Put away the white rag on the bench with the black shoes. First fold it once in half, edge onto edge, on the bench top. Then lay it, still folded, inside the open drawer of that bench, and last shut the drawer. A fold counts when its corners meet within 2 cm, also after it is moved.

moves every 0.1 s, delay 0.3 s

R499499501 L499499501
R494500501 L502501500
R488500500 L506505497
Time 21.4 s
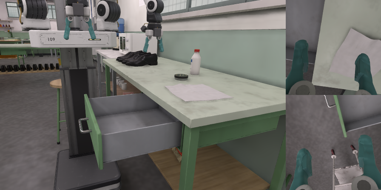C518 R447505419500600500594500535072e398416468 L514520485500600500594500534072e474407514

R476502499 L515511493500501500500
R463503499 L526518489
R451504499 L535524487500502499500
R446505499 L539527485500502499500
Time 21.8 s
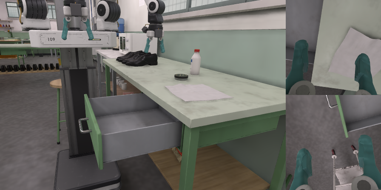C518 R444505419500600500594500535072e397415469 L516522484500600500594500534072e475408513

R443505499 L541528484499502499500
R442505499 L541529483499502499500
R442505499 L542529483499502499500
R443506500 L541528483500502499500
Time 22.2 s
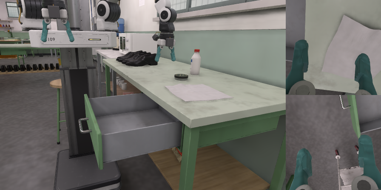C518 R426507418500600500594500535072e389411471 L530532478499600501595500532072e488416506

R444506499 L540527484500502499500
R447505499 L538526485499502499500
R456503499 L531521488
R470502500 L521514492499501498500
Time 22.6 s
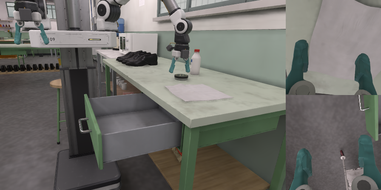C518 R403510418500600500594500535072e381407474 L547544471499600501596501529072e501431500

R482501501 L511507496
L504501498500501499500
R497500500
hold
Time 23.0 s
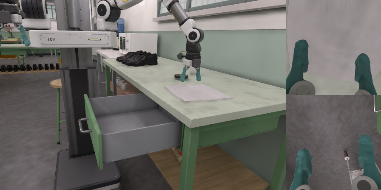C518 R388511418500600500594500535072e376406475 L558552466500600500596500528072e509446497

hold
L499499501
hold
R498499501 L498498501
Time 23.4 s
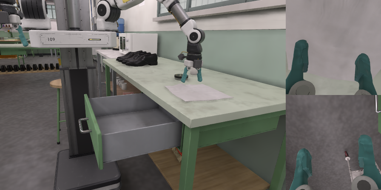C518 R387511418500600500594500535072e376406475 L559552466500600500596500527072e509447496

L498498501
R498499501 L498498501
R498499501
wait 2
L498504501
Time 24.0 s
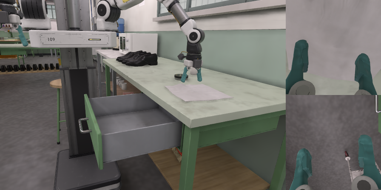C518 R387511418500600500594500535072e376406475 L559552466500600500596500527072e509447497

L498510500
L497519499
L496525498
L496525499
L497520500
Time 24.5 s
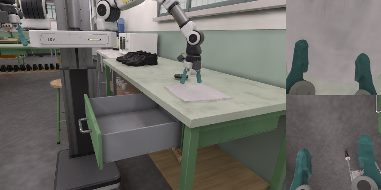C518 R387511418500600500594500535072e376406475 L558555466500600500596500527072e509448496

L498513500
L498509500
L498506501500499500500
hold
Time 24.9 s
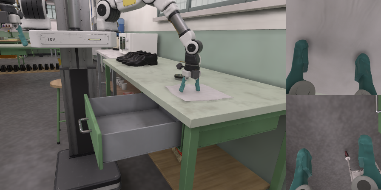C518 R387511418500600500594500535072e376406475 L558565465500600500596500527072e511456495

hold
L492504500
L485502500500499500500
L474502500500497500500
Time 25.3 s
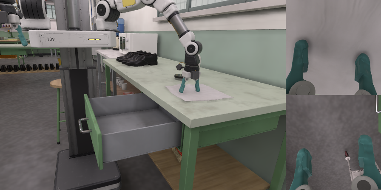C518 R386511418500600500594500535072e376406475 L558565465500600500596500528072e511457495

L466502500500496500500
L460502500500496500500
L458502500501496500500
L459502500501496500500
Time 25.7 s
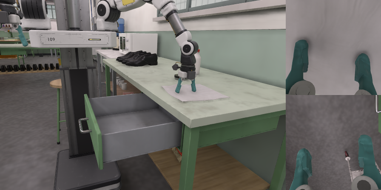C518 R387511418500600500594500535072e376406475 L551565465500600499595500530072e510453494

L461502500500496500500
L469502500500497500500
L479502500
L488502500501499500500
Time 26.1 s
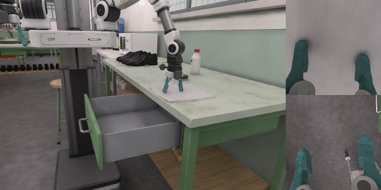C518 R387511418500600500594500535072e376406475 L536565465500600500594500535072e504446490

L494501500
L497496500
L496489500500500500497
L493482498501500497500
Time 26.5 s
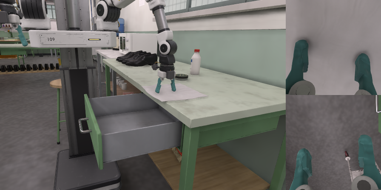C518 R387511418500600500594500535072e376406475 L529565464500600500593500537072e501443488

L488479497502500494494
L482484495505500490500
L479492493507500486489
L478497491508500483500
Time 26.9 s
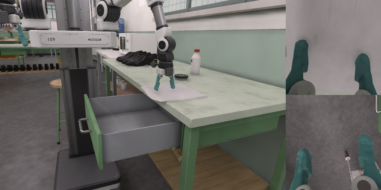C518 R387511418500600500594500535072e376406475 L527560464502600501593497538072e499440487

L477498491508500482495
L477498491507500482500
L478498492507500482496
L478498491508500481500
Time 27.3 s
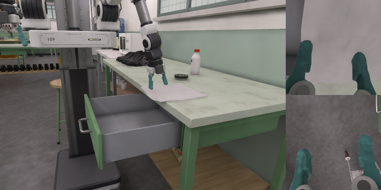C518 R387511418500600500594500535072e376406475 L519557461521597509590477536057e481436476

L478498491508500481495
L478498491507501482500
L480500492507501482500
L486502495508500482500
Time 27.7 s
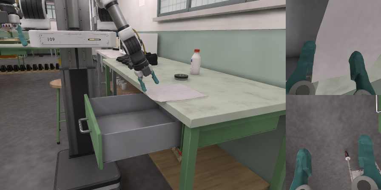C518 R387511418500600500594500535072e376406475 L510557457544588518581452533048e452443465

L493505498507500482500
L500507500507500482500
L503509502507500483500
L503508502505500487500
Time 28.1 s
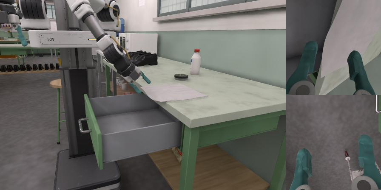C518 R386511418500600500594500535072e376406475 L503557454564572526567431527047e428457466

L502505502503500492500
L501502502502500496500
hold
hold
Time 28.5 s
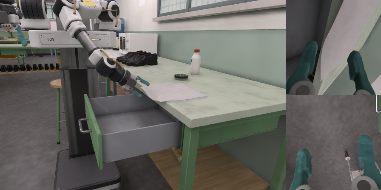C518 R386511418500600500594500535072e376406475 L504560454578555531551417521047e419474469

hold
hold
hold
L502500501
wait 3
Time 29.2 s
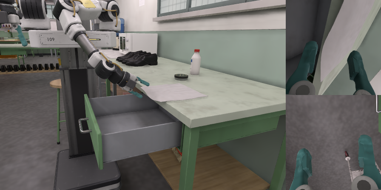C518 R386511418500600500594500535072e376406475 L504561455579553532549415520047e418476469

L504502503500500500507
L508506505
L514508507
L518508508500501500500
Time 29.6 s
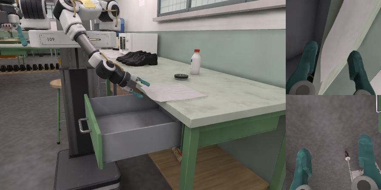C518 R387511418500600500594500535072e376406475 L504561455579553532549415520047e419477469

L517504508
L513500506500501500479
L507498505
L503499503499500500460
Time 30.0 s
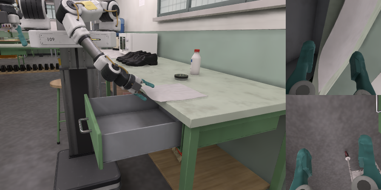C518 R387511418500600500594500535072e376406475 L510564457579553531549415519054e422480468

L500499501499500500460
L500499500500500500460
L500499501500500500478
hold
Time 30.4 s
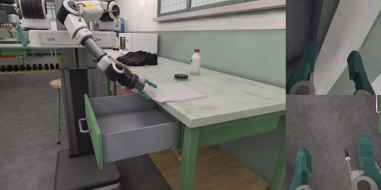C518 R387511418500600500594500535072e376406475 L513564458579553531549415520035e423480467

hold
L500500501500500501500
L501498501499500504500
L502495502497500507500
L504491502494500511500
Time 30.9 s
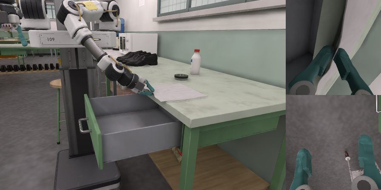C518 R387511418500600500594500535072e376406475 L513564458579553531549415520002e423480467

L505489503493499515500
L506488504493499518500
L506488504493500519500
L506490504492500519500
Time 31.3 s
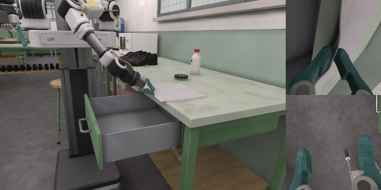C518 R387511418500600500594500535072e376406475 L514562458574561529556420522002e426473465

L506492504492500518500
L506494503492500518500
L506494503492500519500
L506494504492500519500
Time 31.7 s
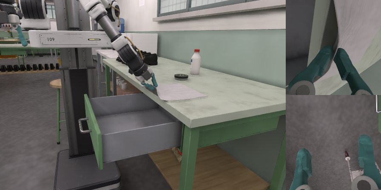C518 R387511418500600500594500535072e376406475 L516558460556580522574440529002e442454463

L506493503492500518500
L506494503493500518500
L506495503493500519500
L506496503492499519500
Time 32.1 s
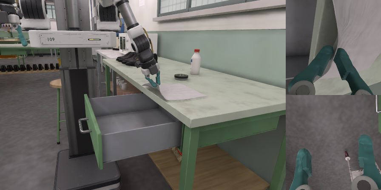C518 R387511418500600500594500535072e376406475 L518556461534593513586463534002e465439469

L505497503492499519500
L504499503492500519500
L503501503492500519500
L502501502492500519500
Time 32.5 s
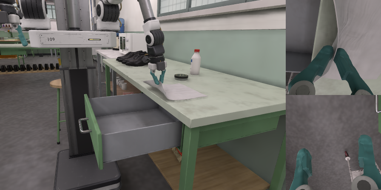C518 R387511418500600500594500535072e376406475 L521554461511599504592488537002e487433482

L502501502492500519500
L502502502492500519500
L504503503492500518500
L511504506494499514500
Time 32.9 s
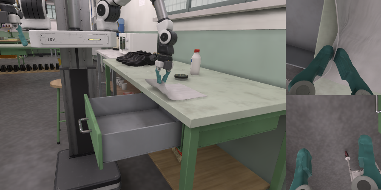C518 R387511418500600500594500535072e376406475 L523554462486599494592515537002e502436496

L519505510
L525502512501500498500
L526495512504500490500
L518485508506500485500
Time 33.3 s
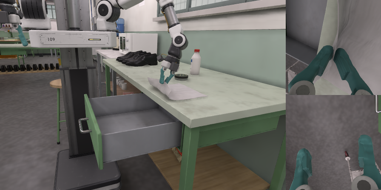C518 R387511418500600500594500535072e376406475 L526555463463592485585540534002e512444505

L509476505507500483500
L503471503508500482500
L502471502508500482500
L501476501507500485500
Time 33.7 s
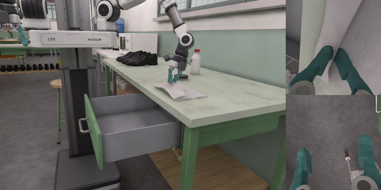C518 R387511418500600500594500535072e376406475 L536554467472595488588530536002e511443506

L500482501505500490500
L500490501503500495500
L500496501501500498500
hold
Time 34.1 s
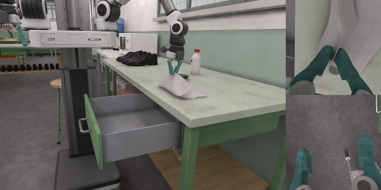C518 R387511418500600500594500535072e376406475 L537543468495600497593505537002e501430500

hold
hold
hold
L499499500
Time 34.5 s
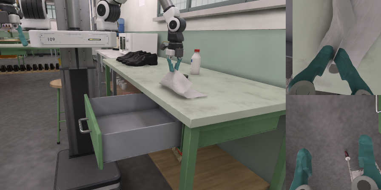C518 R387511418500600500594500535072e376406475 L538541468500600500593500537002e498428499

L498499500
hold
hold
hold
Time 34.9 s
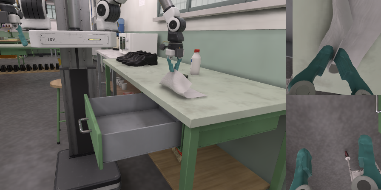C518 R387511418500600500594500535072e376406475 L538541468500600500593500537002e498428499

hold
hold
hold
hold
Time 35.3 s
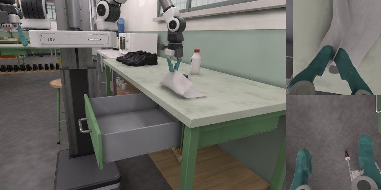C518 R387511418500600500594500535072e376406475 L537541468500600500593500537002e498428499

hold
hold
hold
L497499500501500497500
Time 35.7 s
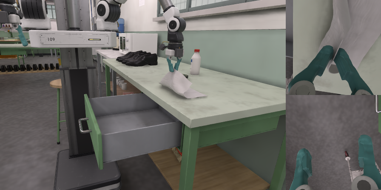C518 R387511418500600500594500535072e376406475 L537541468500600500593500537002e498428499

L495499499503500493500
L492499498505500489500
L490500497506500486500
L489500496507500484500
L489499496506500484500
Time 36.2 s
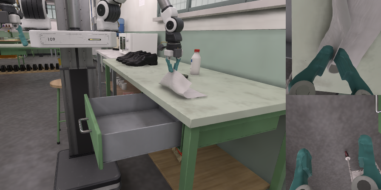C518 R387511418500600500594500535072e376406475 L536541467508600503592492537002e494427495

L491499497505500487500
L494499498504500490500
L497499499
hold
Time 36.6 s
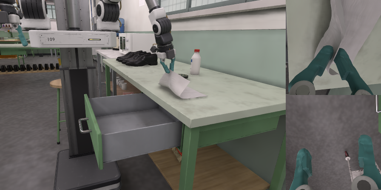C518 R387511418500600500594500535072e376406475 L532541466525596510589473536002e484426486

hold
hold
hold
L499499501
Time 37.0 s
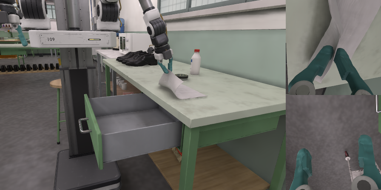C518 R387511418500600500594500535072e376406475 L531541465532594512587466535002e477427481

hold
hold
hold
hold
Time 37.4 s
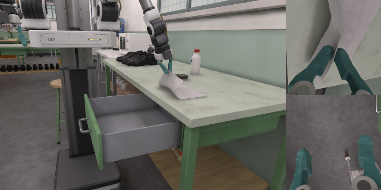C518 R387511418500600500594500535072e376406475 L531541465531594512587466535002e477427481

hold
hold
hold
hold
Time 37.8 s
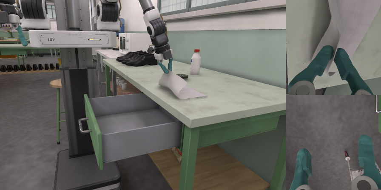C518 R387511418500600500594500535072e376406475 L531541465531594512587466535002e477427481

hold
hold
hold
hold
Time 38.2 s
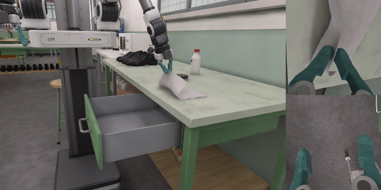C518 R387511418500600500594500535072e376406475 L531541465531594512587466535002e477427481

hold
hold
hold
hold
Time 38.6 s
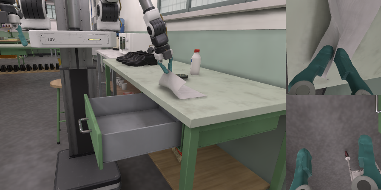C518 R387511418500600500594500535072e376406475 L531541465531594512587466535002e477427481

L497503500501500498500
L493507498502500496500
L489512496503500494500
L486516495503500492500
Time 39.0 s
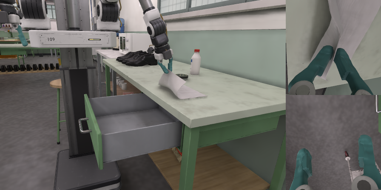C518 R387511418500600500594500535072e376406475 L531541465532594512587466535002e477427481

L484518495503500491500
L483518494504500490500
L484517494504501491500
L485517494503501491500
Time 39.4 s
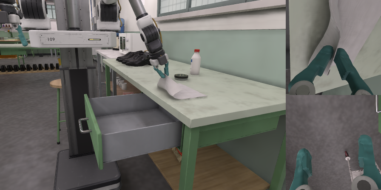C518 R387511418500600500594500535072e376406475 L527547464539591516584458534002e470432474

L488514496502500493500
L491510497502500494500
hold
L498501501
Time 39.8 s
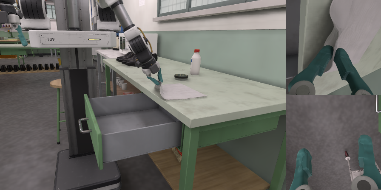C518 R387511418500600500594500535072e376406475 L520554461550584520578446531002e456443465

hold
hold
hold
hold
hold
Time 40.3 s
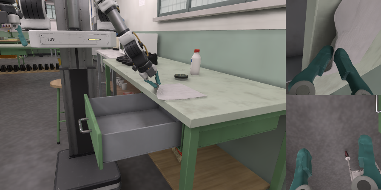C518 R387511418500600500594500535072e376406475 L519556461553582521576443530002e450448463

L500500501
L501500501
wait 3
L497502500501500498500
L494505499502500495500
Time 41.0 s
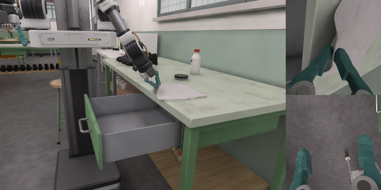C518 R387511418500600500594500535072e376406475 L519556461553582521576443530002e450449463

L491509497503500492500
L489512496504500490500
L489511496504500490500
L492508497503500492516
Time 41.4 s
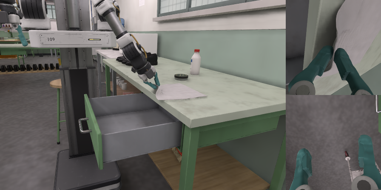C518 R387511418500600500594500535072e376406475 L518558460557579522574439529002e447451463

L496504499
L499501500500500499528
L499499500
L497498500500500500529
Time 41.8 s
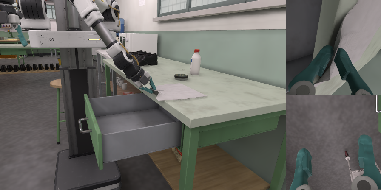C518 R386511418500600500594500535072e376406475 L514562458566571526566429526002e437462462

L492497498500500501500
L487494496499500503508
L485490495498500505500
L486486495497500508509
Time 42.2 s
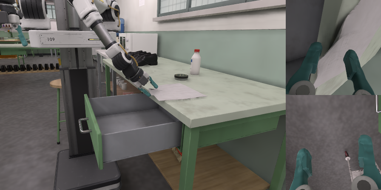C518 R387511418500600500594500535072e376406475 L513562458566571526566429526034e435463462

L494481499495500512500
L503477503493500516509
L512478506493499518500
L518482509493499519504
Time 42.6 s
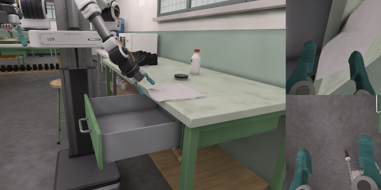C518 R386511418500600500594500535072e376406475 L507558456559577523572436528051e436455464

L530490513492500519500
L541498518492500519504
L548505520492500518500
L550508521492500517503
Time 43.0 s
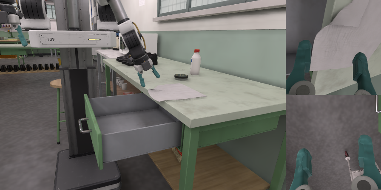C518 R387511418500600500594500535072e376406475 L512550458539591516584458534064e455437468

L548509520492500517500
L543508520492500516500
L532506515494500512500
L521503510496499508500
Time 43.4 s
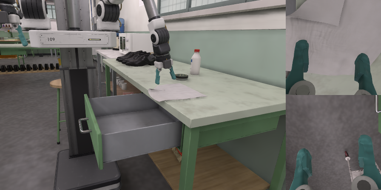C518 R387511418500600500594500535072e376406475 L531552465516599507592483536071e487433483

L509501505
L502500502499500501500
hold
hold
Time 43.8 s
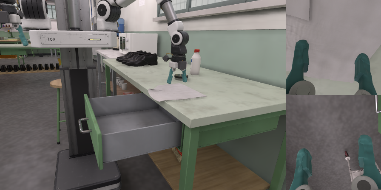C518 R387511418500600500594500535072e376406475 L543554470500600500593500537071e505439498

hold
hold
hold
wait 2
L499505498
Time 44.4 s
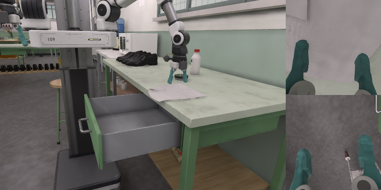C518 R387511418500600500594500535072e376406475 L544555470500600500593500537071e506439499

L500512496
L501518495
L501521496
L500519497
L498513499500499500500
L495506500500496500500
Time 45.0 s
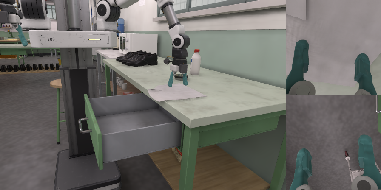C518 R387511418500600500594500535072e376406475 L544559469500600500593500537071e508443497

L492502500500492500500
L488502498500488500500
L485502497500484500500
L483502497500482500500
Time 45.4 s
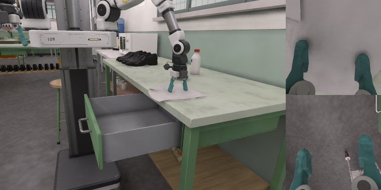C518 R387511418500600500594500535072e376406475 L544565468500600500592500539072e509448495

L483502497500482500500
L483502497500482501500
L483502497500482501500
L483502497500482500500
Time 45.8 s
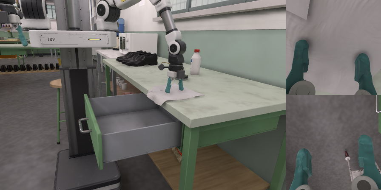C518 R387511418500600500594500535072e376406475 L539565467501600500583500556071e506446492

L483502498500483500500
L485502498500485501500
L488502498500488501500
hold
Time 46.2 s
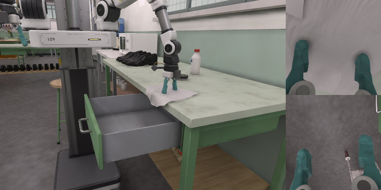C518 R387511418500600500594500535072e376406475 L532565465501600500564500577071e501444488

L496502501
hold
hold
hold
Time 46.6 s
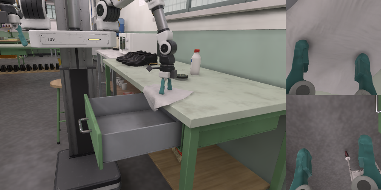C518 R387511418500600500594500535072e376406475 L529565464500600500554500584071e500443486

hold
hold
hold
hold
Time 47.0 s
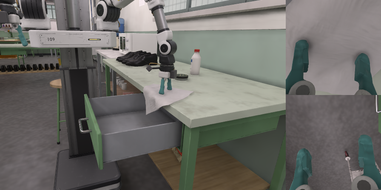C518 R387511418500600500594500535072e376406475 L529565464500600500554500584071e500443486

hold
hold
hold
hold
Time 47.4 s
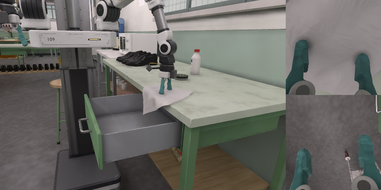C518 R387511418500600500594500535072e376406475 L529565464500600500554500584071e500443486

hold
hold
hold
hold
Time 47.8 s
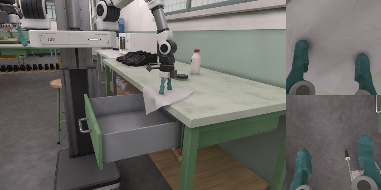C518 R387511418500600500594500535072e376406475 L529565464500600500554500584071e500443486

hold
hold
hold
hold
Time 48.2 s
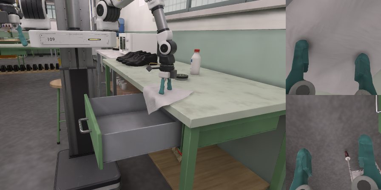C518 R387511418500600500594500535072e376406475 L529565464500600500554500584071e500443486

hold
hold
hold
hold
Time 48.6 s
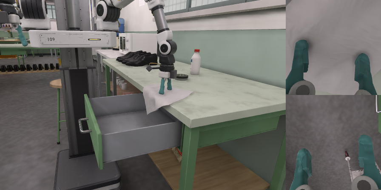C518 R387511418500600500594500535072e376406475 L529565464500600500554500584071e500443486

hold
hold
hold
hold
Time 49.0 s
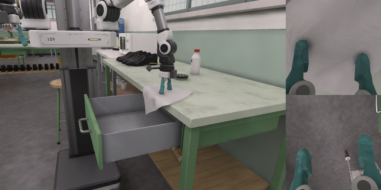C518 R387511418500600500594500535072e376406475 L529565464500600500554500584071e500443486

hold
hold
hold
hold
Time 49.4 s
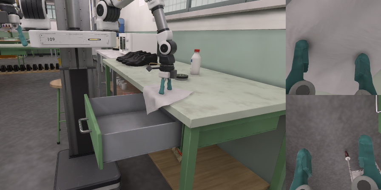C518 R387511418500600500594500535072e376406475 L529565464500600500554500584071e500443486

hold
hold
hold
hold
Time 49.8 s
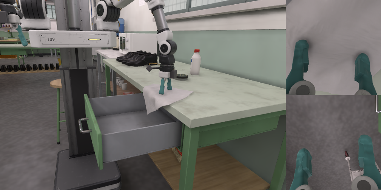C518 R387511418500600500594500535072e376406475 L529565464500600500554500584071e500443486

L499502501
L501502501500503500500
L505502502500507500500
L510502503500512500500
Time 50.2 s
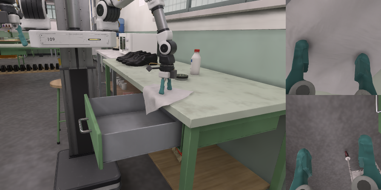C518 R387511418500600500594500535072e376406475 L529565464500600500554500584071e500443486

L514502504500515500500
L515502504500517500500
L515502504500517500500
L515502504500517500500
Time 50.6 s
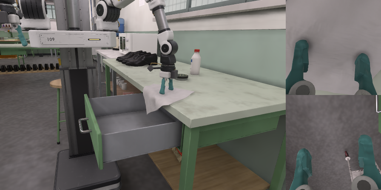C518 R386511418500600500594500535072e376406475 L531565465500600500561500579072e501444487

L515502504500517500500
L515502504500518500500
L515502504500517500500
L512502504500514500500
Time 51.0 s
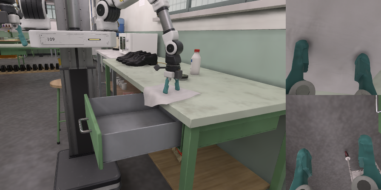C518 R387511418500600500594500535072e376406475 L537565465500600500577500564071e505446491

L509502503500511500500
L505502502
L502501501500503500500
L499496501
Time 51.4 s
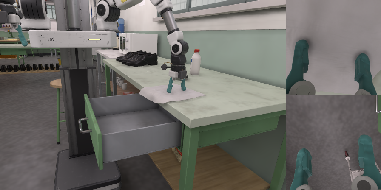C518 R387511418500600500594500535072e376406475 L543565466500600500589500545071e508448494

L496489501500501500500
L490481501501502498500
L482477500502502495497
L474483495504502490500
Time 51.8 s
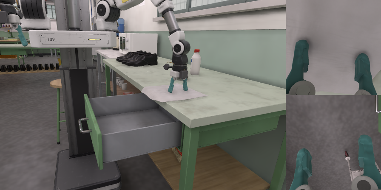C518 R387511418500600500594500535072e376406475 L544564467500600500592500540071e508448495

L467492491507501486494
L464497488508500483500
L463498487508500482496
L464498487508500482500
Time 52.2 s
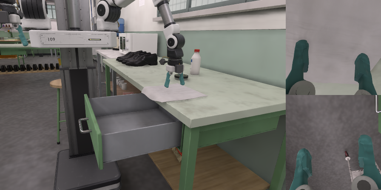C518 R387511418500600500594500535072e376406475 L538557466507600502592493537071e501439491

L464499487508500482497
L464498487507500482500
L464498487507500481497
L464498487508500481500
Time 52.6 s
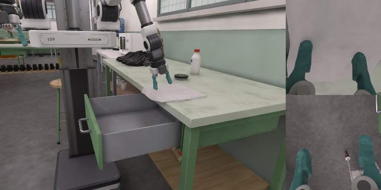C518 R387511418500600500594500535072e376406475 L524557461530595512588468535061e476438472

L467499488508500481500
L477503492507500482500
L488506497507500483500
L497509501507500483500
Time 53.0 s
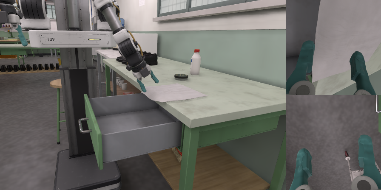C518 R387511418500600500594500535072e376406475 L509556456552583521577444531055e443448464

L502510502507500483500
L503509502506501487500
L502506502504501491500
L501503502
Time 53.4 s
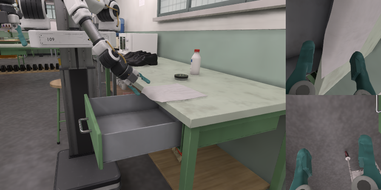C518 R386511418500600500594500535072e376406475 L503558454570565528560424525055e426463466

hold
L501500501500500500500
hold
L500499501
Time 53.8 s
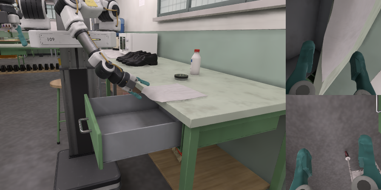C518 R386511418500600500594500535072e376406475 L504561454579553531549415520055e422473467

L501500501500500500503
L505503502
L509507503500499500500
L512510503
L515508505
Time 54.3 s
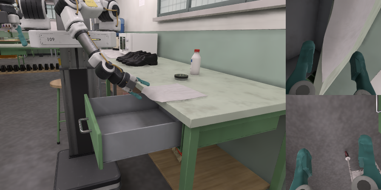C518 R386511418500600500594500535072e376406475 L504561454579553531549415519055e422473467

L517504506
L515499507
L511496506
L507495504500500500477
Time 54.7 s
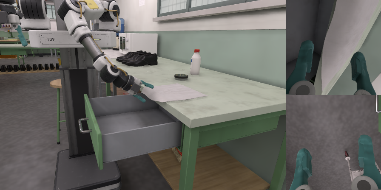C518 R387511418500600500594500535072e376406475 L509565456579553532549415520058e425477466

L503497503
L501499502500500500460
L500499501500500500460
L500499500500500500460
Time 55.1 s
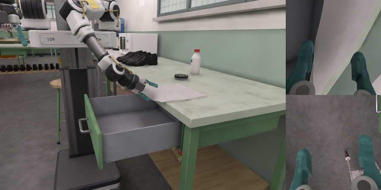C518 R387511418500600500594500535072e376406475 L513564457579553532549415520058e427477465

L500499501500500500482
hold
hold
L501498501499500502500
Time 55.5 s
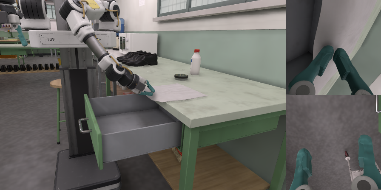C518 R387511418500600500594500535072e376406475 L513564457579553532549415520000e427477465

L501496501498500505500
L503493502496500509500
L504490503494500514500
L506488503492500517500
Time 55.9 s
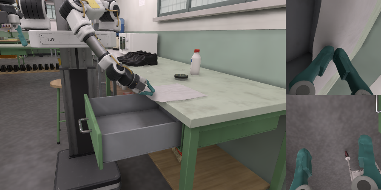C518 R387511418500600500594500535072e376406475 L514563457578554532550416520000e428476465

L506488503492500519500
L506489504492500519500
L506491504492500519500
L506493504492500518500
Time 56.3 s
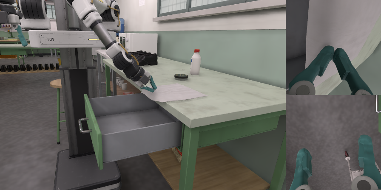C518 R386511418500600500594500535072e376406475 L515560458565571526566429527000e435463462

L506494503493500518500
L506493503493500519500
L506493503492500519500
L507494504492499519500
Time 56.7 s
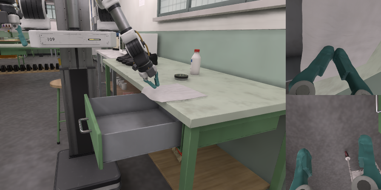C518 R387511418500600500594500535072e376406475 L518557459545587518581452532000e454446464

L507495504492499519500
L506496503492500519500
L504497503492500519500
L503499503492500519500
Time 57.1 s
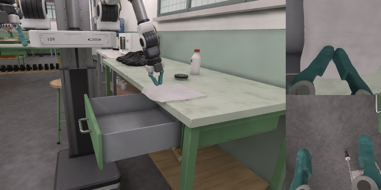C518 R387511418500600500594500535072e376406475 L520554460521597509590477536000e477435475

L503500502492500519500
L502501502492500519500
L502501502492500519500
L502502502492500520500
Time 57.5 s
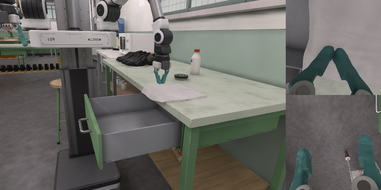C518 R387511418500600500594500535072e376406475 L523553461496600499593504537000e496434490

L502502502492500520500
L506502504492499517500
L511503506494499513500
L515505508496500509500
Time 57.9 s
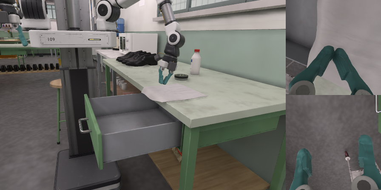C518 R387511418500600500594500535072e376406475 L524554461470595489588531535000e509440502

L515505507
L511504506
hold
hold
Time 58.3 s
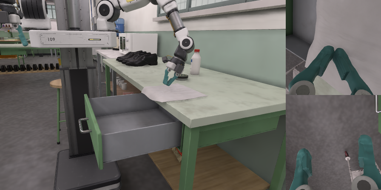C518 R387511418500600500594500535072e376406475 L530556464455587483581549532000e516452510

hold
L498498500501500497510
L496497499502500495508
L492495497504500490500
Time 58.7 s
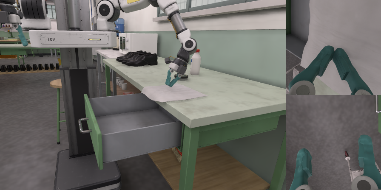C518 R387511418500600500594500535072e376406475 L532557464455587483581548532000e516453510

L489494496505500486512
L487493496507500483500
L487492496508500483512
L488492496508500482500
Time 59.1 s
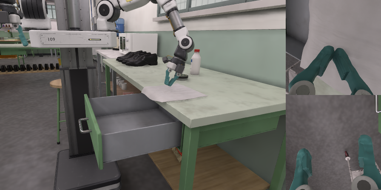C518 R387511418500600500594500535072e376406475 L530556464463592486585539534004e515449508

L488492496507500482517
L488492495507500482500
L488492495507500483506
L487494495507500483500
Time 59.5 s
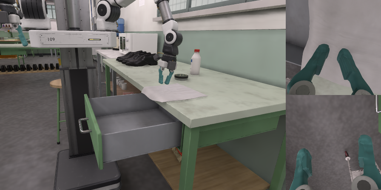C518 R387511418500600500594500535072e376406475 L525553462487599495592514537022e506438499

L487495496508500482506
L486496495508500482500
L485497494508500482507
L483500494508500482500
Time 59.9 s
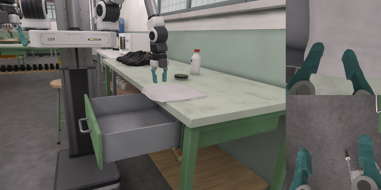C518 R387511418500600500594500535072e376406475 L521551460510599504592489537033e491431487

L482502494508500482506
L482503493508500482500
L483503493508500482506
L483504494508500481500
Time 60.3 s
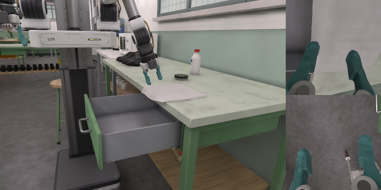C518 R387511418500600500594500535072e376406475 L514551457534593514586463535046e468433473

L483504494507500481506
L485506495507500482500
L488510495508501482500
L492519498508501483500
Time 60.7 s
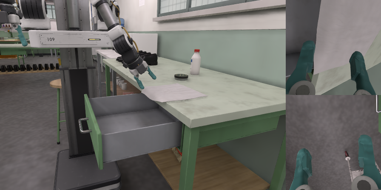C518 R387511418500600500594500535072e376406475 L507552455556580522574440530058e444444466

L496526499507500484500
L499525501505500488500
L500518501503500492500
L500509501
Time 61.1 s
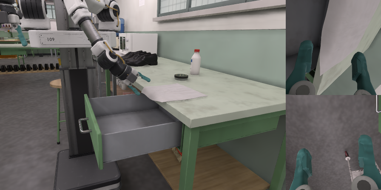C518 R386511418500600500594500535072e376406475 L503558453573561529557421523060e427461465

hold
hold
hold
L501499501
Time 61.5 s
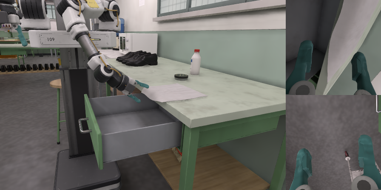C518 R387511418500600500594500535072e376406475 L503564453579553532549415520060e425474466

hold
L502499502
hold
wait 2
L505502503
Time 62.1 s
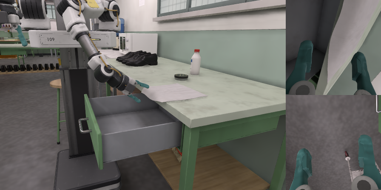C518 R387511418500600500594500535072e376406475 L503564453579553532549415520060e425474466

L510505505
L515507508
L518507509
L521505510
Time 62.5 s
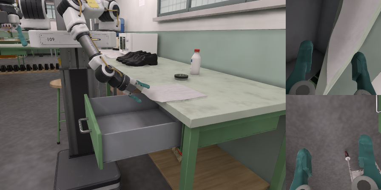C518 R386511418500600500594500535072e376406475 L504565453579553532549415520060e425474466

L521502510
L518500509
L514499507
L508499504
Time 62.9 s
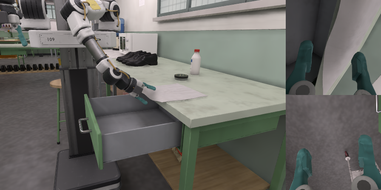C518 R387511418500600500594500535072e376406475 L512568456579553532549415520060e429478464

L503498501
L498494500
L495489499500500500480
L494487499
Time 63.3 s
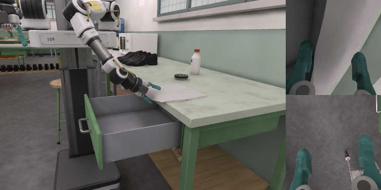C518 R387511418500600500594500535072e376406475 L517567458579553532549415520060e432479464

L494488499500500500460
L496493500500500500460
L497498499500500500460
L497502499500500499460
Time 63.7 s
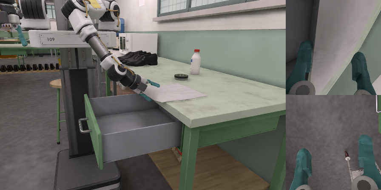C518 R387511418500600500594500535072e376406475 L515564458579553532549415520060e430476464

hold
L499501500
hold
hold
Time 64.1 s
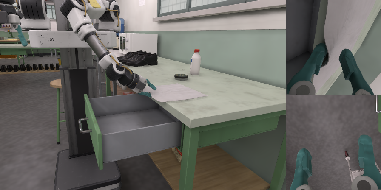C518 R387511418500600500594500535072e376406475 L514563457579552531549415519018e429475464

L500499501500500501500
L501497502498500504500
L502494503496500508500
L503491503494500513500
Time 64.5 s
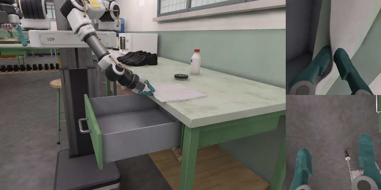C518 R387511418500600500594500535072e376406475 L514563457579552531549415519002e429475464

L504489503494500515500
L504490503494500514500
L504492502495500511500
L502495501497500507500
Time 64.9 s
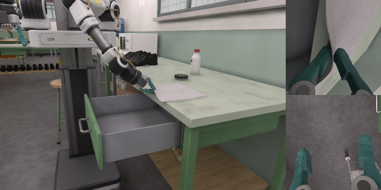C518 R386511418500600500594500535072e376406475 L514561457572564528559423524002e432468463

hold
hold
L500499501
hold
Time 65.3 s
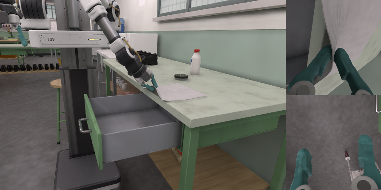C518 R387511418500600500594500535072e376406475 L516558458562574525569433528002e440457462

hold
hold
L499500501
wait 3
L501498501499500504500
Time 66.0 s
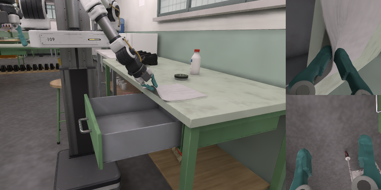C518 R387511418500600500594500535072e376406475 L515559458562574525569433528002e440456462

L503497502497500508500
L505496504495500513500
L506495505493500517500
L506494504492500519500
L506494504492499519500
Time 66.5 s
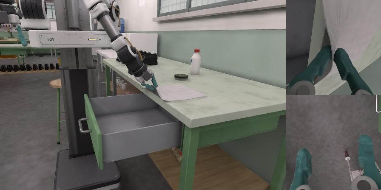C518 R386511418500600500594500535072e376406475 L516558458559577523572437529002e444453462

L507493503492499519500
L507493504492500519500
L507494504492500519500
L506495503492500519500
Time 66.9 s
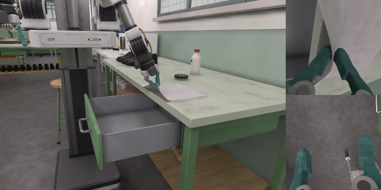C518 R387511418500600500594500535072e376406475 L518556459539591516584458534002e464440468

L505496502491500519500
L504498503491500519500
L503499503492500519500
L503500502492500520500
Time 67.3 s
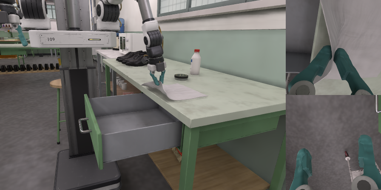C518 R387511418500600500594500535072e376406475 L521554460514599506592484537002e487433482

L503501502492500520500
L503501502491500520500
L502501502491500519500
L503501502492500518500
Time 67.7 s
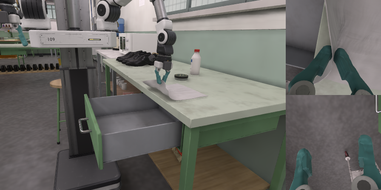C518 R387511418500600500594500535072e376406475 L523554461489599496592512537002e504436497

L508503505494499515500
L513504507495499510500
L515505507497500505500
L514505507
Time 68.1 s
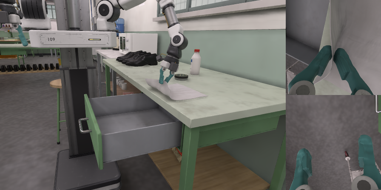C518 R387511418500600500594500535072e376406475 L525554462464592486586539534002e514446509

L508503505
hold
hold
hold
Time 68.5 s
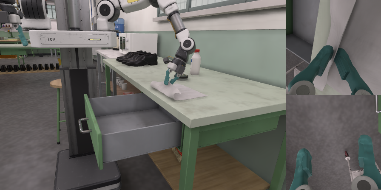C518 R387511418500600500594500535072e376406475 L531557464455587482581549532002e517453512

hold
hold
L498498500
hold
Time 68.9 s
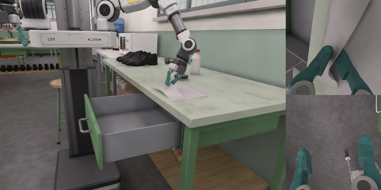C518 R387511418500600500594500535072e376406475 L532557464455588482581548532002e517454512

L498498500
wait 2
L499499500
L501497501501500498500
L504494503502500496500
L508491506503500493500
L512488508504500490500
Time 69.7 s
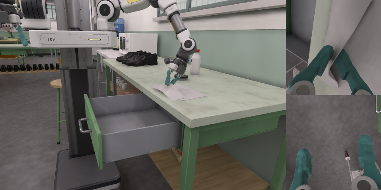C518 R387511418500600500594500535072e376406475 L531557464455588482581548532002e517454512

L514487509504500490500
L512488507504500491500
L507492505502500494500
L502496503501500497500
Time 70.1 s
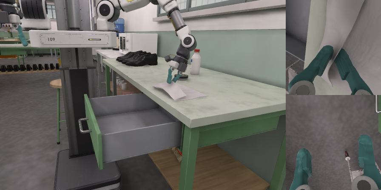C518 R387511418500600500594500535072e376406475 L535554466463592485585540534002e516449512

L500498501
hold
hold
hold
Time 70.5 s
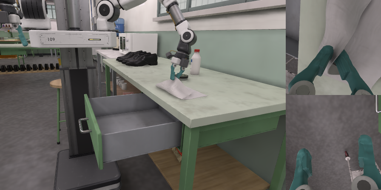C518 R387511418500600500594500535072e376406475 L538551468471595488588531535002e514444511

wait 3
L500503499499500502500
L502507497498500504500
L504512495498500506500
L505513494497500507500
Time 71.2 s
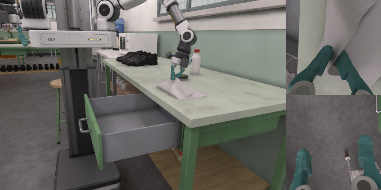C518 R387511418500600500594500535072e376406475 L538551468471595488588531535002e514444511

L504512495497500506500e505523495
L503508496498500504500e501515491
L501504498e499507491
Le500503496
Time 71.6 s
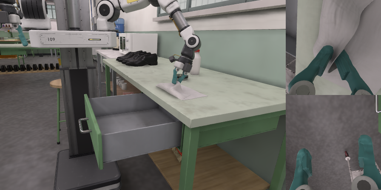C518 R387511418500600500594500535072e376406475 L540556466463592485585540534002e516452511

L499499500
hold
hold
L502498503500500499500
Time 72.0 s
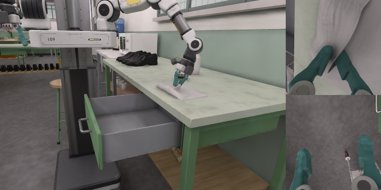C518 R387511418500600500594500535072e376406475 L541558465461591485584542534002e517456508

L505498506500500497500
L509498509501500496500
L511498511502500495500
L513498512502500495500
L512498512502500495500
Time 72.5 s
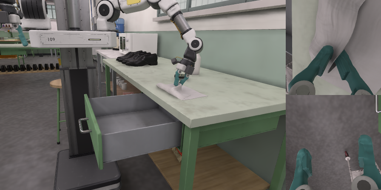C518 R387511418500600500594500535072e376406475 L543558466463591485585540534002e517456508

L511498510502500495500
L508498508501500496500
hold
hold
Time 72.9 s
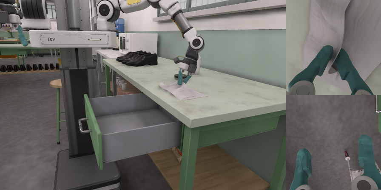C518 R387511418500600500594500535072e376406475 L548557470469594487587534535002e517455509

hold
L494499498
L489499494500500501500
L483498490
L478498488500500501500
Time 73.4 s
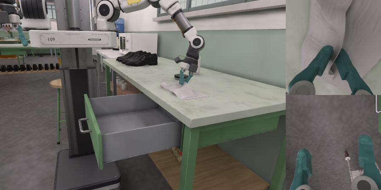C518 R387511418500600500594500535072e376406475 L550557472471595488588531535002e517454510

L477497489502500497500
L478495492504500493500
L480493494506500488500
L480491495507500485500
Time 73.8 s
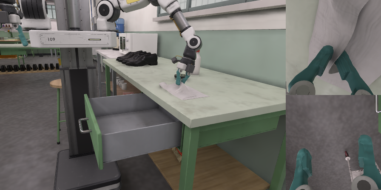C518 R387511418500600500594500535072e376406475 L544557468470595488588532535002e516452508

L481491496507500483500
L482493497507500483500
L484495496507500483500
L487496496507500483500
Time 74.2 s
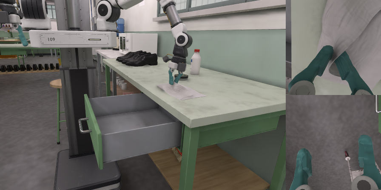C518 R387511418500600500594500535072e376406475 L536555465484599494591517537002e509442501

L488496496507500483500
L488497497508500483500
L488497496508500483500
L489497496507500483500
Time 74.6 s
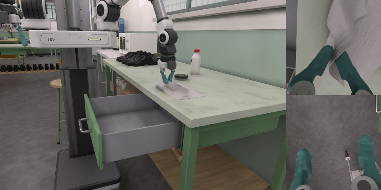C518 R387511418500600500594500535072e376406475 L529553463510599504592489537002e492434485

L491497496506500485500
L493498498505500489500
L496499499503500494500
hold
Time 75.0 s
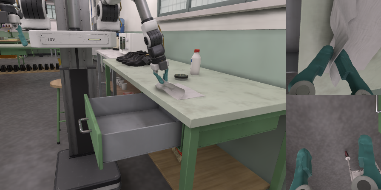C518 R387511418500600500594500535072e376406475 L525552462530595512588468535002e477435475

L500500501500500499500
hold
hold
hold
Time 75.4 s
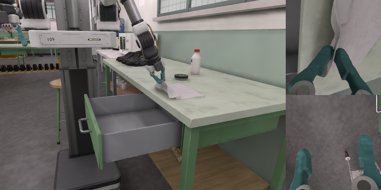C518 R387511418500600500594500535072e376406475 L523552461539591516584458534002e467438469

hold
L500499501
L501499502
hold
hold
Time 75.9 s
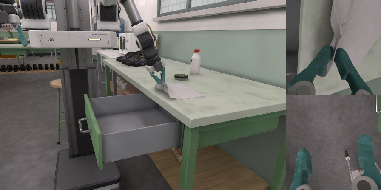C518 R387511418500600500594500535072e376406475 L524552461539591516584458534002e466438469

hold
L501495501
L504490501500500501500
L507483502
L509478503499500502500
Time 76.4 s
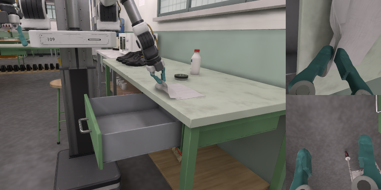C518 R387511418500600500594500535072e376406475 L524552461539591516584458534002e466438469

L511475503499500502500
L511475503499500502500
L509480502499500502500
L506486502
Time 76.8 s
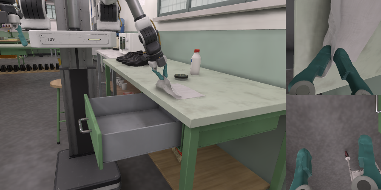C518 R387511418500600500594500535072e376406475 L526546462538591515585459534002e469433473

L503492501
hold
hold
hold
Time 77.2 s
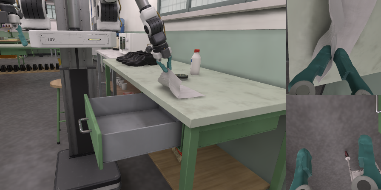C518 R387511418500600500594500535072e376406475 L530539462535593514586462535002e472427479

hold
hold
hold
hold
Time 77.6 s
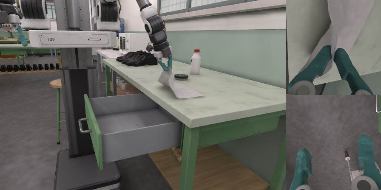C518 R387511418500600500594500535072e376406475 L531538462535593514586462535002e472426479

hold
hold
hold
hold
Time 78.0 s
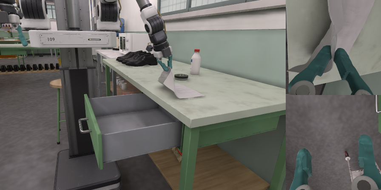C518 R387511418500600500594500535072e376406475 L531538462535593514586462535002e472426479

hold
hold
hold
hold
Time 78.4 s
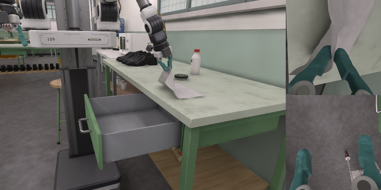C518 R387511418500600500594500535072e376406475 L531538462535593514586462535002e472426479

hold
hold
hold
L496504500501500498500
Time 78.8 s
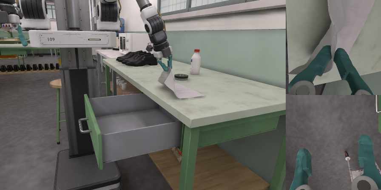C518 R387511418500600500594500535072e376406475 L531538462535593514586462535002e472426479

L493510499502500496500
L488517497502500494500
L486521497503500492500
L484524497504500491500
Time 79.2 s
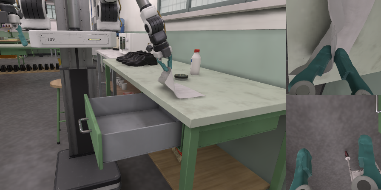C518 R387511418500600500594500535072e376406475 L530538462536592515585461535002e472427479

L484524496503500491500
L484524496503500492500
L484523496504501491500
L483522496505501489500
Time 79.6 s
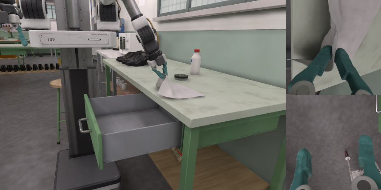C518 R387511418500600500594500535072e376406475 L525547461545588519581452533002e462436469

L483521495505500487500
L485517495504500488500
L489512496503500491516
L494506498502500495500
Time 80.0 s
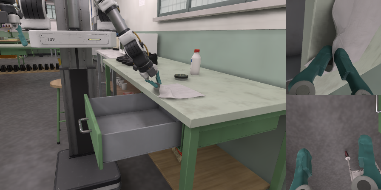C518 R387511418500600500594500535072e376406475 L519557459556580523574440529002e448451463

L498502500501500498528
L499499500
L497498500500500500531
L493497498500500501500
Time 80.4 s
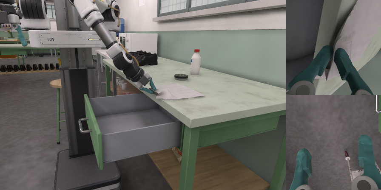C518 R386511418500600500594500535072e376406475 L514562457566571526566429527002e437463462

L489495497499500502508
L485491495498500504500
L483488494498500506507
L490484497496500509500
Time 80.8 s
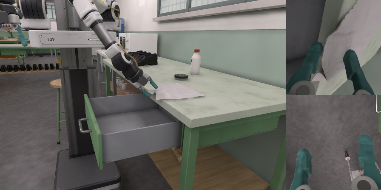C518 R387511418500600500594500535072e376406475 L513562457566571527565429526033e436462462

L500482501495500512509
L507481504494500515500
L512481506493500517505
L519484509493500517500
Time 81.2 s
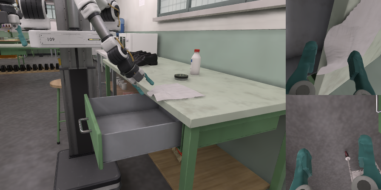C518 R386511418500600500594500535072e376406475 L507557455560576524571436528048e437453464

L527489511493500517504
L536498514493500516500
L542505516493499516503
L545510518493499516500
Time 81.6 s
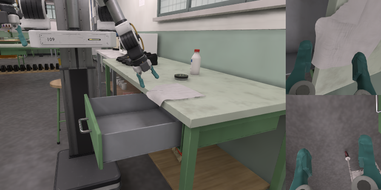C518 R387511418500600500594500535072e376406475 L511550456542589517583455533062e455437468

L544510518493500516503
L541509518493500515500
L536508516494500513500
L526506512495500510500
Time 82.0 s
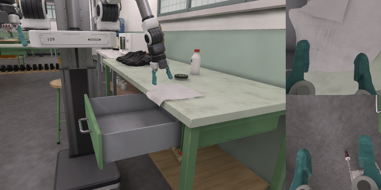C518 R387511418500600500594500535072e376406475 L527552462521597509590477536069e484433480

L516504507497500506500
L506501503
L501500501
hold
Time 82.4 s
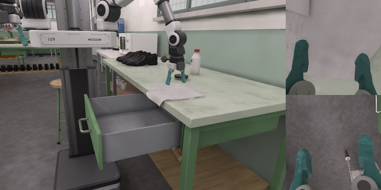C518 R387511418500600500594500535072e376406475 L543555468502600501593498537072e505441496

hold
hold
L499499501
hold
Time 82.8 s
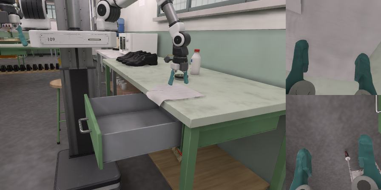C518 R387511418500600500594500535072e376406475 L544556468501600501593499537072e506441496

L498499500
hold
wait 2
L498504500
L498510500499500501500
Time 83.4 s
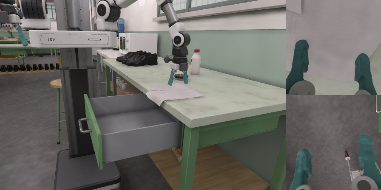C518 R387511418500600500594500535072e376406475 L544556468501600501593499537072e506441496

L497516500
L497519500
L498516500
L498511501500499500500
L496505500500496500500
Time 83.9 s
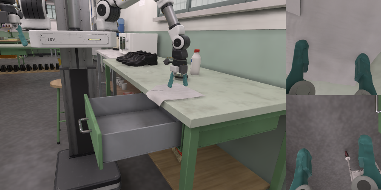C518 R387511418500600500594500535072e376406475 L543560468499600500593501537072e507444496

L493502499500492500500
L489502498500488500500
L486502498500484501500
L484502497500483501500
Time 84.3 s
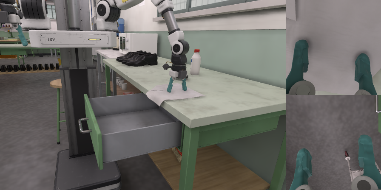C518 R387511418500600500594500535072e376406475 L543565467500600500592500539072e508448495

L484502497500482500500
L484502497500482500500
L484502497499482501500
L484502497500482501500
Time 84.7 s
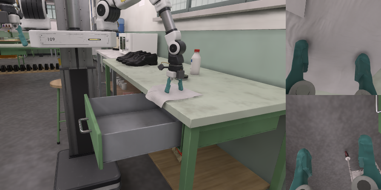C518 R387511418500600500594500535072e376406475 L539565466500600500583500556072e505446492

L485502498500482501500
L487502498500485500500
L489501499500488500500
L493501499500493501500
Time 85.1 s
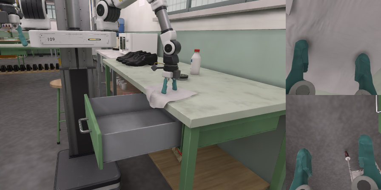C518 R387511418500600500594500535072e376406475 L532565465500600500565500576072e501444487

hold
L498502501
hold
hold
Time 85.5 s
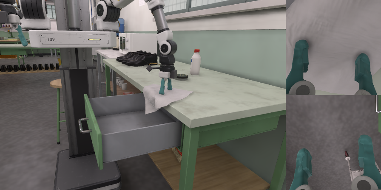C518 R387511418500600500594500535072e376406475 L529565464500600500554500584072e499443486

hold
hold
hold
hold
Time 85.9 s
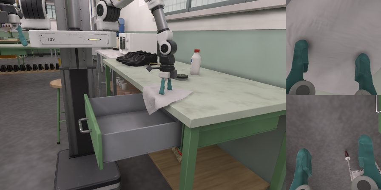C518 R387511418500600500594500535072e376406475 L529565464500600500553500585072e499443486

hold
hold
hold
hold
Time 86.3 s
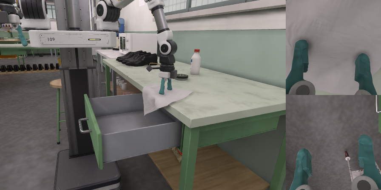C518 R387511418500600500594500535072e376406475 L529565464500600500553500585072e499443486

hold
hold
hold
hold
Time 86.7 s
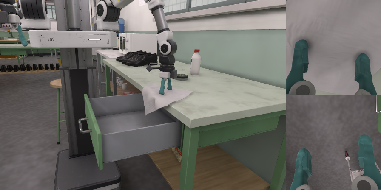C518 R387511418500600500594500535072e376406475 L529565464500600500553500585072e499443486

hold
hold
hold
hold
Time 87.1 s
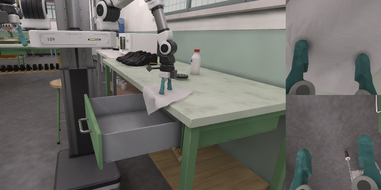C518 R387511418500600500594500535072e376406475 L529565464500600500553500585072e499443486

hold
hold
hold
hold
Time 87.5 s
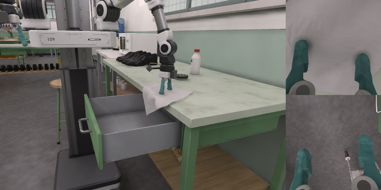C518 R387511418500600500594500535072e376406475 L529565464500600500553500585072e499443486

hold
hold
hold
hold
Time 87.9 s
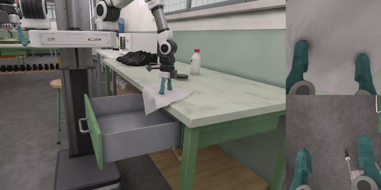C518 R387511418500600500594500535072e376406475 L529565464500600500553500585072e499443486

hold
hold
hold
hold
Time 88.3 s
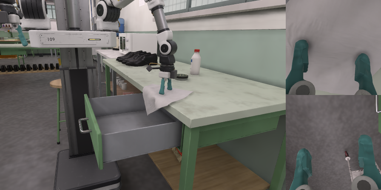C518 R387511418500600500594500535072e376406475 L529565464500600500553500585072e499443486

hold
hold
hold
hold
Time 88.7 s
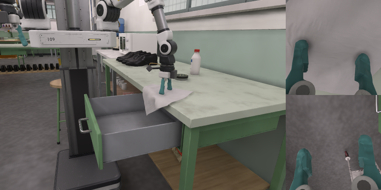C518 R387511418500600500594500535072e376406475 L529565464500600500553500585072e499443486

L499501501
L502502501499504500500
L506502502499509500500
L511502503500514500500
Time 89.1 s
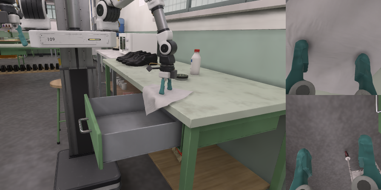C518 R387511418500600500594500535072e376406475 L529565464500600500553500585072e499443486

L515502504500517501500
L516502504500519501500
L516502505500519500500
L516502505499519500500
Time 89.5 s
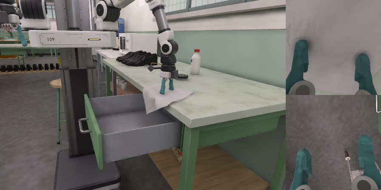C518 R386511418500600500594500535072e376406475 L531565464500600500562500578072e501444487

L517502504499519500500
L517502504500519500500
L515502504500518501500
L513502504500516501500
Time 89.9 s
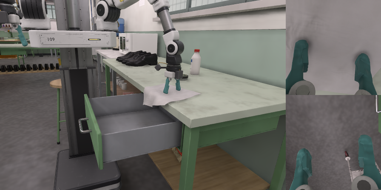C518 R387511418500600500594500535072e376406475 L538565465500600500580500560072e505446491

L511502503500513500500
L506502502499508500500
L502501501
L499496501500500501500
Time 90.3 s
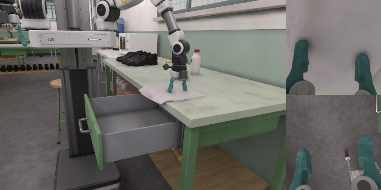C518 R387511418500600500594500535072e376406475 L544565466500600500592500539072e508449494

L496489502500498500500
L489481502501496498500
L482477502502496495500
L472483500504497491500
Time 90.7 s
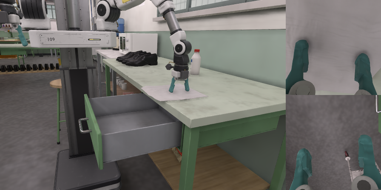C518 R387511418500600500594500535072e376406475 L545564466500600500594500533072e509449495

L464492498506499486496
L460498496508500483500
L459499496508500482494
L460499497508500482500
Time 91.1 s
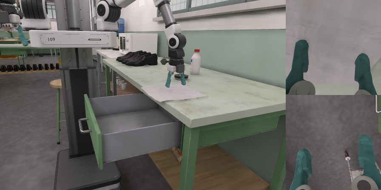C518 R387511418500600500594500535072e376406475 L539557467506600502593493537072e502439492

L460499497508500482497
L460498497508500481500
L460498497508500481500
L460498496508500481500
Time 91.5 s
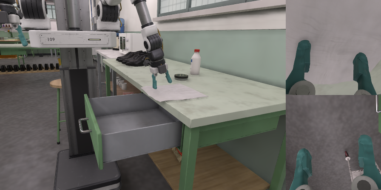C518 R387511418500600500594500535072e376406475 L523557466529595512588469535066e476437473

L462500496508501482497
L470504498507501482500
L480508499507500482500
L491513501507500483500
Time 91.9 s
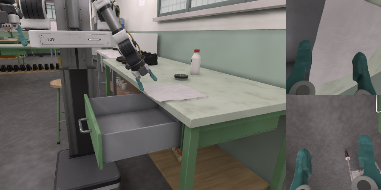C518 R387511418500600500594500535072e376406475 L507557464552583521577444531063e440447465

L498516502507500484500
L501515502505500487500
L501511502504500491500
hold
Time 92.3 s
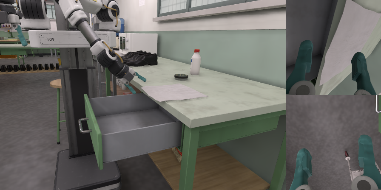C518 R386511418500600500594500535072e376406475 L498559464570566528561424525060e418463470

hold
L501500501500500500500
hold
hold
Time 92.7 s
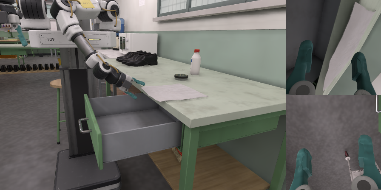C518 R386511418500600500594500535072e376406475 L498564464578554531550416520060e414475472

L505499503500500500494
L512500506
L518500510
L521499511500500499500
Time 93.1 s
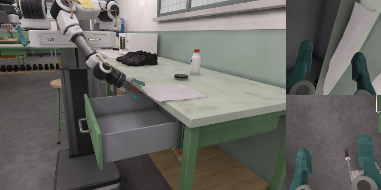C518 R386511418500600500594500535072e376406475 L499564464578553531550415520060e415476472

L521498511
L516497508500501500479
L509498505
L503499503500500500472
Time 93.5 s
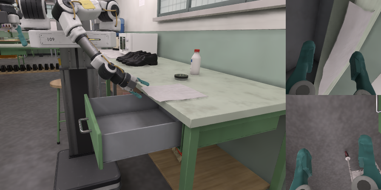C518 R387511418500600500594500535072e376406475 L505564467579553532549415520054e417477470

hold
L500499501500500500481
hold
hold
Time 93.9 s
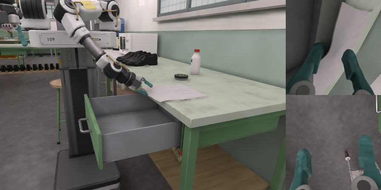C518 R387511418500600500594500535072e376406475 L509564469579553531549415519019e419478469

hold
hold
L501498501498500503500
L502495501496500507500
L503491502495500512500
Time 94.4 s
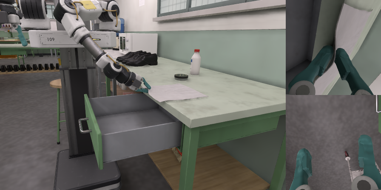C518 R387511418500600500594500535072e376406475 L509564469579553532549415519002e419478469

L504488503494500516500
L505488503493500518500
L506489504492499519500
L506490504492499518500
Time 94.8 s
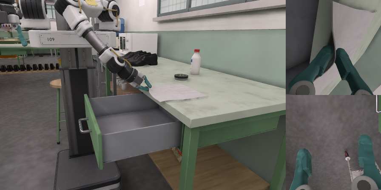C518 R386511418500600500594500535072e376406475 L510561469572563529559422523002e422471467

L506492504492500518500
L505494504492500518500
L506494504493500519500
L506494503493500519500
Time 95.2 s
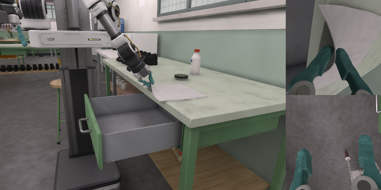C518 R387511418500600500594500535072e376406475 L512557470554582522576442530002e439452464

L506494503492500518500
L506494504492500518500
L506495504492500519500
L505497503492500519500
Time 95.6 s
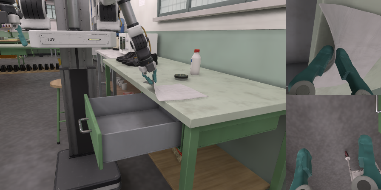C518 R387511418500600500594500535072e376406475 L515555471531594513587466535002e465436470

L505498502492500519500
L503499502492500519500
L502499502492499519500
L502500502492499519500
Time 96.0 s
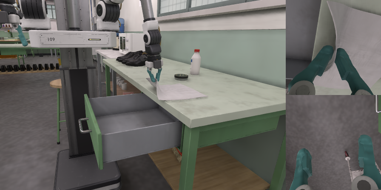C518 R387511418500600500594500535072e376406475 L517554472507600503593492537002e489429488

L502501502492500519500
L502502502492500519500
L502501501492500519500
L502501501492500518500
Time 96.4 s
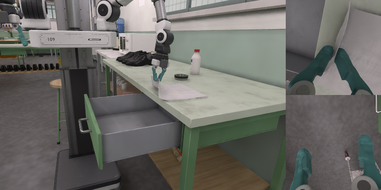C518 R387511418500600500594500535072e376406475 L519553473482598493591519537002e505433505

L503501502492500517500
L508502505494499514500
L515504508496499509500
L517505508498500504500
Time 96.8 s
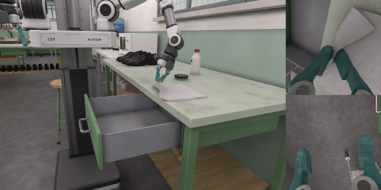C518 R387511418500600500594500535072e376406475 L521554473458589484583545533002e514442517

L514504507
L507501504500500500500
L502500502
hold
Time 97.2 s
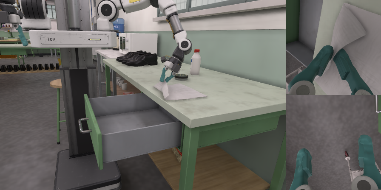C518 R387511418500600500594500535072e376406475 L527556476448583479577556531002e518452523

hold
hold
hold
hold
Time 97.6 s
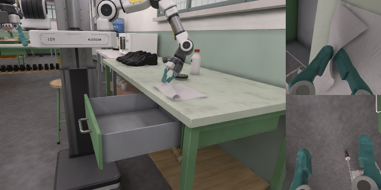C518 R387511418500600500594500535072e376406475 L528556476448583479577556531002e519453523

hold
L501495502502500496500
L505490503503500492500
L508486504505500488500
L510484505506500485500
L509485505506500486500
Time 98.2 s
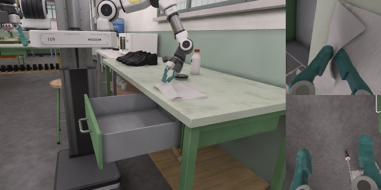C518 R387511418500600500594500535072e376406475 L529556477451585480579553532002e518452523

L507487504505500488500
L504492502
hold
L499499501
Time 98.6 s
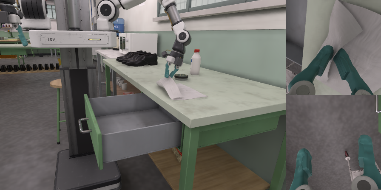C518 R387511418500600500594500535072e376406475 L533550478468594486587535535002e514441520

hold
hold
hold
hold
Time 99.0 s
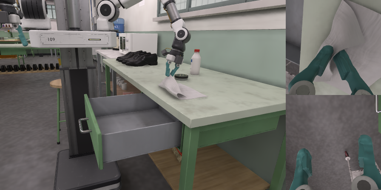C518 R387511418500600500594500535072e376406475 L534549478471595488588531535002e512438519

hold
hold
hold
hold
hold
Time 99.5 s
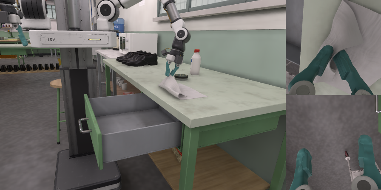C518 R387511418500600500594500535072e376406475 L534549478471595488588531535002e512438519

L502498502504498499500
L506498503509496499500
L509498504513493499500
L510498506515491498500
L511497506516491498500
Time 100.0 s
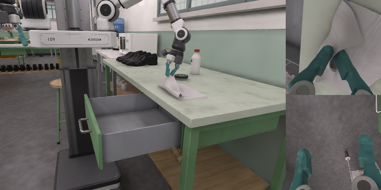C518 R387511418500600500594500535072e376406475 L534549479472596491588530538002e512438516

L511496506516491498500
L510497506514492498500
L508498505511494499500e496507479
L504498503506497499500e496504483
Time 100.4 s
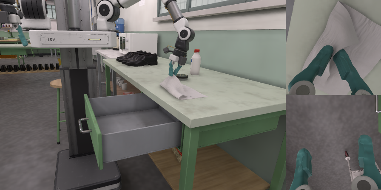C518 R387511418500600500594500535072e376406475 L538548480474596505584520551002e511439510

L501498501503499499500
hold
hold
hold
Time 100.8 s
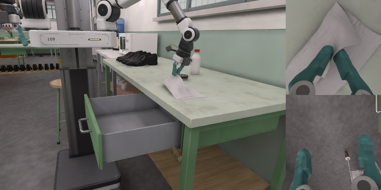C518 R387511418500600500594500535072e376406475 L542548482474595517579510561002e509441502

hold
L495495499500501496500
L491490499501503492500
L486486499502505488500
L485483498502506486500
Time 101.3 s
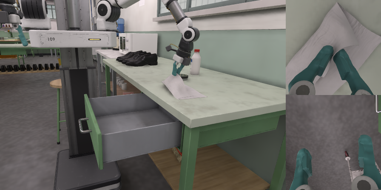C518 R387511418500600500594500535072e376406475 L542548482475595518579509561002e509441502

L484481497502507485500
L485481498503507485500
L486484498502506486500
L489487498502504489500
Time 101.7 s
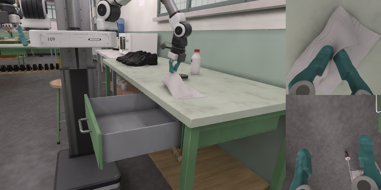C518 R387511418500600500594500535072e376406475 L538543481490597520583496556002e502432499

L493492499501502494500
hold
hold
hold
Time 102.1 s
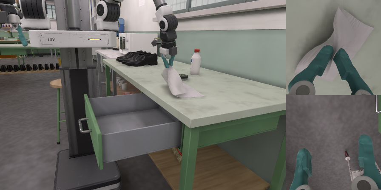C518 R387511418500600500594500535072e376406475 L533537480511597523585479549002e490423496

hold
hold
hold
hold
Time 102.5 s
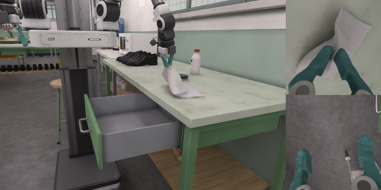C518 R387511418500600500594500535072e376406475 L532536480513596523584477548002e489422495

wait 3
L503500504500501503500
L507502507499501505500
L512504510498502508500
L514506512498502510500
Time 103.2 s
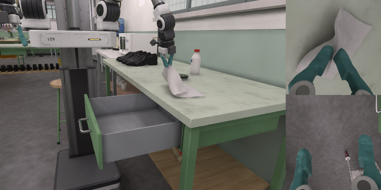C518 R387511418500600500594500535072e376406475 L532536480513596523584477549002e489422495

L516506512498502511500
L516506511497501511500
L516507510496499510500
L515507509496498509500
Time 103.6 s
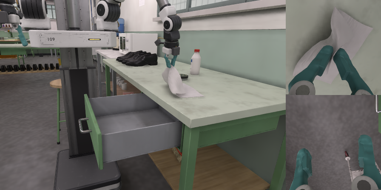C518 R387511418500600500594500535072e376406475 L537538483503598522587487547002e495425499

L513507508497498508500
L510505506497499506500
L506502503
L502500501499500501500
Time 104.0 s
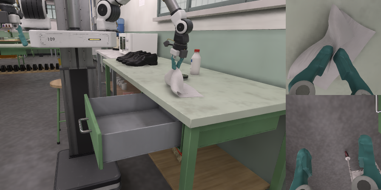C518 R387511418500600500594500535072e376406475 L543541487489598518588502547002e504432505

hold
hold
hold
hold
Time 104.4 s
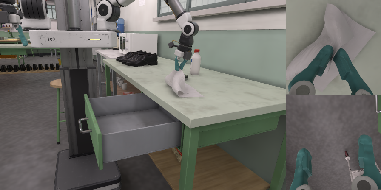C518 R387511418500600500594500535072e376406475 L547543488483597515587508548002e508435507

hold
L502501501
L506503502500501500500
L511506503500502500500
L514509503500503500500
L514511503500503500500
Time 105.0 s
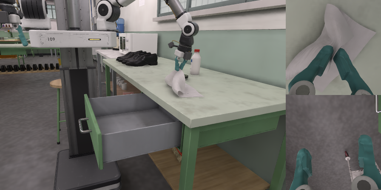C518 R387511418500600500594500535072e376406475 L547543488483597515587508548002e508436507

L512512503500503500500
L509511503499503500500
L507508502
hold
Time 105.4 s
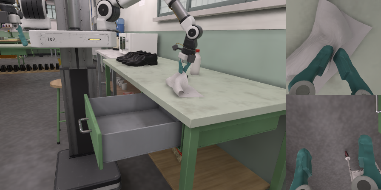C518 R387511418500600500594500535072e376406475 L552547489482597516589509545002e511441507

L500500501500501499500
L499499501
hold
hold
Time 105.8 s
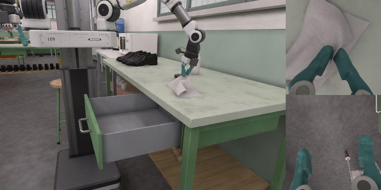C518 R387511418500600500594500535072e376406475 L556551490482597516590509543002e513446507

hold
L499499500501500497500
L499500500503501493500
L498500500506502489500
L498501500507503486500
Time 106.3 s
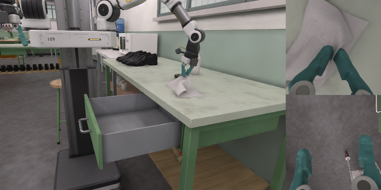C518 R387511418500600500594500535072e376406475 L556551490483597516590509542002e513446507

L499501500508503485500
L499501501508503485500
L499501500508504484500
L499500500508504484500
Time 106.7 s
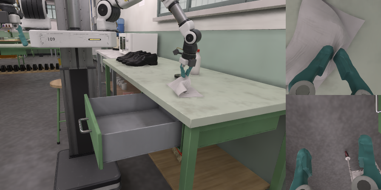C518 R387511418500600500594500535072e376406475 L556551490497597522591494540002e510443502

L499500500508503484500
L499500500507503485500
L499500500506503487500
L499499500505502490500
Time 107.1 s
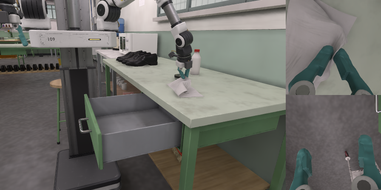C518 R387511418500600500594500535072e376406475 L556552490518593532589471534002e502441491

L499499500504501494500
hold
hold
L499499501
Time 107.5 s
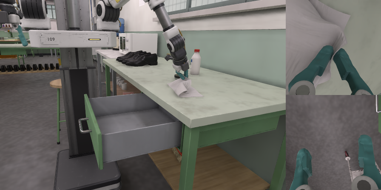C518 R387511418500600500594500535072e376406475 L556553489537585539583452527002e493444479

L499499501
hold
L499499501498499502500
L499499501496498505500
L500499502493497510500
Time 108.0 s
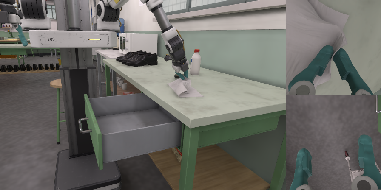C518 R387511418500600500594500535072e376406475 L556553489537584540583451526002e492445478

L500499503491496513500
L500498503490495515500
L500498502489495516500
L500497502489495516500
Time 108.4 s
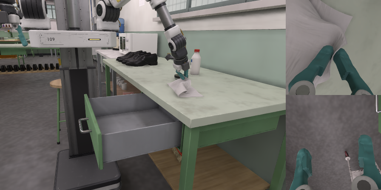C518 R387511418500600500594500535072e376406475 L556553490528589535586460532002e496443483

L500497502488495517500
L500497502488495517500
L500498502489495516500
L499499501490496514500
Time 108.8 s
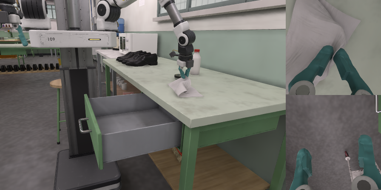C518 R387511418500600500594500535072e376406475 L556552490506597524590484542002e506441497

L498502498491498512500
L498506495493502508500
L498509492495506504500
L498511490495508500500
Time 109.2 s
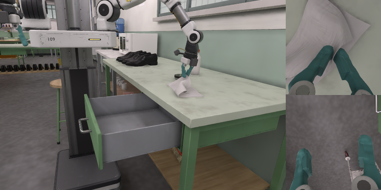C518 R387511418500600500594500535072e376406475 L556552490485598510588509547002e513445509

L497511489494509498500
L497510489494509498500
L497509491495508499500
L498506493496506499500
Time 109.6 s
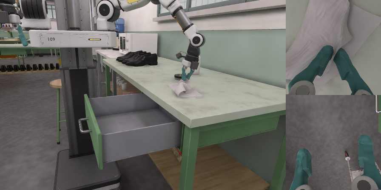C518 R387511418500600500594500535072e376406475 L556556487480598504591517539002e516450511

L499503497
hold
hold
hold
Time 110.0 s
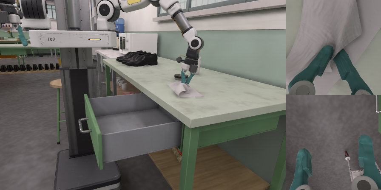C518 R387511418500600500594500535072e376406475 L555560483481598499594518529002e517453511

hold
L498501499498505499500
L498504497496509498500
L497506496494510498500
L498506497494509498500
L500503501496506499500
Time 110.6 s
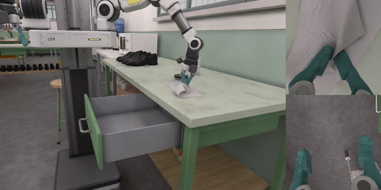C518 R387511418500600500594500535072e376406475 L555560483482598498595518524002e517453512

L502501506
L504499510
L505499512500499500500
L505499511
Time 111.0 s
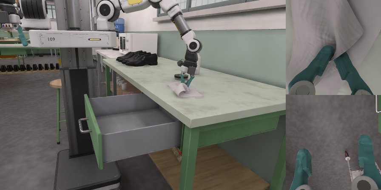C518 R387511418500600500594500535072e376406475 L555563482484598494598517513002e518454514

L504499509500499499500
hold
L500498503
L499499501
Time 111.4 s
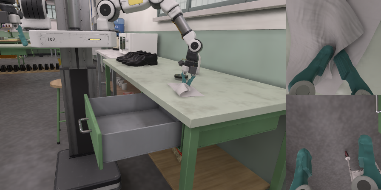C518 R387511418500600500594500535072e376406475 L558563486483598494598517514002e518455516

hold
hold
hold
L500494503500499501500
L502490506501497501500
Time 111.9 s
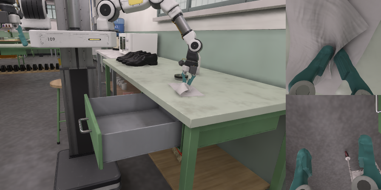C518 R387511418500600500594500535072e376406475 L558563487484599494598517514002e519455517

L505491510
L507495514500497500500
L507497515500497500500
L506498513
L503499508
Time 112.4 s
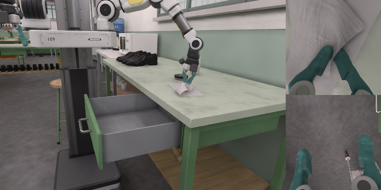C518 R387511418500600500594500535072e376406475 L560561489483598494597517517002e518454518

L500499503500499500500
hold
hold
L500501503500501500500
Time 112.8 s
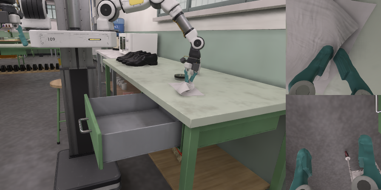C518 R387511418500600500594500535072e376406475 L562560494484598494597517519002e519454520

L501504506500502500500
L502506508500503500500
L502505507499503499514
L501502505
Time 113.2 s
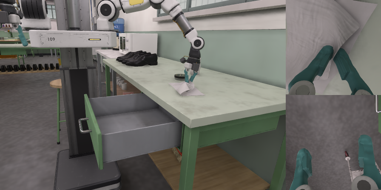C518 R387511418500600500594500535072e376406475 L563561495483598494597517519002e519455521

L500499502500500500524
L500498501
L501497500500500500518
L502496501
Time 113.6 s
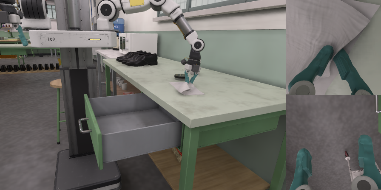C518 R387511418500600500594500535072e376406475 L564563497484598493597517516002e520457522

L503494501500500499500
L504490501502500496500e498492501
L504485501503500492505
L502479499504500489500
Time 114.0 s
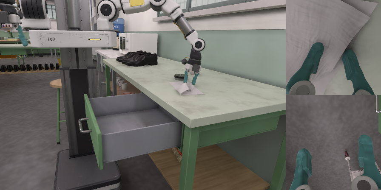C518 R387511418500600500594500535072e376406475 L564562497484598494597517517030e520457522

L496475496505500488518
L485474489504500492500
L475476483502500497511
L475482484
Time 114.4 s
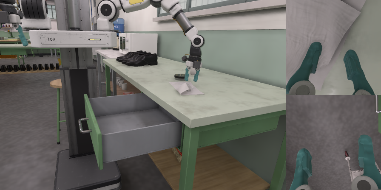C518 R387511418500600500594500535072e376406475 L566557497493600497598508517035e518450521

L482488488
L491494495
hold
hold
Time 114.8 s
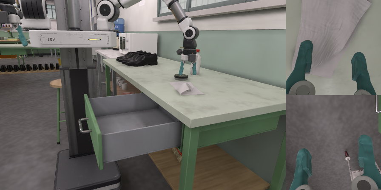C518 R387511418500600500594500535072e376406475 L559548491500600500599499517060e512438516

hold
L498499500
L498499501500499500500
L498500502500497500500
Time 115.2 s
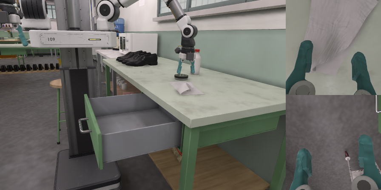C518 R387511418500600500594500535072e376406475 L557547490500600501599500517060e511436515

L498502504500493500503
L497504506500488499500
L497505508500484499505
L497505509499482500500
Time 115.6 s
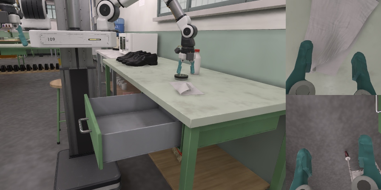C518 R387511418500600500594500535072e376406475 L557547490500600501598500519060e511436515

L497505510499481500503
L497506510500481500500
L496506510500481500503
L496506509500481500500
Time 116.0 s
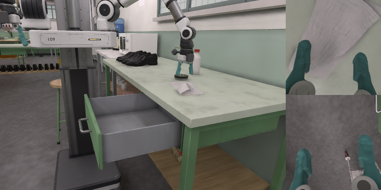C518 R387511418500600500594500535072e376406475 L556549493500600500593500538065e511437515

L496505509500482499500
L497505509500483499500
L497504507500486500500
L498502505500490500500
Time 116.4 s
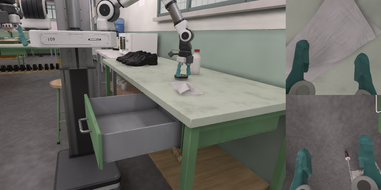C518 R387511418500600500594500535072e376406475 L555552497500600500579500561070e511437515

L498504503500494500500
L499509502
L499516501
L499521501
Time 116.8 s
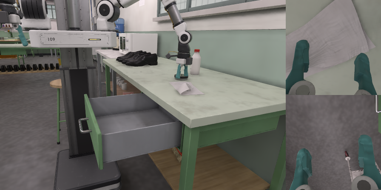C518 R387511418500600500594500535072e376406475 L555554499500600500565500576070e511438514

L498520501
L499515500
L499509500
hold
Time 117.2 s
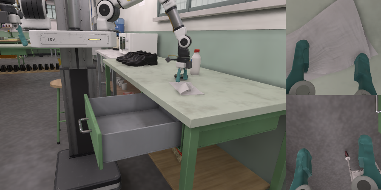C518 R387511418500600500594500535072e376406475 L554560500500600500564500577070e514443513

hold
hold
hold
L498502499500503500500
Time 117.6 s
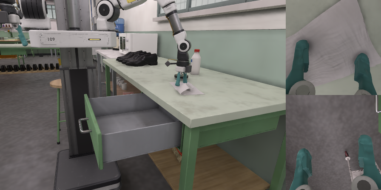C518 R387511418500600500594500535072e376406475 L555564500501600500564499577070e515446513

L499502498500508500500
L499502496499514501500
L499502494499518501500
L499502493500520500500
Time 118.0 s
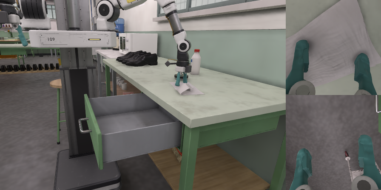C518 R387511418500600500594500535072e376406475 L554564499501600501566499576070e515446512

L499502492500520500500
L498502493500521501500
L498502494500521501500
L499502493499520501500
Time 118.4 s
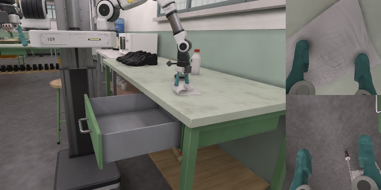C518 R387511418500600500594500535072e376406475 L555564497501600500581499558070e515446513

L499502493499520500500
L498502493500520500500
L498502493500521501500
L498502493500521501500
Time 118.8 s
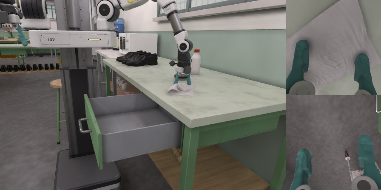C518 R387511418500600500594500535072e376406475 L555564494501600500595499531070e516447514

L498502493500521501500
L498502493500521501500
L498502493500521501500
L497502492500520501500
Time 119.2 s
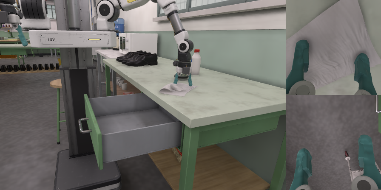C518 R387511418500600500594500535072e376406475 L555564491501600500600499506070e516448514

L496502491500520501500
L495502489500521501500
L495502489500521501500
L494502489500521501500
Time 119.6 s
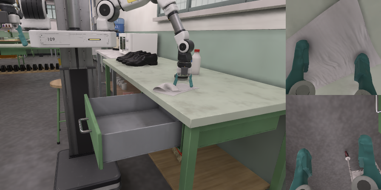C518 R387511418500600500594500535072e376406475 L554564488501600500598499479070e516449514

L494502489500521501500
L494502489500521501500
L494502489500521501500
L494502489500520501500
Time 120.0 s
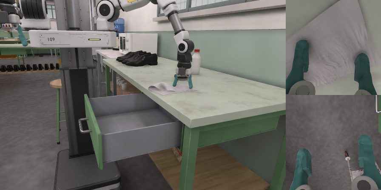C518 R387511418500600500594500535072e376406475 L553564484501600500588499453070e516449514

L493502489500520501500
L493502489500521501500
L494502489500521501500
L494502490500520501500
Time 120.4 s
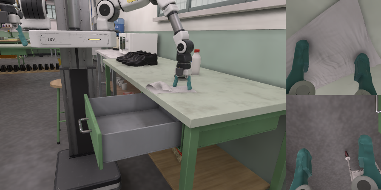C518 R387511418500600500594500535072e376406475 L551564480500600499572499430070e517450513

L494502490501520500500
L495502491501517500500
L496502494501512500500
L497502498500506501500
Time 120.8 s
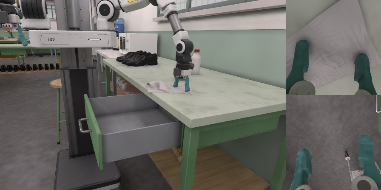C518 R387511418500600500594500535072e376406475 L550564476500600499550499414070e517451513

L498502499500503501500
L498502500
hold
hold
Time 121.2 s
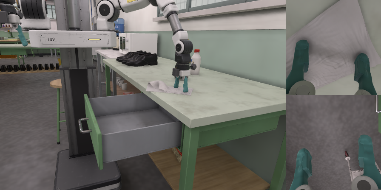C518 R387511418500600500594500535072e376406475 L549564473500600499538499407070e517452512

L493502498
L487502496501501500500
L481502493501502500500
L476502491
L474502490500502501500e496496491
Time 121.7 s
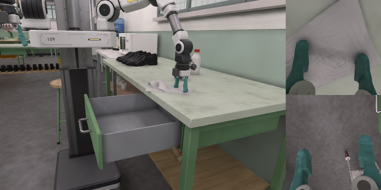C518 R387511418500600500594500535072e376406475 L547564472500600499537499407070e516451511

L474502489500503501500e496497491
L474502489
L474502489501502500500
L474502490501502500500
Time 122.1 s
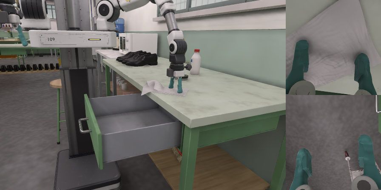C518 R387511418500600500594500535072e376406475 L540564469500600499535499406070e515449508

L475502490501502501500
L478502492500502501500
L483502494
L489502497
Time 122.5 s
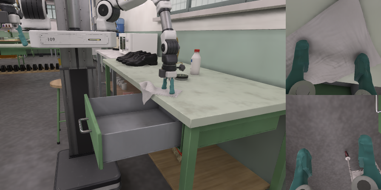C518 R387511418500600500594500535072e376406475 L529564464501600499532499405070e511446502

L495502498501501501500
hold
hold
hold
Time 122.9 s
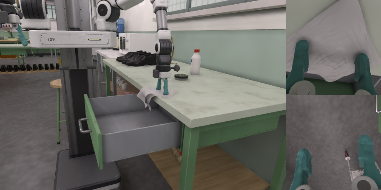C518 R387511418500600500594500535072e376406475 L524564462500600499531499405070e510445500

hold
hold
hold
hold
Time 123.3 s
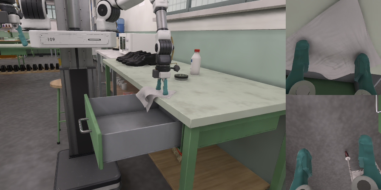C518 R387511418500600500594500535072e376406475 L524564462500600499530499405070e510445500

hold
hold
hold
hold
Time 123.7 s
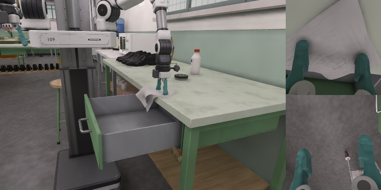C518 R387511418500600500594500535072e376406475 L524564462500600499530499405070e510445500

hold
hold
L494502499501501500500
L489502497501503500500
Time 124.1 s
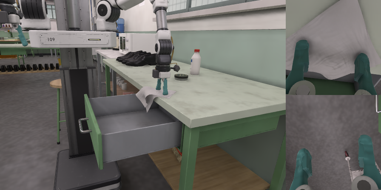C518 R387511418500600500594500535072e376406475 L524564462500600499530499405070e510445500

L485502496501504500500
L485502497501504500500
L490502498
hold
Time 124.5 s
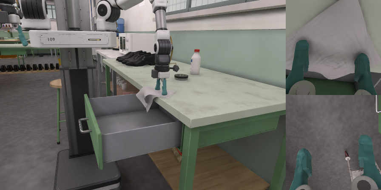C518 R387511418500600500594500535072e376406475 L523564461500600499529499404070e509445499

hold
hold
hold
hold
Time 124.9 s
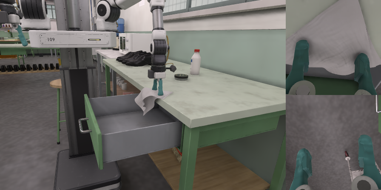C518 R387511418500600500594500535072e376406475 L519564460500600499526499403070e507444496

hold
hold
hold
hold
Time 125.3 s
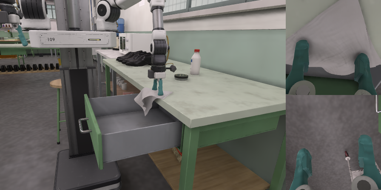C518 R387511418500600500594500535072e376406475 L519564460500600499526499403070e507444496

hold
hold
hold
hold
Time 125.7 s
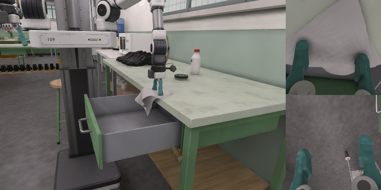C518 R387511418500600500594500535072e376406475 L519564460500600499526499403070e507444496

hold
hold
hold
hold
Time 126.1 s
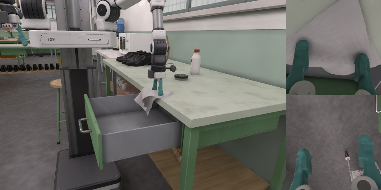C518 R387511418500600500594500535072e376406475 L519564460500600499526499403070e507444496

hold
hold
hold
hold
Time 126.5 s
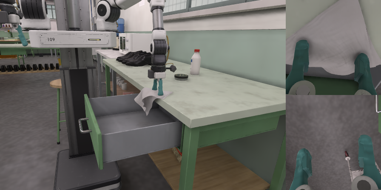C518 R387511418500600500594500535072e376406475 L519564460500600499526499403070e507444496

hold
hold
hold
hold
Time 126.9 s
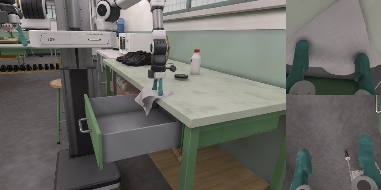C518 R387511418500600500594500535072e376406475 L519564460500600499526499403070e507444496

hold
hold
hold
L503502503
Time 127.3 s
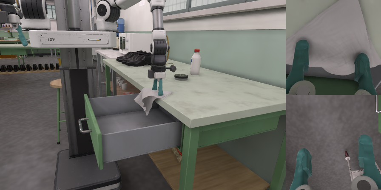C518 R387511418500600500594500535072e376406475 L519564460500600499526499403070e507444496

L508502505500499501500
L513502507
L516502509501498500500
L518502510501498500500
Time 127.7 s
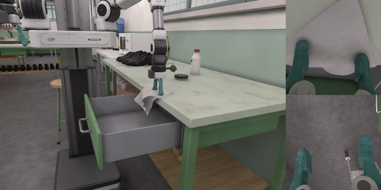C518 R387511418500600500594500535072e376406475 L520564460500600499526499403070e508444497

L518502510501498500500
L518502509501497500500
L517502509
L517502509501498500500
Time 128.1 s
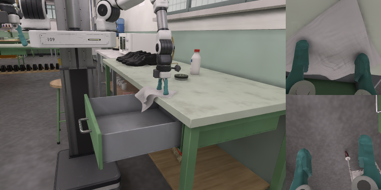C518 R387511418500600500594500535072e376406475 L526564462500600499528499404070e510445500

L517502509501498500500
L515502508501497500500
L513502508
L508502505
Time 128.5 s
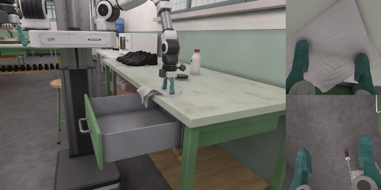C518 R387511418500600500594500535072e376406475 L533564465500600499531499405070e513447504

hold
hold
L500502501
hold
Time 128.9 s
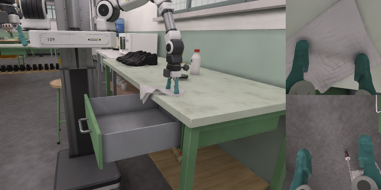C518 R387511418500600500594500535072e376406475 L537564467500600499533499406070e514449507

hold
hold
hold
hold
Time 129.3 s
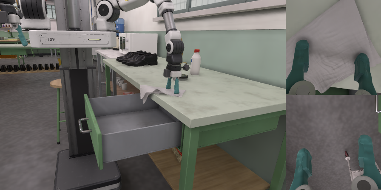C518 R387511418500600500594500535072e376406475 L537564467500600499533499406070e514449507

hold
hold
hold
hold
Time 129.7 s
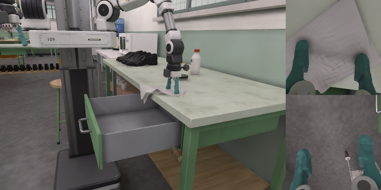C518 R387511418500600500594500535072e376406475 L537564467500600499533499406070e514449507

hold
hold
hold
hold
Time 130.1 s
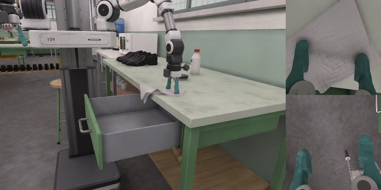C518 R387511418500600500594500535072e376406475 L537564467500600499533499406070e514449506

hold
hold
hold
L505502504500498500500
L510502506500497500500
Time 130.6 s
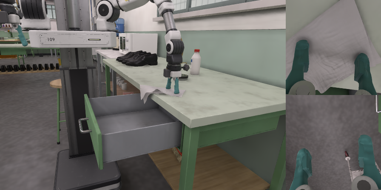C518 R387511418500600500594500535072e376406475 L537564467500600499533499406070e514449506

L516502509501496500500
L519502510501496500500
L520502511501495500500
L519502511501494500500
L519502511501493500500
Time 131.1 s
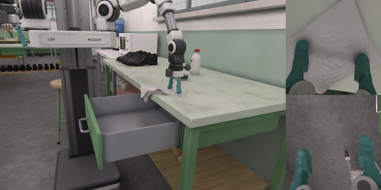C518 R387511418500600500594500535072e376406475 L541564468500600499537499407070e515450508

L518502510500492500500
L515502509500488501500
L512502508501484500500
L511502508501481500500
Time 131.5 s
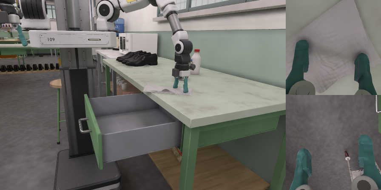C518 R387511418500600500594500535072e376406475 L550564472500600499545499411070e517453512

L510502507501480500500
L511502508501480500500
L510502508501480500500
L511502508500480500500
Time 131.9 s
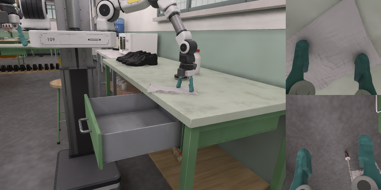C518 R387511418500600500594500535072e376406475 L554564474500600499561499420070e517454512

L510502508500481501500
L509502507501484501500
L506502505501487500500
L503502503500492500500
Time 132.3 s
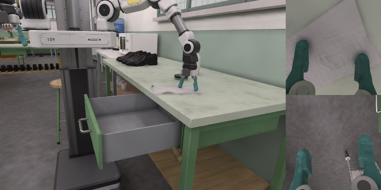C518 R387511418500600500594500535072e376406475 L559564477501600499580499440070e518455512

hold
L500502501
hold
hold
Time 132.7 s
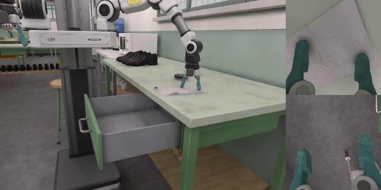C518 R387511418500600500594500535072e376406475 L562564478501600499589499455070e518456512

L499496501
L499490501
L497482500501498500500
L493478499501496500500
L489482496500490500500
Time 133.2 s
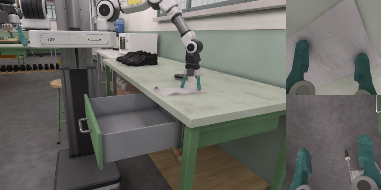C518 R387511418500600500594500535072e376406475 L562564478500600499590499456070e518456512

L486489495500485500500e496488498
L484494494500483500500e496490496
L483495493500482501500e494490493
L482496493500482501500
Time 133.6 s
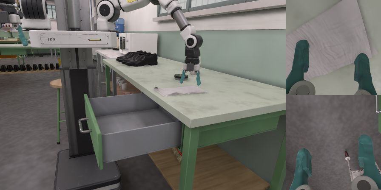C518 R387511418500600500594500535072e376406475 L560557477500600500592500462070e516449512

L482496493500481500500
L482495494500482500500
L482495493500482500500
L483496493500482500500
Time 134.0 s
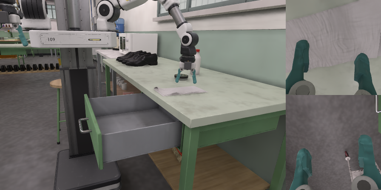C518 R387511418500600500594500535072e376406475 L554556474500600500599500486070e513445509

L483496493500482500500
L483496494500483500500
L485496495500485500500
L489497496500489500500
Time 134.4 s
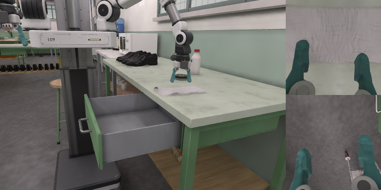C518 R387511418500600500594500535072e376406475 L547554472500600500599500511070e510441505

L493498497500493500500
L496499499
L498499500500499500500
L499499501
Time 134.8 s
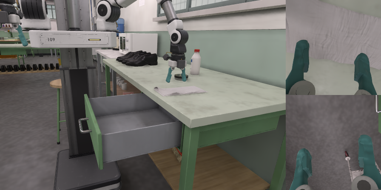C518 R387511418500600500594500535072e376406475 L541553469500600500595500532070e507438501

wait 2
L499503501
L500508501
L500515502
L500521502
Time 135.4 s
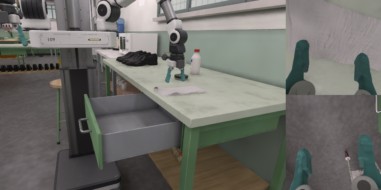C518 R387511418500600500594500535072e376406475 L540553469500600500594500535070e506438501

L500520502
L500516501
L499511501
L498508501
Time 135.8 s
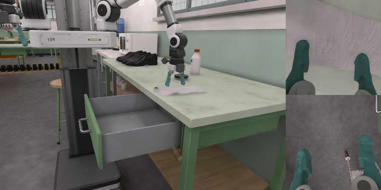C518 R387511418500600500594500535072e376406475 L541559469500600500594500535070e508442500

L494504498
L487502496
L477502491500499500500
L471502489500498500500
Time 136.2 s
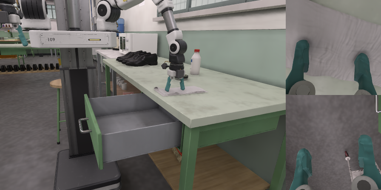C518 R387511418500600500594500535072e376406475 L541564470500600500594500535070e510446498

L473502489500498500500
L480501493
L489502496
L495501499
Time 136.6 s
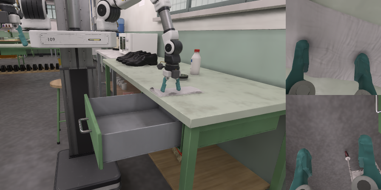C518 R387511418500600500594500535072e376406475 L534564467500600499593500536070e507444495

L497496500
L496489500
L492482498502500497500
L487480496503500494496
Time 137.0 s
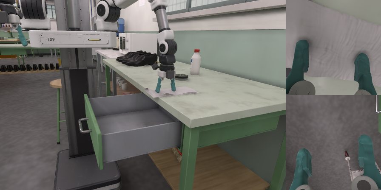C518 R387511418500600500594500535072e376406475 L529564464500600499593500537070e505443493

L481486494505500489500
L479493493506500485491
L478497491507500483500
L478498491508500482486
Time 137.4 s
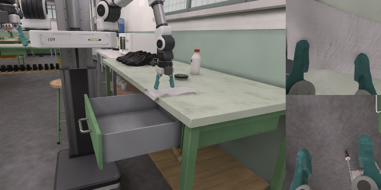C518 R387511418500600500594500535072e376406475 L526558463505600502593494537070e496436487

L477498491508500482500
L477498491508500482496
L478498491507500482500
L478498492507500481495
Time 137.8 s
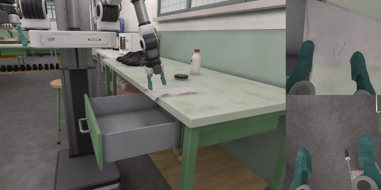C518 R387511418500600500594500535072e376406475 L518557460525596510590473535056e478436474

L478498491507500482500
L480499492507500482500
L487502495508500482500
L494505498507500483500
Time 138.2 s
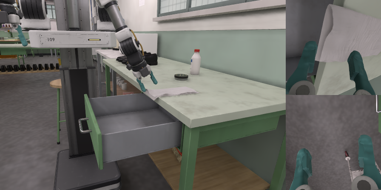C518 R387511418500600500594500535072e376406476 L509557457547586519580449532047e449444465

L499507501507500483500
L502509502507500483500
L503508502506500487500
L503505502504500491500
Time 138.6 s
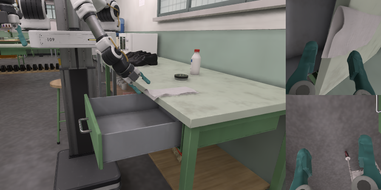C518 R386511418500600500594500535072e376406475 L503557454566570527565429526047e431457465

hold
hold
hold
hold
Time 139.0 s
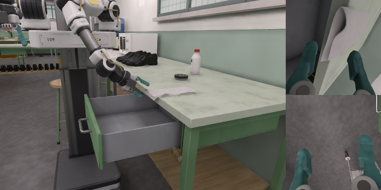C518 R386511418500600500594500535072e376406475 L504561455578554532550416520047e425470466

hold
L501500502
hold
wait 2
L505503501500500500503
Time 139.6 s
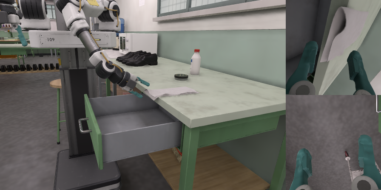C518 R387511418500600500594500535072e376406475 L504561455579553532549415520047e425470466

L510505502500500499507
L516507503
L519507504
L518504506
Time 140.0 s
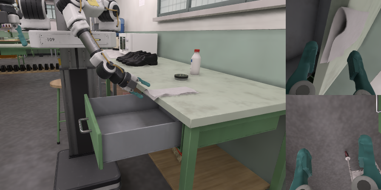C518 R386511418500600500594500535072e376406475 L505562455579553532549415520047e425471466

L514501506500501500480
L507499505
L503499503499500500460
L500499501499500500460
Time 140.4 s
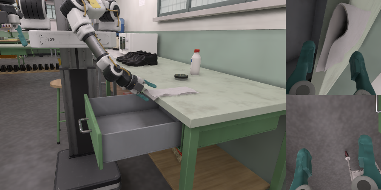C518 R387511418500600500594500535072e376406475 L512564456579552532549415519054e429475464

L500499500500500500460
L500499501500500500465
hold
hold
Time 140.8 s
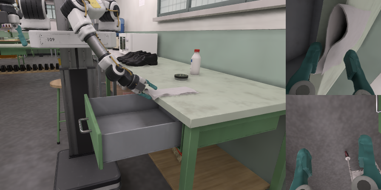C518 R387511418500600500594500535072e376406475 L514564457579553531549415520022e429475464

L500499500500500501500
L499496500499500503500
L499490500497500505500
L497480500495500510500
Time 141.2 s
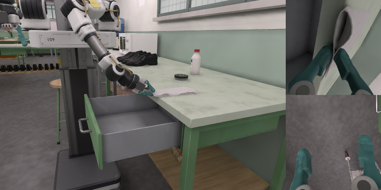C518 R387511418500600500594500535072e376406475 L514564457579552531549415519003e429475464

L496472499494500514500
L495466499493500517500
L495464499493500518500
L493460498493500518500
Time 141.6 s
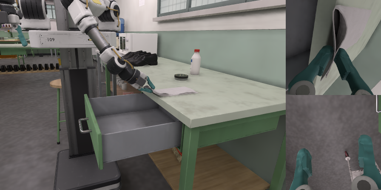C518 R387511418500600500594500535072e376406475 L513558456574561529557421523003e430468463

L490457497494499516500
L487455496494499516500
L487457496494500515500
L492472497496500510500
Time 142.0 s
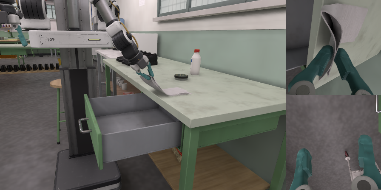C518 R387511418500600500594500535072e376406475 L510543455556580522574440529003e440442467

hold
L500498500
hold
hold
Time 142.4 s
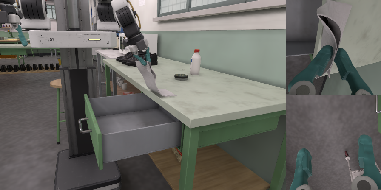C518 R387511418500600500594500535072e376406475 L506530454542589516583455533003e450422480

hold
hold
hold
hold
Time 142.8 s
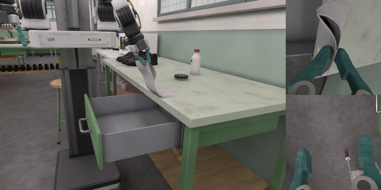C518 R387511418500600500594500535072e376406475 L506530454542589516583455533003e450422480

hold
L493486496497501506500
L487474492495503511500
L486476490496509509500
L489487490498515503500
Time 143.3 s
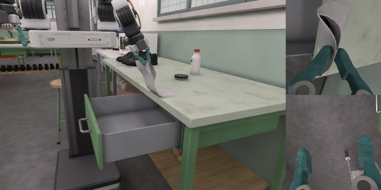C518 R387511418500600500594500535072e376406475 L506529453541590516583455533003e450422480

L490495489500518499500
L490498487500519498500
L489500486499519498500
L490500486499519499500
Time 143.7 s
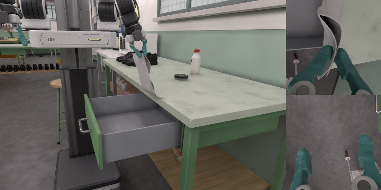C518 R387511418500600500594500535072e376406475 L501522449535593507591465522003e454415489

L490500487499519499500
L490501487499520498500
L489502487499520498500
L490502487499519498500
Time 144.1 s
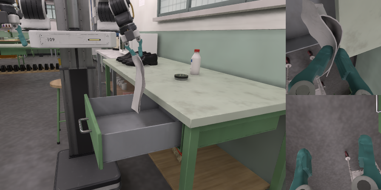C518 R387511418500600500594500535072e376406475 L497522443537593497593463498003e452414490

L492503488499519499500
L493505489499520499500
L493509489498519498500
L494512488498519498500
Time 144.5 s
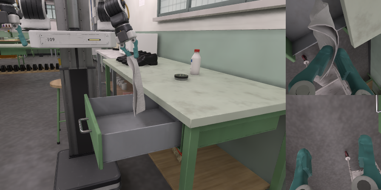C518 R387511418500600500594500535072e376406475 L493523438537592486588460473003e451414489

L495516489499519498500
L497519490499520498500
L499522490499520498500
L500523491499520499500
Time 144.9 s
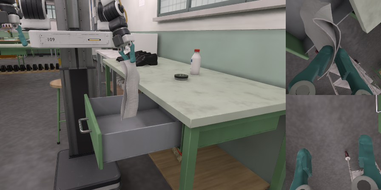C518 R387511418500600500594500535072e376406475 L490527433534590474577457452003e450416487

L501524492499519499500
L500522493499518499500
L500514496499512499500
L500505499
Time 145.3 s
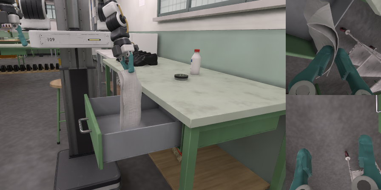C518 R387511418500600500594500535072e376406475 L489537428528590465560456433003e450422480

hold
hold
hold
hold
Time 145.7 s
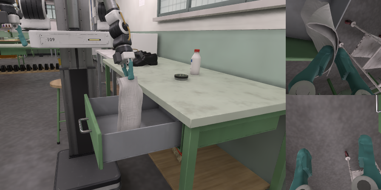C518 R387511418500600500594500535072e376406475 L489542427524589461550454426003e450427475

hold
hold
hold
hold
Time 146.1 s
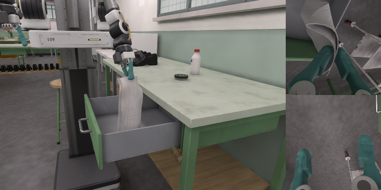C518 R387511418500600500594500535072e376406475 L490542427524589461550454426003e450427475

hold
hold
hold
hold
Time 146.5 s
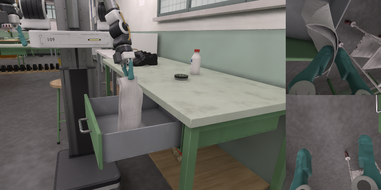C518 R387511418500600500594500535072e376406475 L490542427524589461550454426003e450427475

hold
hold
hold
hold
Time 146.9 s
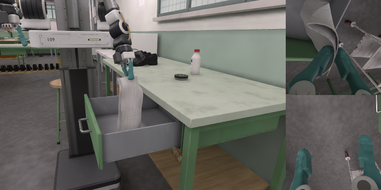C518 R387511418500600500594500535072e376406475 L490542427524589461550454426003e450427475

hold
L502503496500503499500
L504507490500506499500
L506512481499510499500
L507516477499513499500
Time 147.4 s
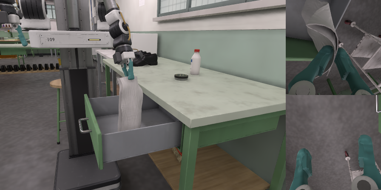C518 R387511418500600500594500535072e376406475 L490542427524589461550454426003e450427475

L504521486499512499500
L499524500499509499500
L492522516e477522487
L487519528e471518491
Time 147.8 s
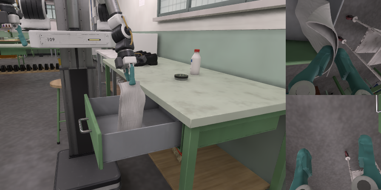C518 R387511418500600500594500535072e376406475 L492547420520589458540454421003e455433471

L485515534e471515495
L486515535e475515497
L487519534501500500500e479518496
L488523532
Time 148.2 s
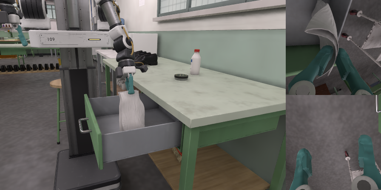C518 R387511418500600500594500535072e376406475 L489557426517588456533453418003e445443466

L488527530502500501500
L489528528502500501500
L490528526502500501500
L490528525502500501500
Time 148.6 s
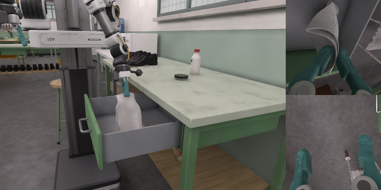C518 R387511418500600500594500535072e376406475 L484563437517588456533453418003e439448465

L491527522
L492525519502501501500
L493524518
L493525518502500501500
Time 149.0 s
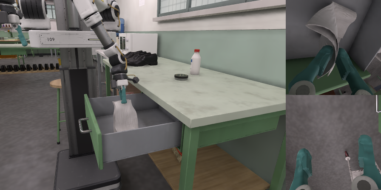C518 R387511418500600500594500535072e376406475 L480575448516590459534456417003e435460463

L493525518
L493525518502500500500
L493524518502500500500
L493524518502500501500
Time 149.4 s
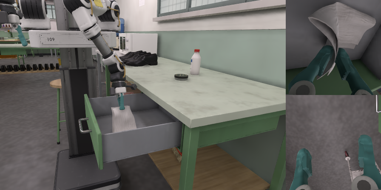C518 R387511418500600500594500535072e376406475 L477587456515591461534458416003e433473463

L493524518
L493524517501500501500
L494520515
L495514512501500500513
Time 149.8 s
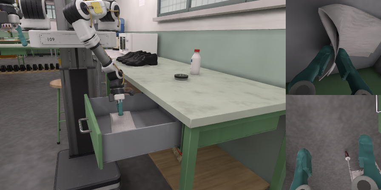C518 R387511418500600500594500535072e376406475 L475596462515592463534460415003e432481464

L497507507
L499502503501500500523
L500498501
L499497502500500501527
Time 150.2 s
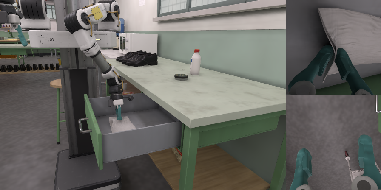C518 R387511418500600500594500535072e376406475 L472605468514592464534462414003e431489466

L499496504
L499495505500500500500
L499491505
L499486503
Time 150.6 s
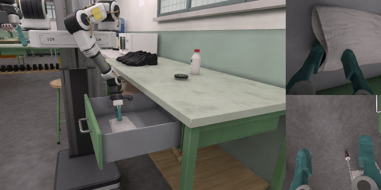C518 R387511418500600500594500535072e376406475 L472605468514593465534462414030e431489466

L499476503
L499468503500500500512
L499460502
L502455500500500500524
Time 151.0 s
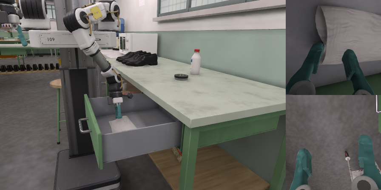C518 R387511418500600500594500535072e376406475 L471601470514593465534462414030e430486465

L509452500
L517451502500500500530e508457499
L526454506e514463499
L533456508500500500535e521467499
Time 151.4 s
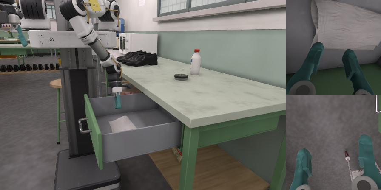C518 R386511418500600500594500535072e376406475 L472584470514593465534462414030e429468464

L537458510e525472500
L537459511499500500540e526471501
L535462511e525472503
L532465509500500500500e523474505
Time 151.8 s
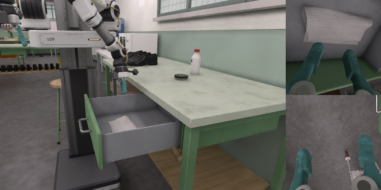C518 R386511418500600500594500535072e376406475 L480568472514593465534463414031e433457464

L525474506
L517483504
L508492502
hold
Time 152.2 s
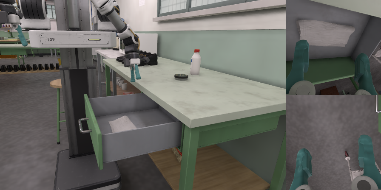C518 R387511418500600500594500535072e376406475 L494552475514593465534462414071e443446465

L500499501
hold
hold
hold
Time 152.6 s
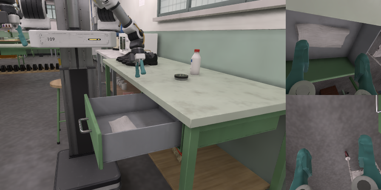C518 R387511418500600500594500535072e376406475 L499548476514593465534462414071e446443466

L498500499501498501500
L497501496501495502494
L495504491503491503500
L494508486504487504487
L492510482505485505500
L492510481506483506493
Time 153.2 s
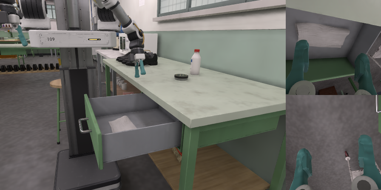C518 R387511418500600500594500535072e376406475 L498548475513593466537464415071e446442466

L492510480506483506500
L492509480506482506493
L491510480506482506500
L491509480506482506493e520495503
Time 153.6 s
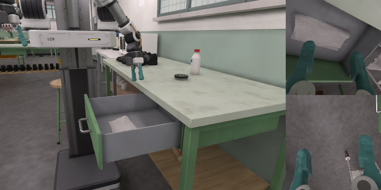C518 R387511418500600500594500535072e376406475 L495552468513596475556473422051e446438468

L492510480505483506500
L493510480505483506494
L494511481505482506500
L495513482505482506495
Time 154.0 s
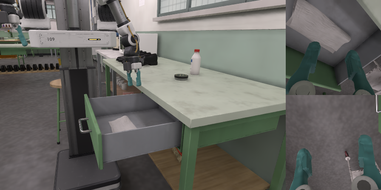C518 R387511418500600500594500535072e376406475 L491557459509599488577485438037e454435469

L496515482505482505500
L498519481504482504500
L501525480502481503500
L505531479500480501500
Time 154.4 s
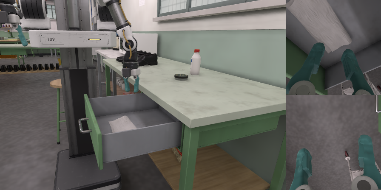C518 R387511418500600500594500535072e376406475 L489562452504600496589495455026e453440467

L509535479500480500500
L511537479499480500500
L512538480499480500500
L512537481499481500500
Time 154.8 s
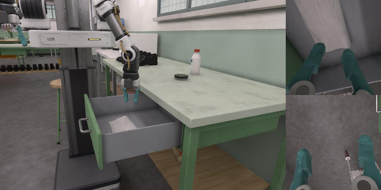C518 R387511418500600500594500535072e376406475 L489572443500600501598500480026e450454461

L511535482499482499500
L510532484499483499500
L506520490499489500500
hold
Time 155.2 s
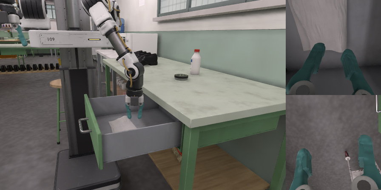C518 R387511418500600500594500535072e376406475 L494587434500600501600500506026e453473460

L500500499498499500500
L500499501
hold
hold
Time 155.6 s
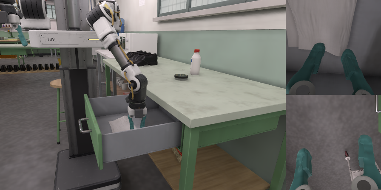C518 R387511418500600500594500535072e376406475 L496596430500600501598500522026e456485461

hold
L500505499500499500500
L500511498500498500500
L498514499
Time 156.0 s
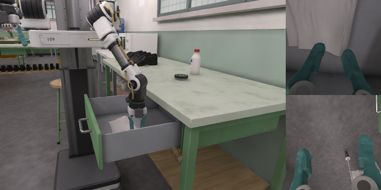C518 R387511418500600500594500535072e376406475 L496596430500600500598500522026e456484461

L497513499
L495510498
L494508498
L493507498
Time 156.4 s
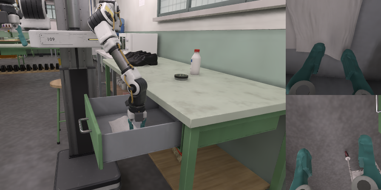C518 R387511418500600500594500535072e376406475 L496601429500600500597500524026e457490462

L493507498
L494507499
L496506499
L498503500
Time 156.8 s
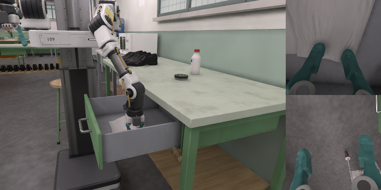C518 R387511418500600500594500535072e376406475 L494604428500600500597500524026e456493463

hold
hold
L497499499
L494498497
L490498495
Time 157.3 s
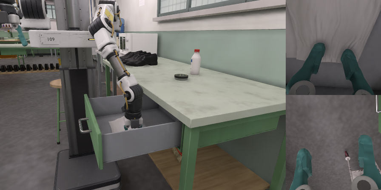C518 R387511418500600500594500535072e376406475 L492606427500600500597500524026e456495464

L488499493
L487499492
L487499491
L487499491
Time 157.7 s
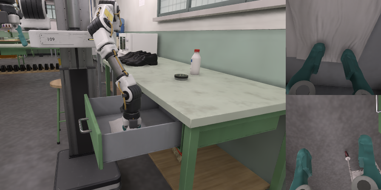C518 R387511418500600500594500535072e376406475 L490606426500600500597500524026e455495464

L488498492500500500504
L489495493
L490491495500500500518
L494481499
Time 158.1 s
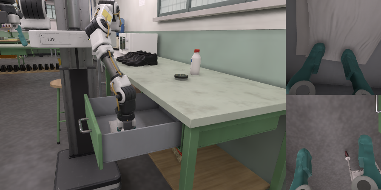C518 R387511418500600500594500535072e376406475 L485606422500600500597500524026e452496465

L497473503500500500507e489471491
L498474504e492472492
L498481503
L500490502500500500500
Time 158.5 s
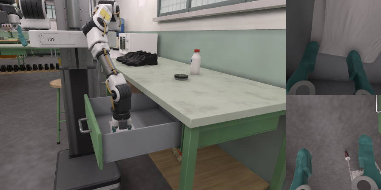C518 R387511418500600500594500535072e376406475 L481603420500600500597500524044e449493464

hold
hold
hold
R503504505501500498497 L500494502500500500503
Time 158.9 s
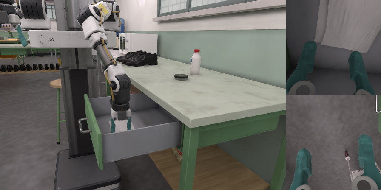C518 R387511418500600500594500535072e376406475 L480595421500600500597500524050e446485461

R508510509502500495487 L501488504500500500510
R515520516503500491500 L503477508
R521528523505499487476 L506467511500499500517
R526535528506499484500 L508459514
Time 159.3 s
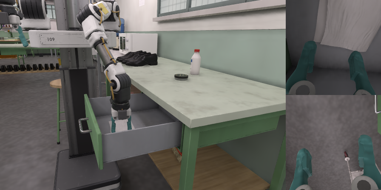C518 R387513419502600501594498535072e376406475 L481594421500600500597500524050e446484461

R528537530507500483472 L511457517500499500500
R529538531507500482500 L514456521500498500500
R528538531507499482488 L516457523501497500503
R528538531507499482500 L517458523501497500500
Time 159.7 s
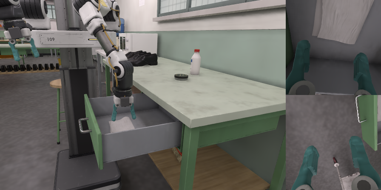C518 R396525428519598508591479535043e376409469 L483580426500600500597500524067e443472460

R528538531507500482489 L517460523501497500500e505466507
R528538531507500481500 L516462522
R528537531506500481492 L514466520501498501500
R528538529506500481500 L511475515500498501500
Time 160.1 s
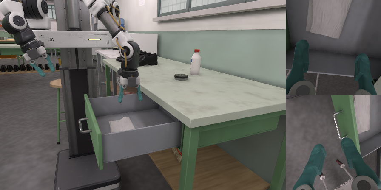C518 R409543441544588519582452531014e368423448 L491562435500600500596500528070e443453463

R527539527506500482495 L507484510
R522544522505500487500 L504492506
R517549516503500493500
R511552510 L501499501
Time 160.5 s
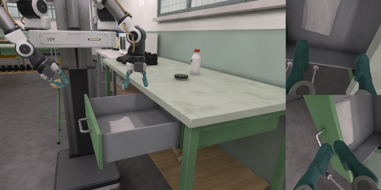C518 R419556451562574525569433527000e353444436 L495552441500600499595501531070e445445465

R509552507e509553500
R510544506e512544502
R512531506e511533503
R509516505499500500500e506520503
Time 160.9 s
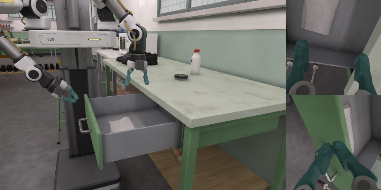C518 R426579456569567528562425524000e349478432 L495551441500600500595500531070e445444466

R503506503e501509502
Re500500500
hold
hold
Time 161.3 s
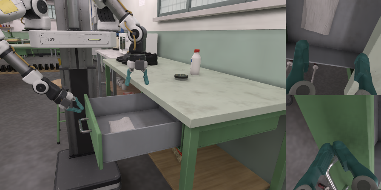C518 R430587458569567528562425525000e352487433 L495551441500600500595500531070e445444466

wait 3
R501499501
R502499501
hold
hold
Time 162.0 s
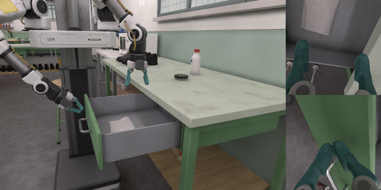C518 R430587458569567528562426525000e352487433 L495551441500600500595500531070e445444466

hold
Re497501501
Re492506504
Re489507505
Re490507505
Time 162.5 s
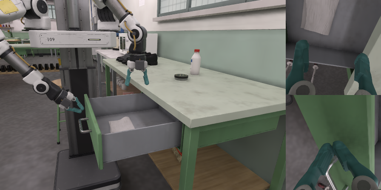C518 R430587458569567528562426525000e352487433 L495551441500600500595500531070e445444466

hold
Re492506505
hold
Re492506505
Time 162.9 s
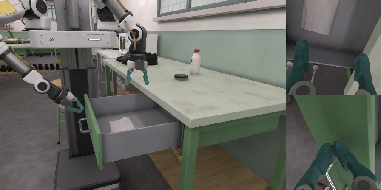C518 R430587458569567528562426525000e349490435 L495551441500600500595500531070e445444466

hold
R504500503 L503497501500499500500
R513501506 L508494501500498500500
R522501510 L517489501500496500500
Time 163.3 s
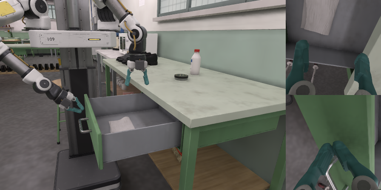C518 R430587458569567528562426525000e346492437 L495551441500600500595500531070e445444466

R527500512 L529483501500493500500
R533499515 L540477501500491500500
R540499517 L546474502500490500500
R545499520 L549472502500490500500
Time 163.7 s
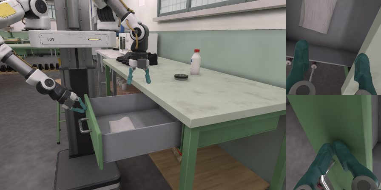C518 R434588459569567528562426525000e348494436 L499548441500600500594500533070e446443465

R546499520 L549472501500489500500
R545498520 L548472501500489500500
R545498520e542507504 L545473501500490500500
R545498520e543506506 L538477502500492500500
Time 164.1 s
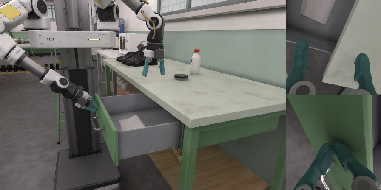C518 R448588465569567528562426525000e360498435 L515538441500600500589500546070e454444465

R545498521e543505509 L528484502500494500500
R545498521e543505512 L516491502
R545498520e543503515 L507496501499498499500
R545498520e541502517
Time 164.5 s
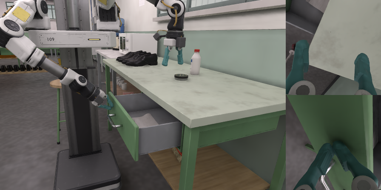C518 R465588472569567528562426525000e376501436 L533528440500600501582500558070e465445465

R544498520e541502520 L500499501
R542498519e539501522
R538498517e535499523
R531498514
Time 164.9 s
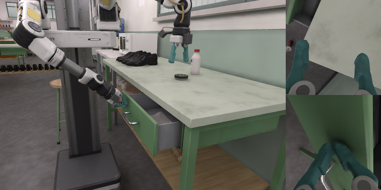C518 R483588479569567528563426525000e393502441 L537526441500600500580500560070e468446466

R522498511
R516498508
R514498507
R513498507
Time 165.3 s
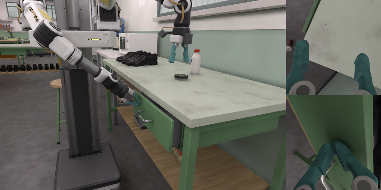C518 R498588485568567528563426525000e407502450 L538526441500600500580500560070e468446466

R512498506
R510498505
hold
R500501500500500500510
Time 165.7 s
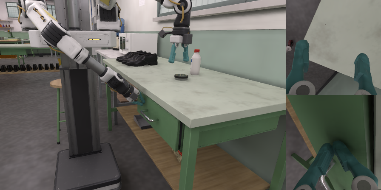C518 R503588487569567528562426525000e412501454 L537526440500600500580500560070e468446466

R500501500500500500505
hold
hold
R501498502
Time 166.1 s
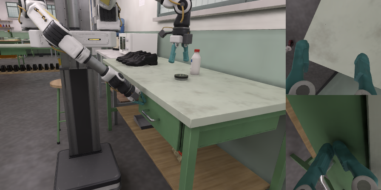C518 R504588487569567528562426525000e413501455 L538526441500600500580500560070e468446466

R501498502
R497499500500500500508
R492497497
R484493493500500500519
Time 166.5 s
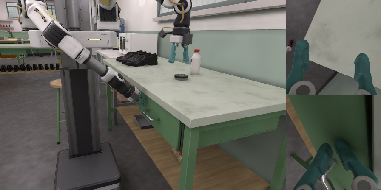C518 R504588487569567528562426525000e413501455 L538526440500600500580500560070e468446466

R472486489
R464480486500500500531
R461474484
R465473486500500500527
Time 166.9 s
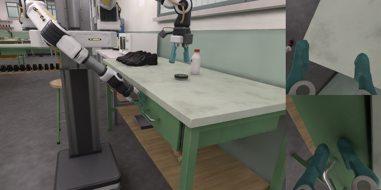C518 R502587486569567528562426525019e410501452 L538526441500600500580500560070e468446466

R473479490
R483487495
R492494498
hold
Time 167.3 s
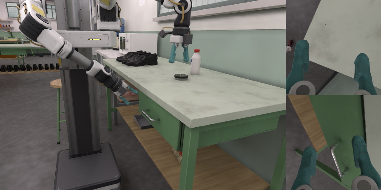C518 R488578480569567527562426525060e397494439 L538526441500600500580500560070e468446466

hold
hold
hold
R498499500
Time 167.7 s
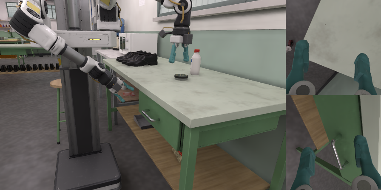C518 R483575479569567528562426525060e393491437 L538526441500600500580500560070e468446466

hold
hold
hold
hold
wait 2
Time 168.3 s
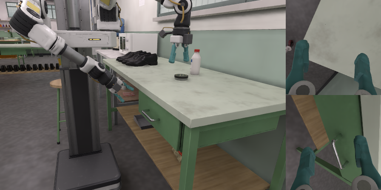C518 R483575479569567528562426525060e393491436 L538526441500600500580500560070e468446466

hold
hold
hold
hold
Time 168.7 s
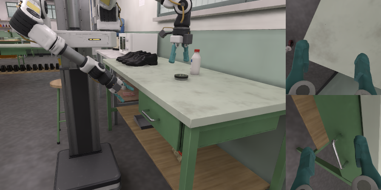C518 R483575479569567528562426525060e393491436 L538526441500600500580500560070e468446466

hold
hold
hold
hold
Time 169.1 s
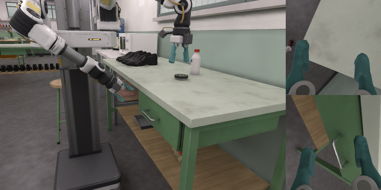C518 R483575479569567528562426525060e393491436 L538526441500600500580500560070e468446466

done
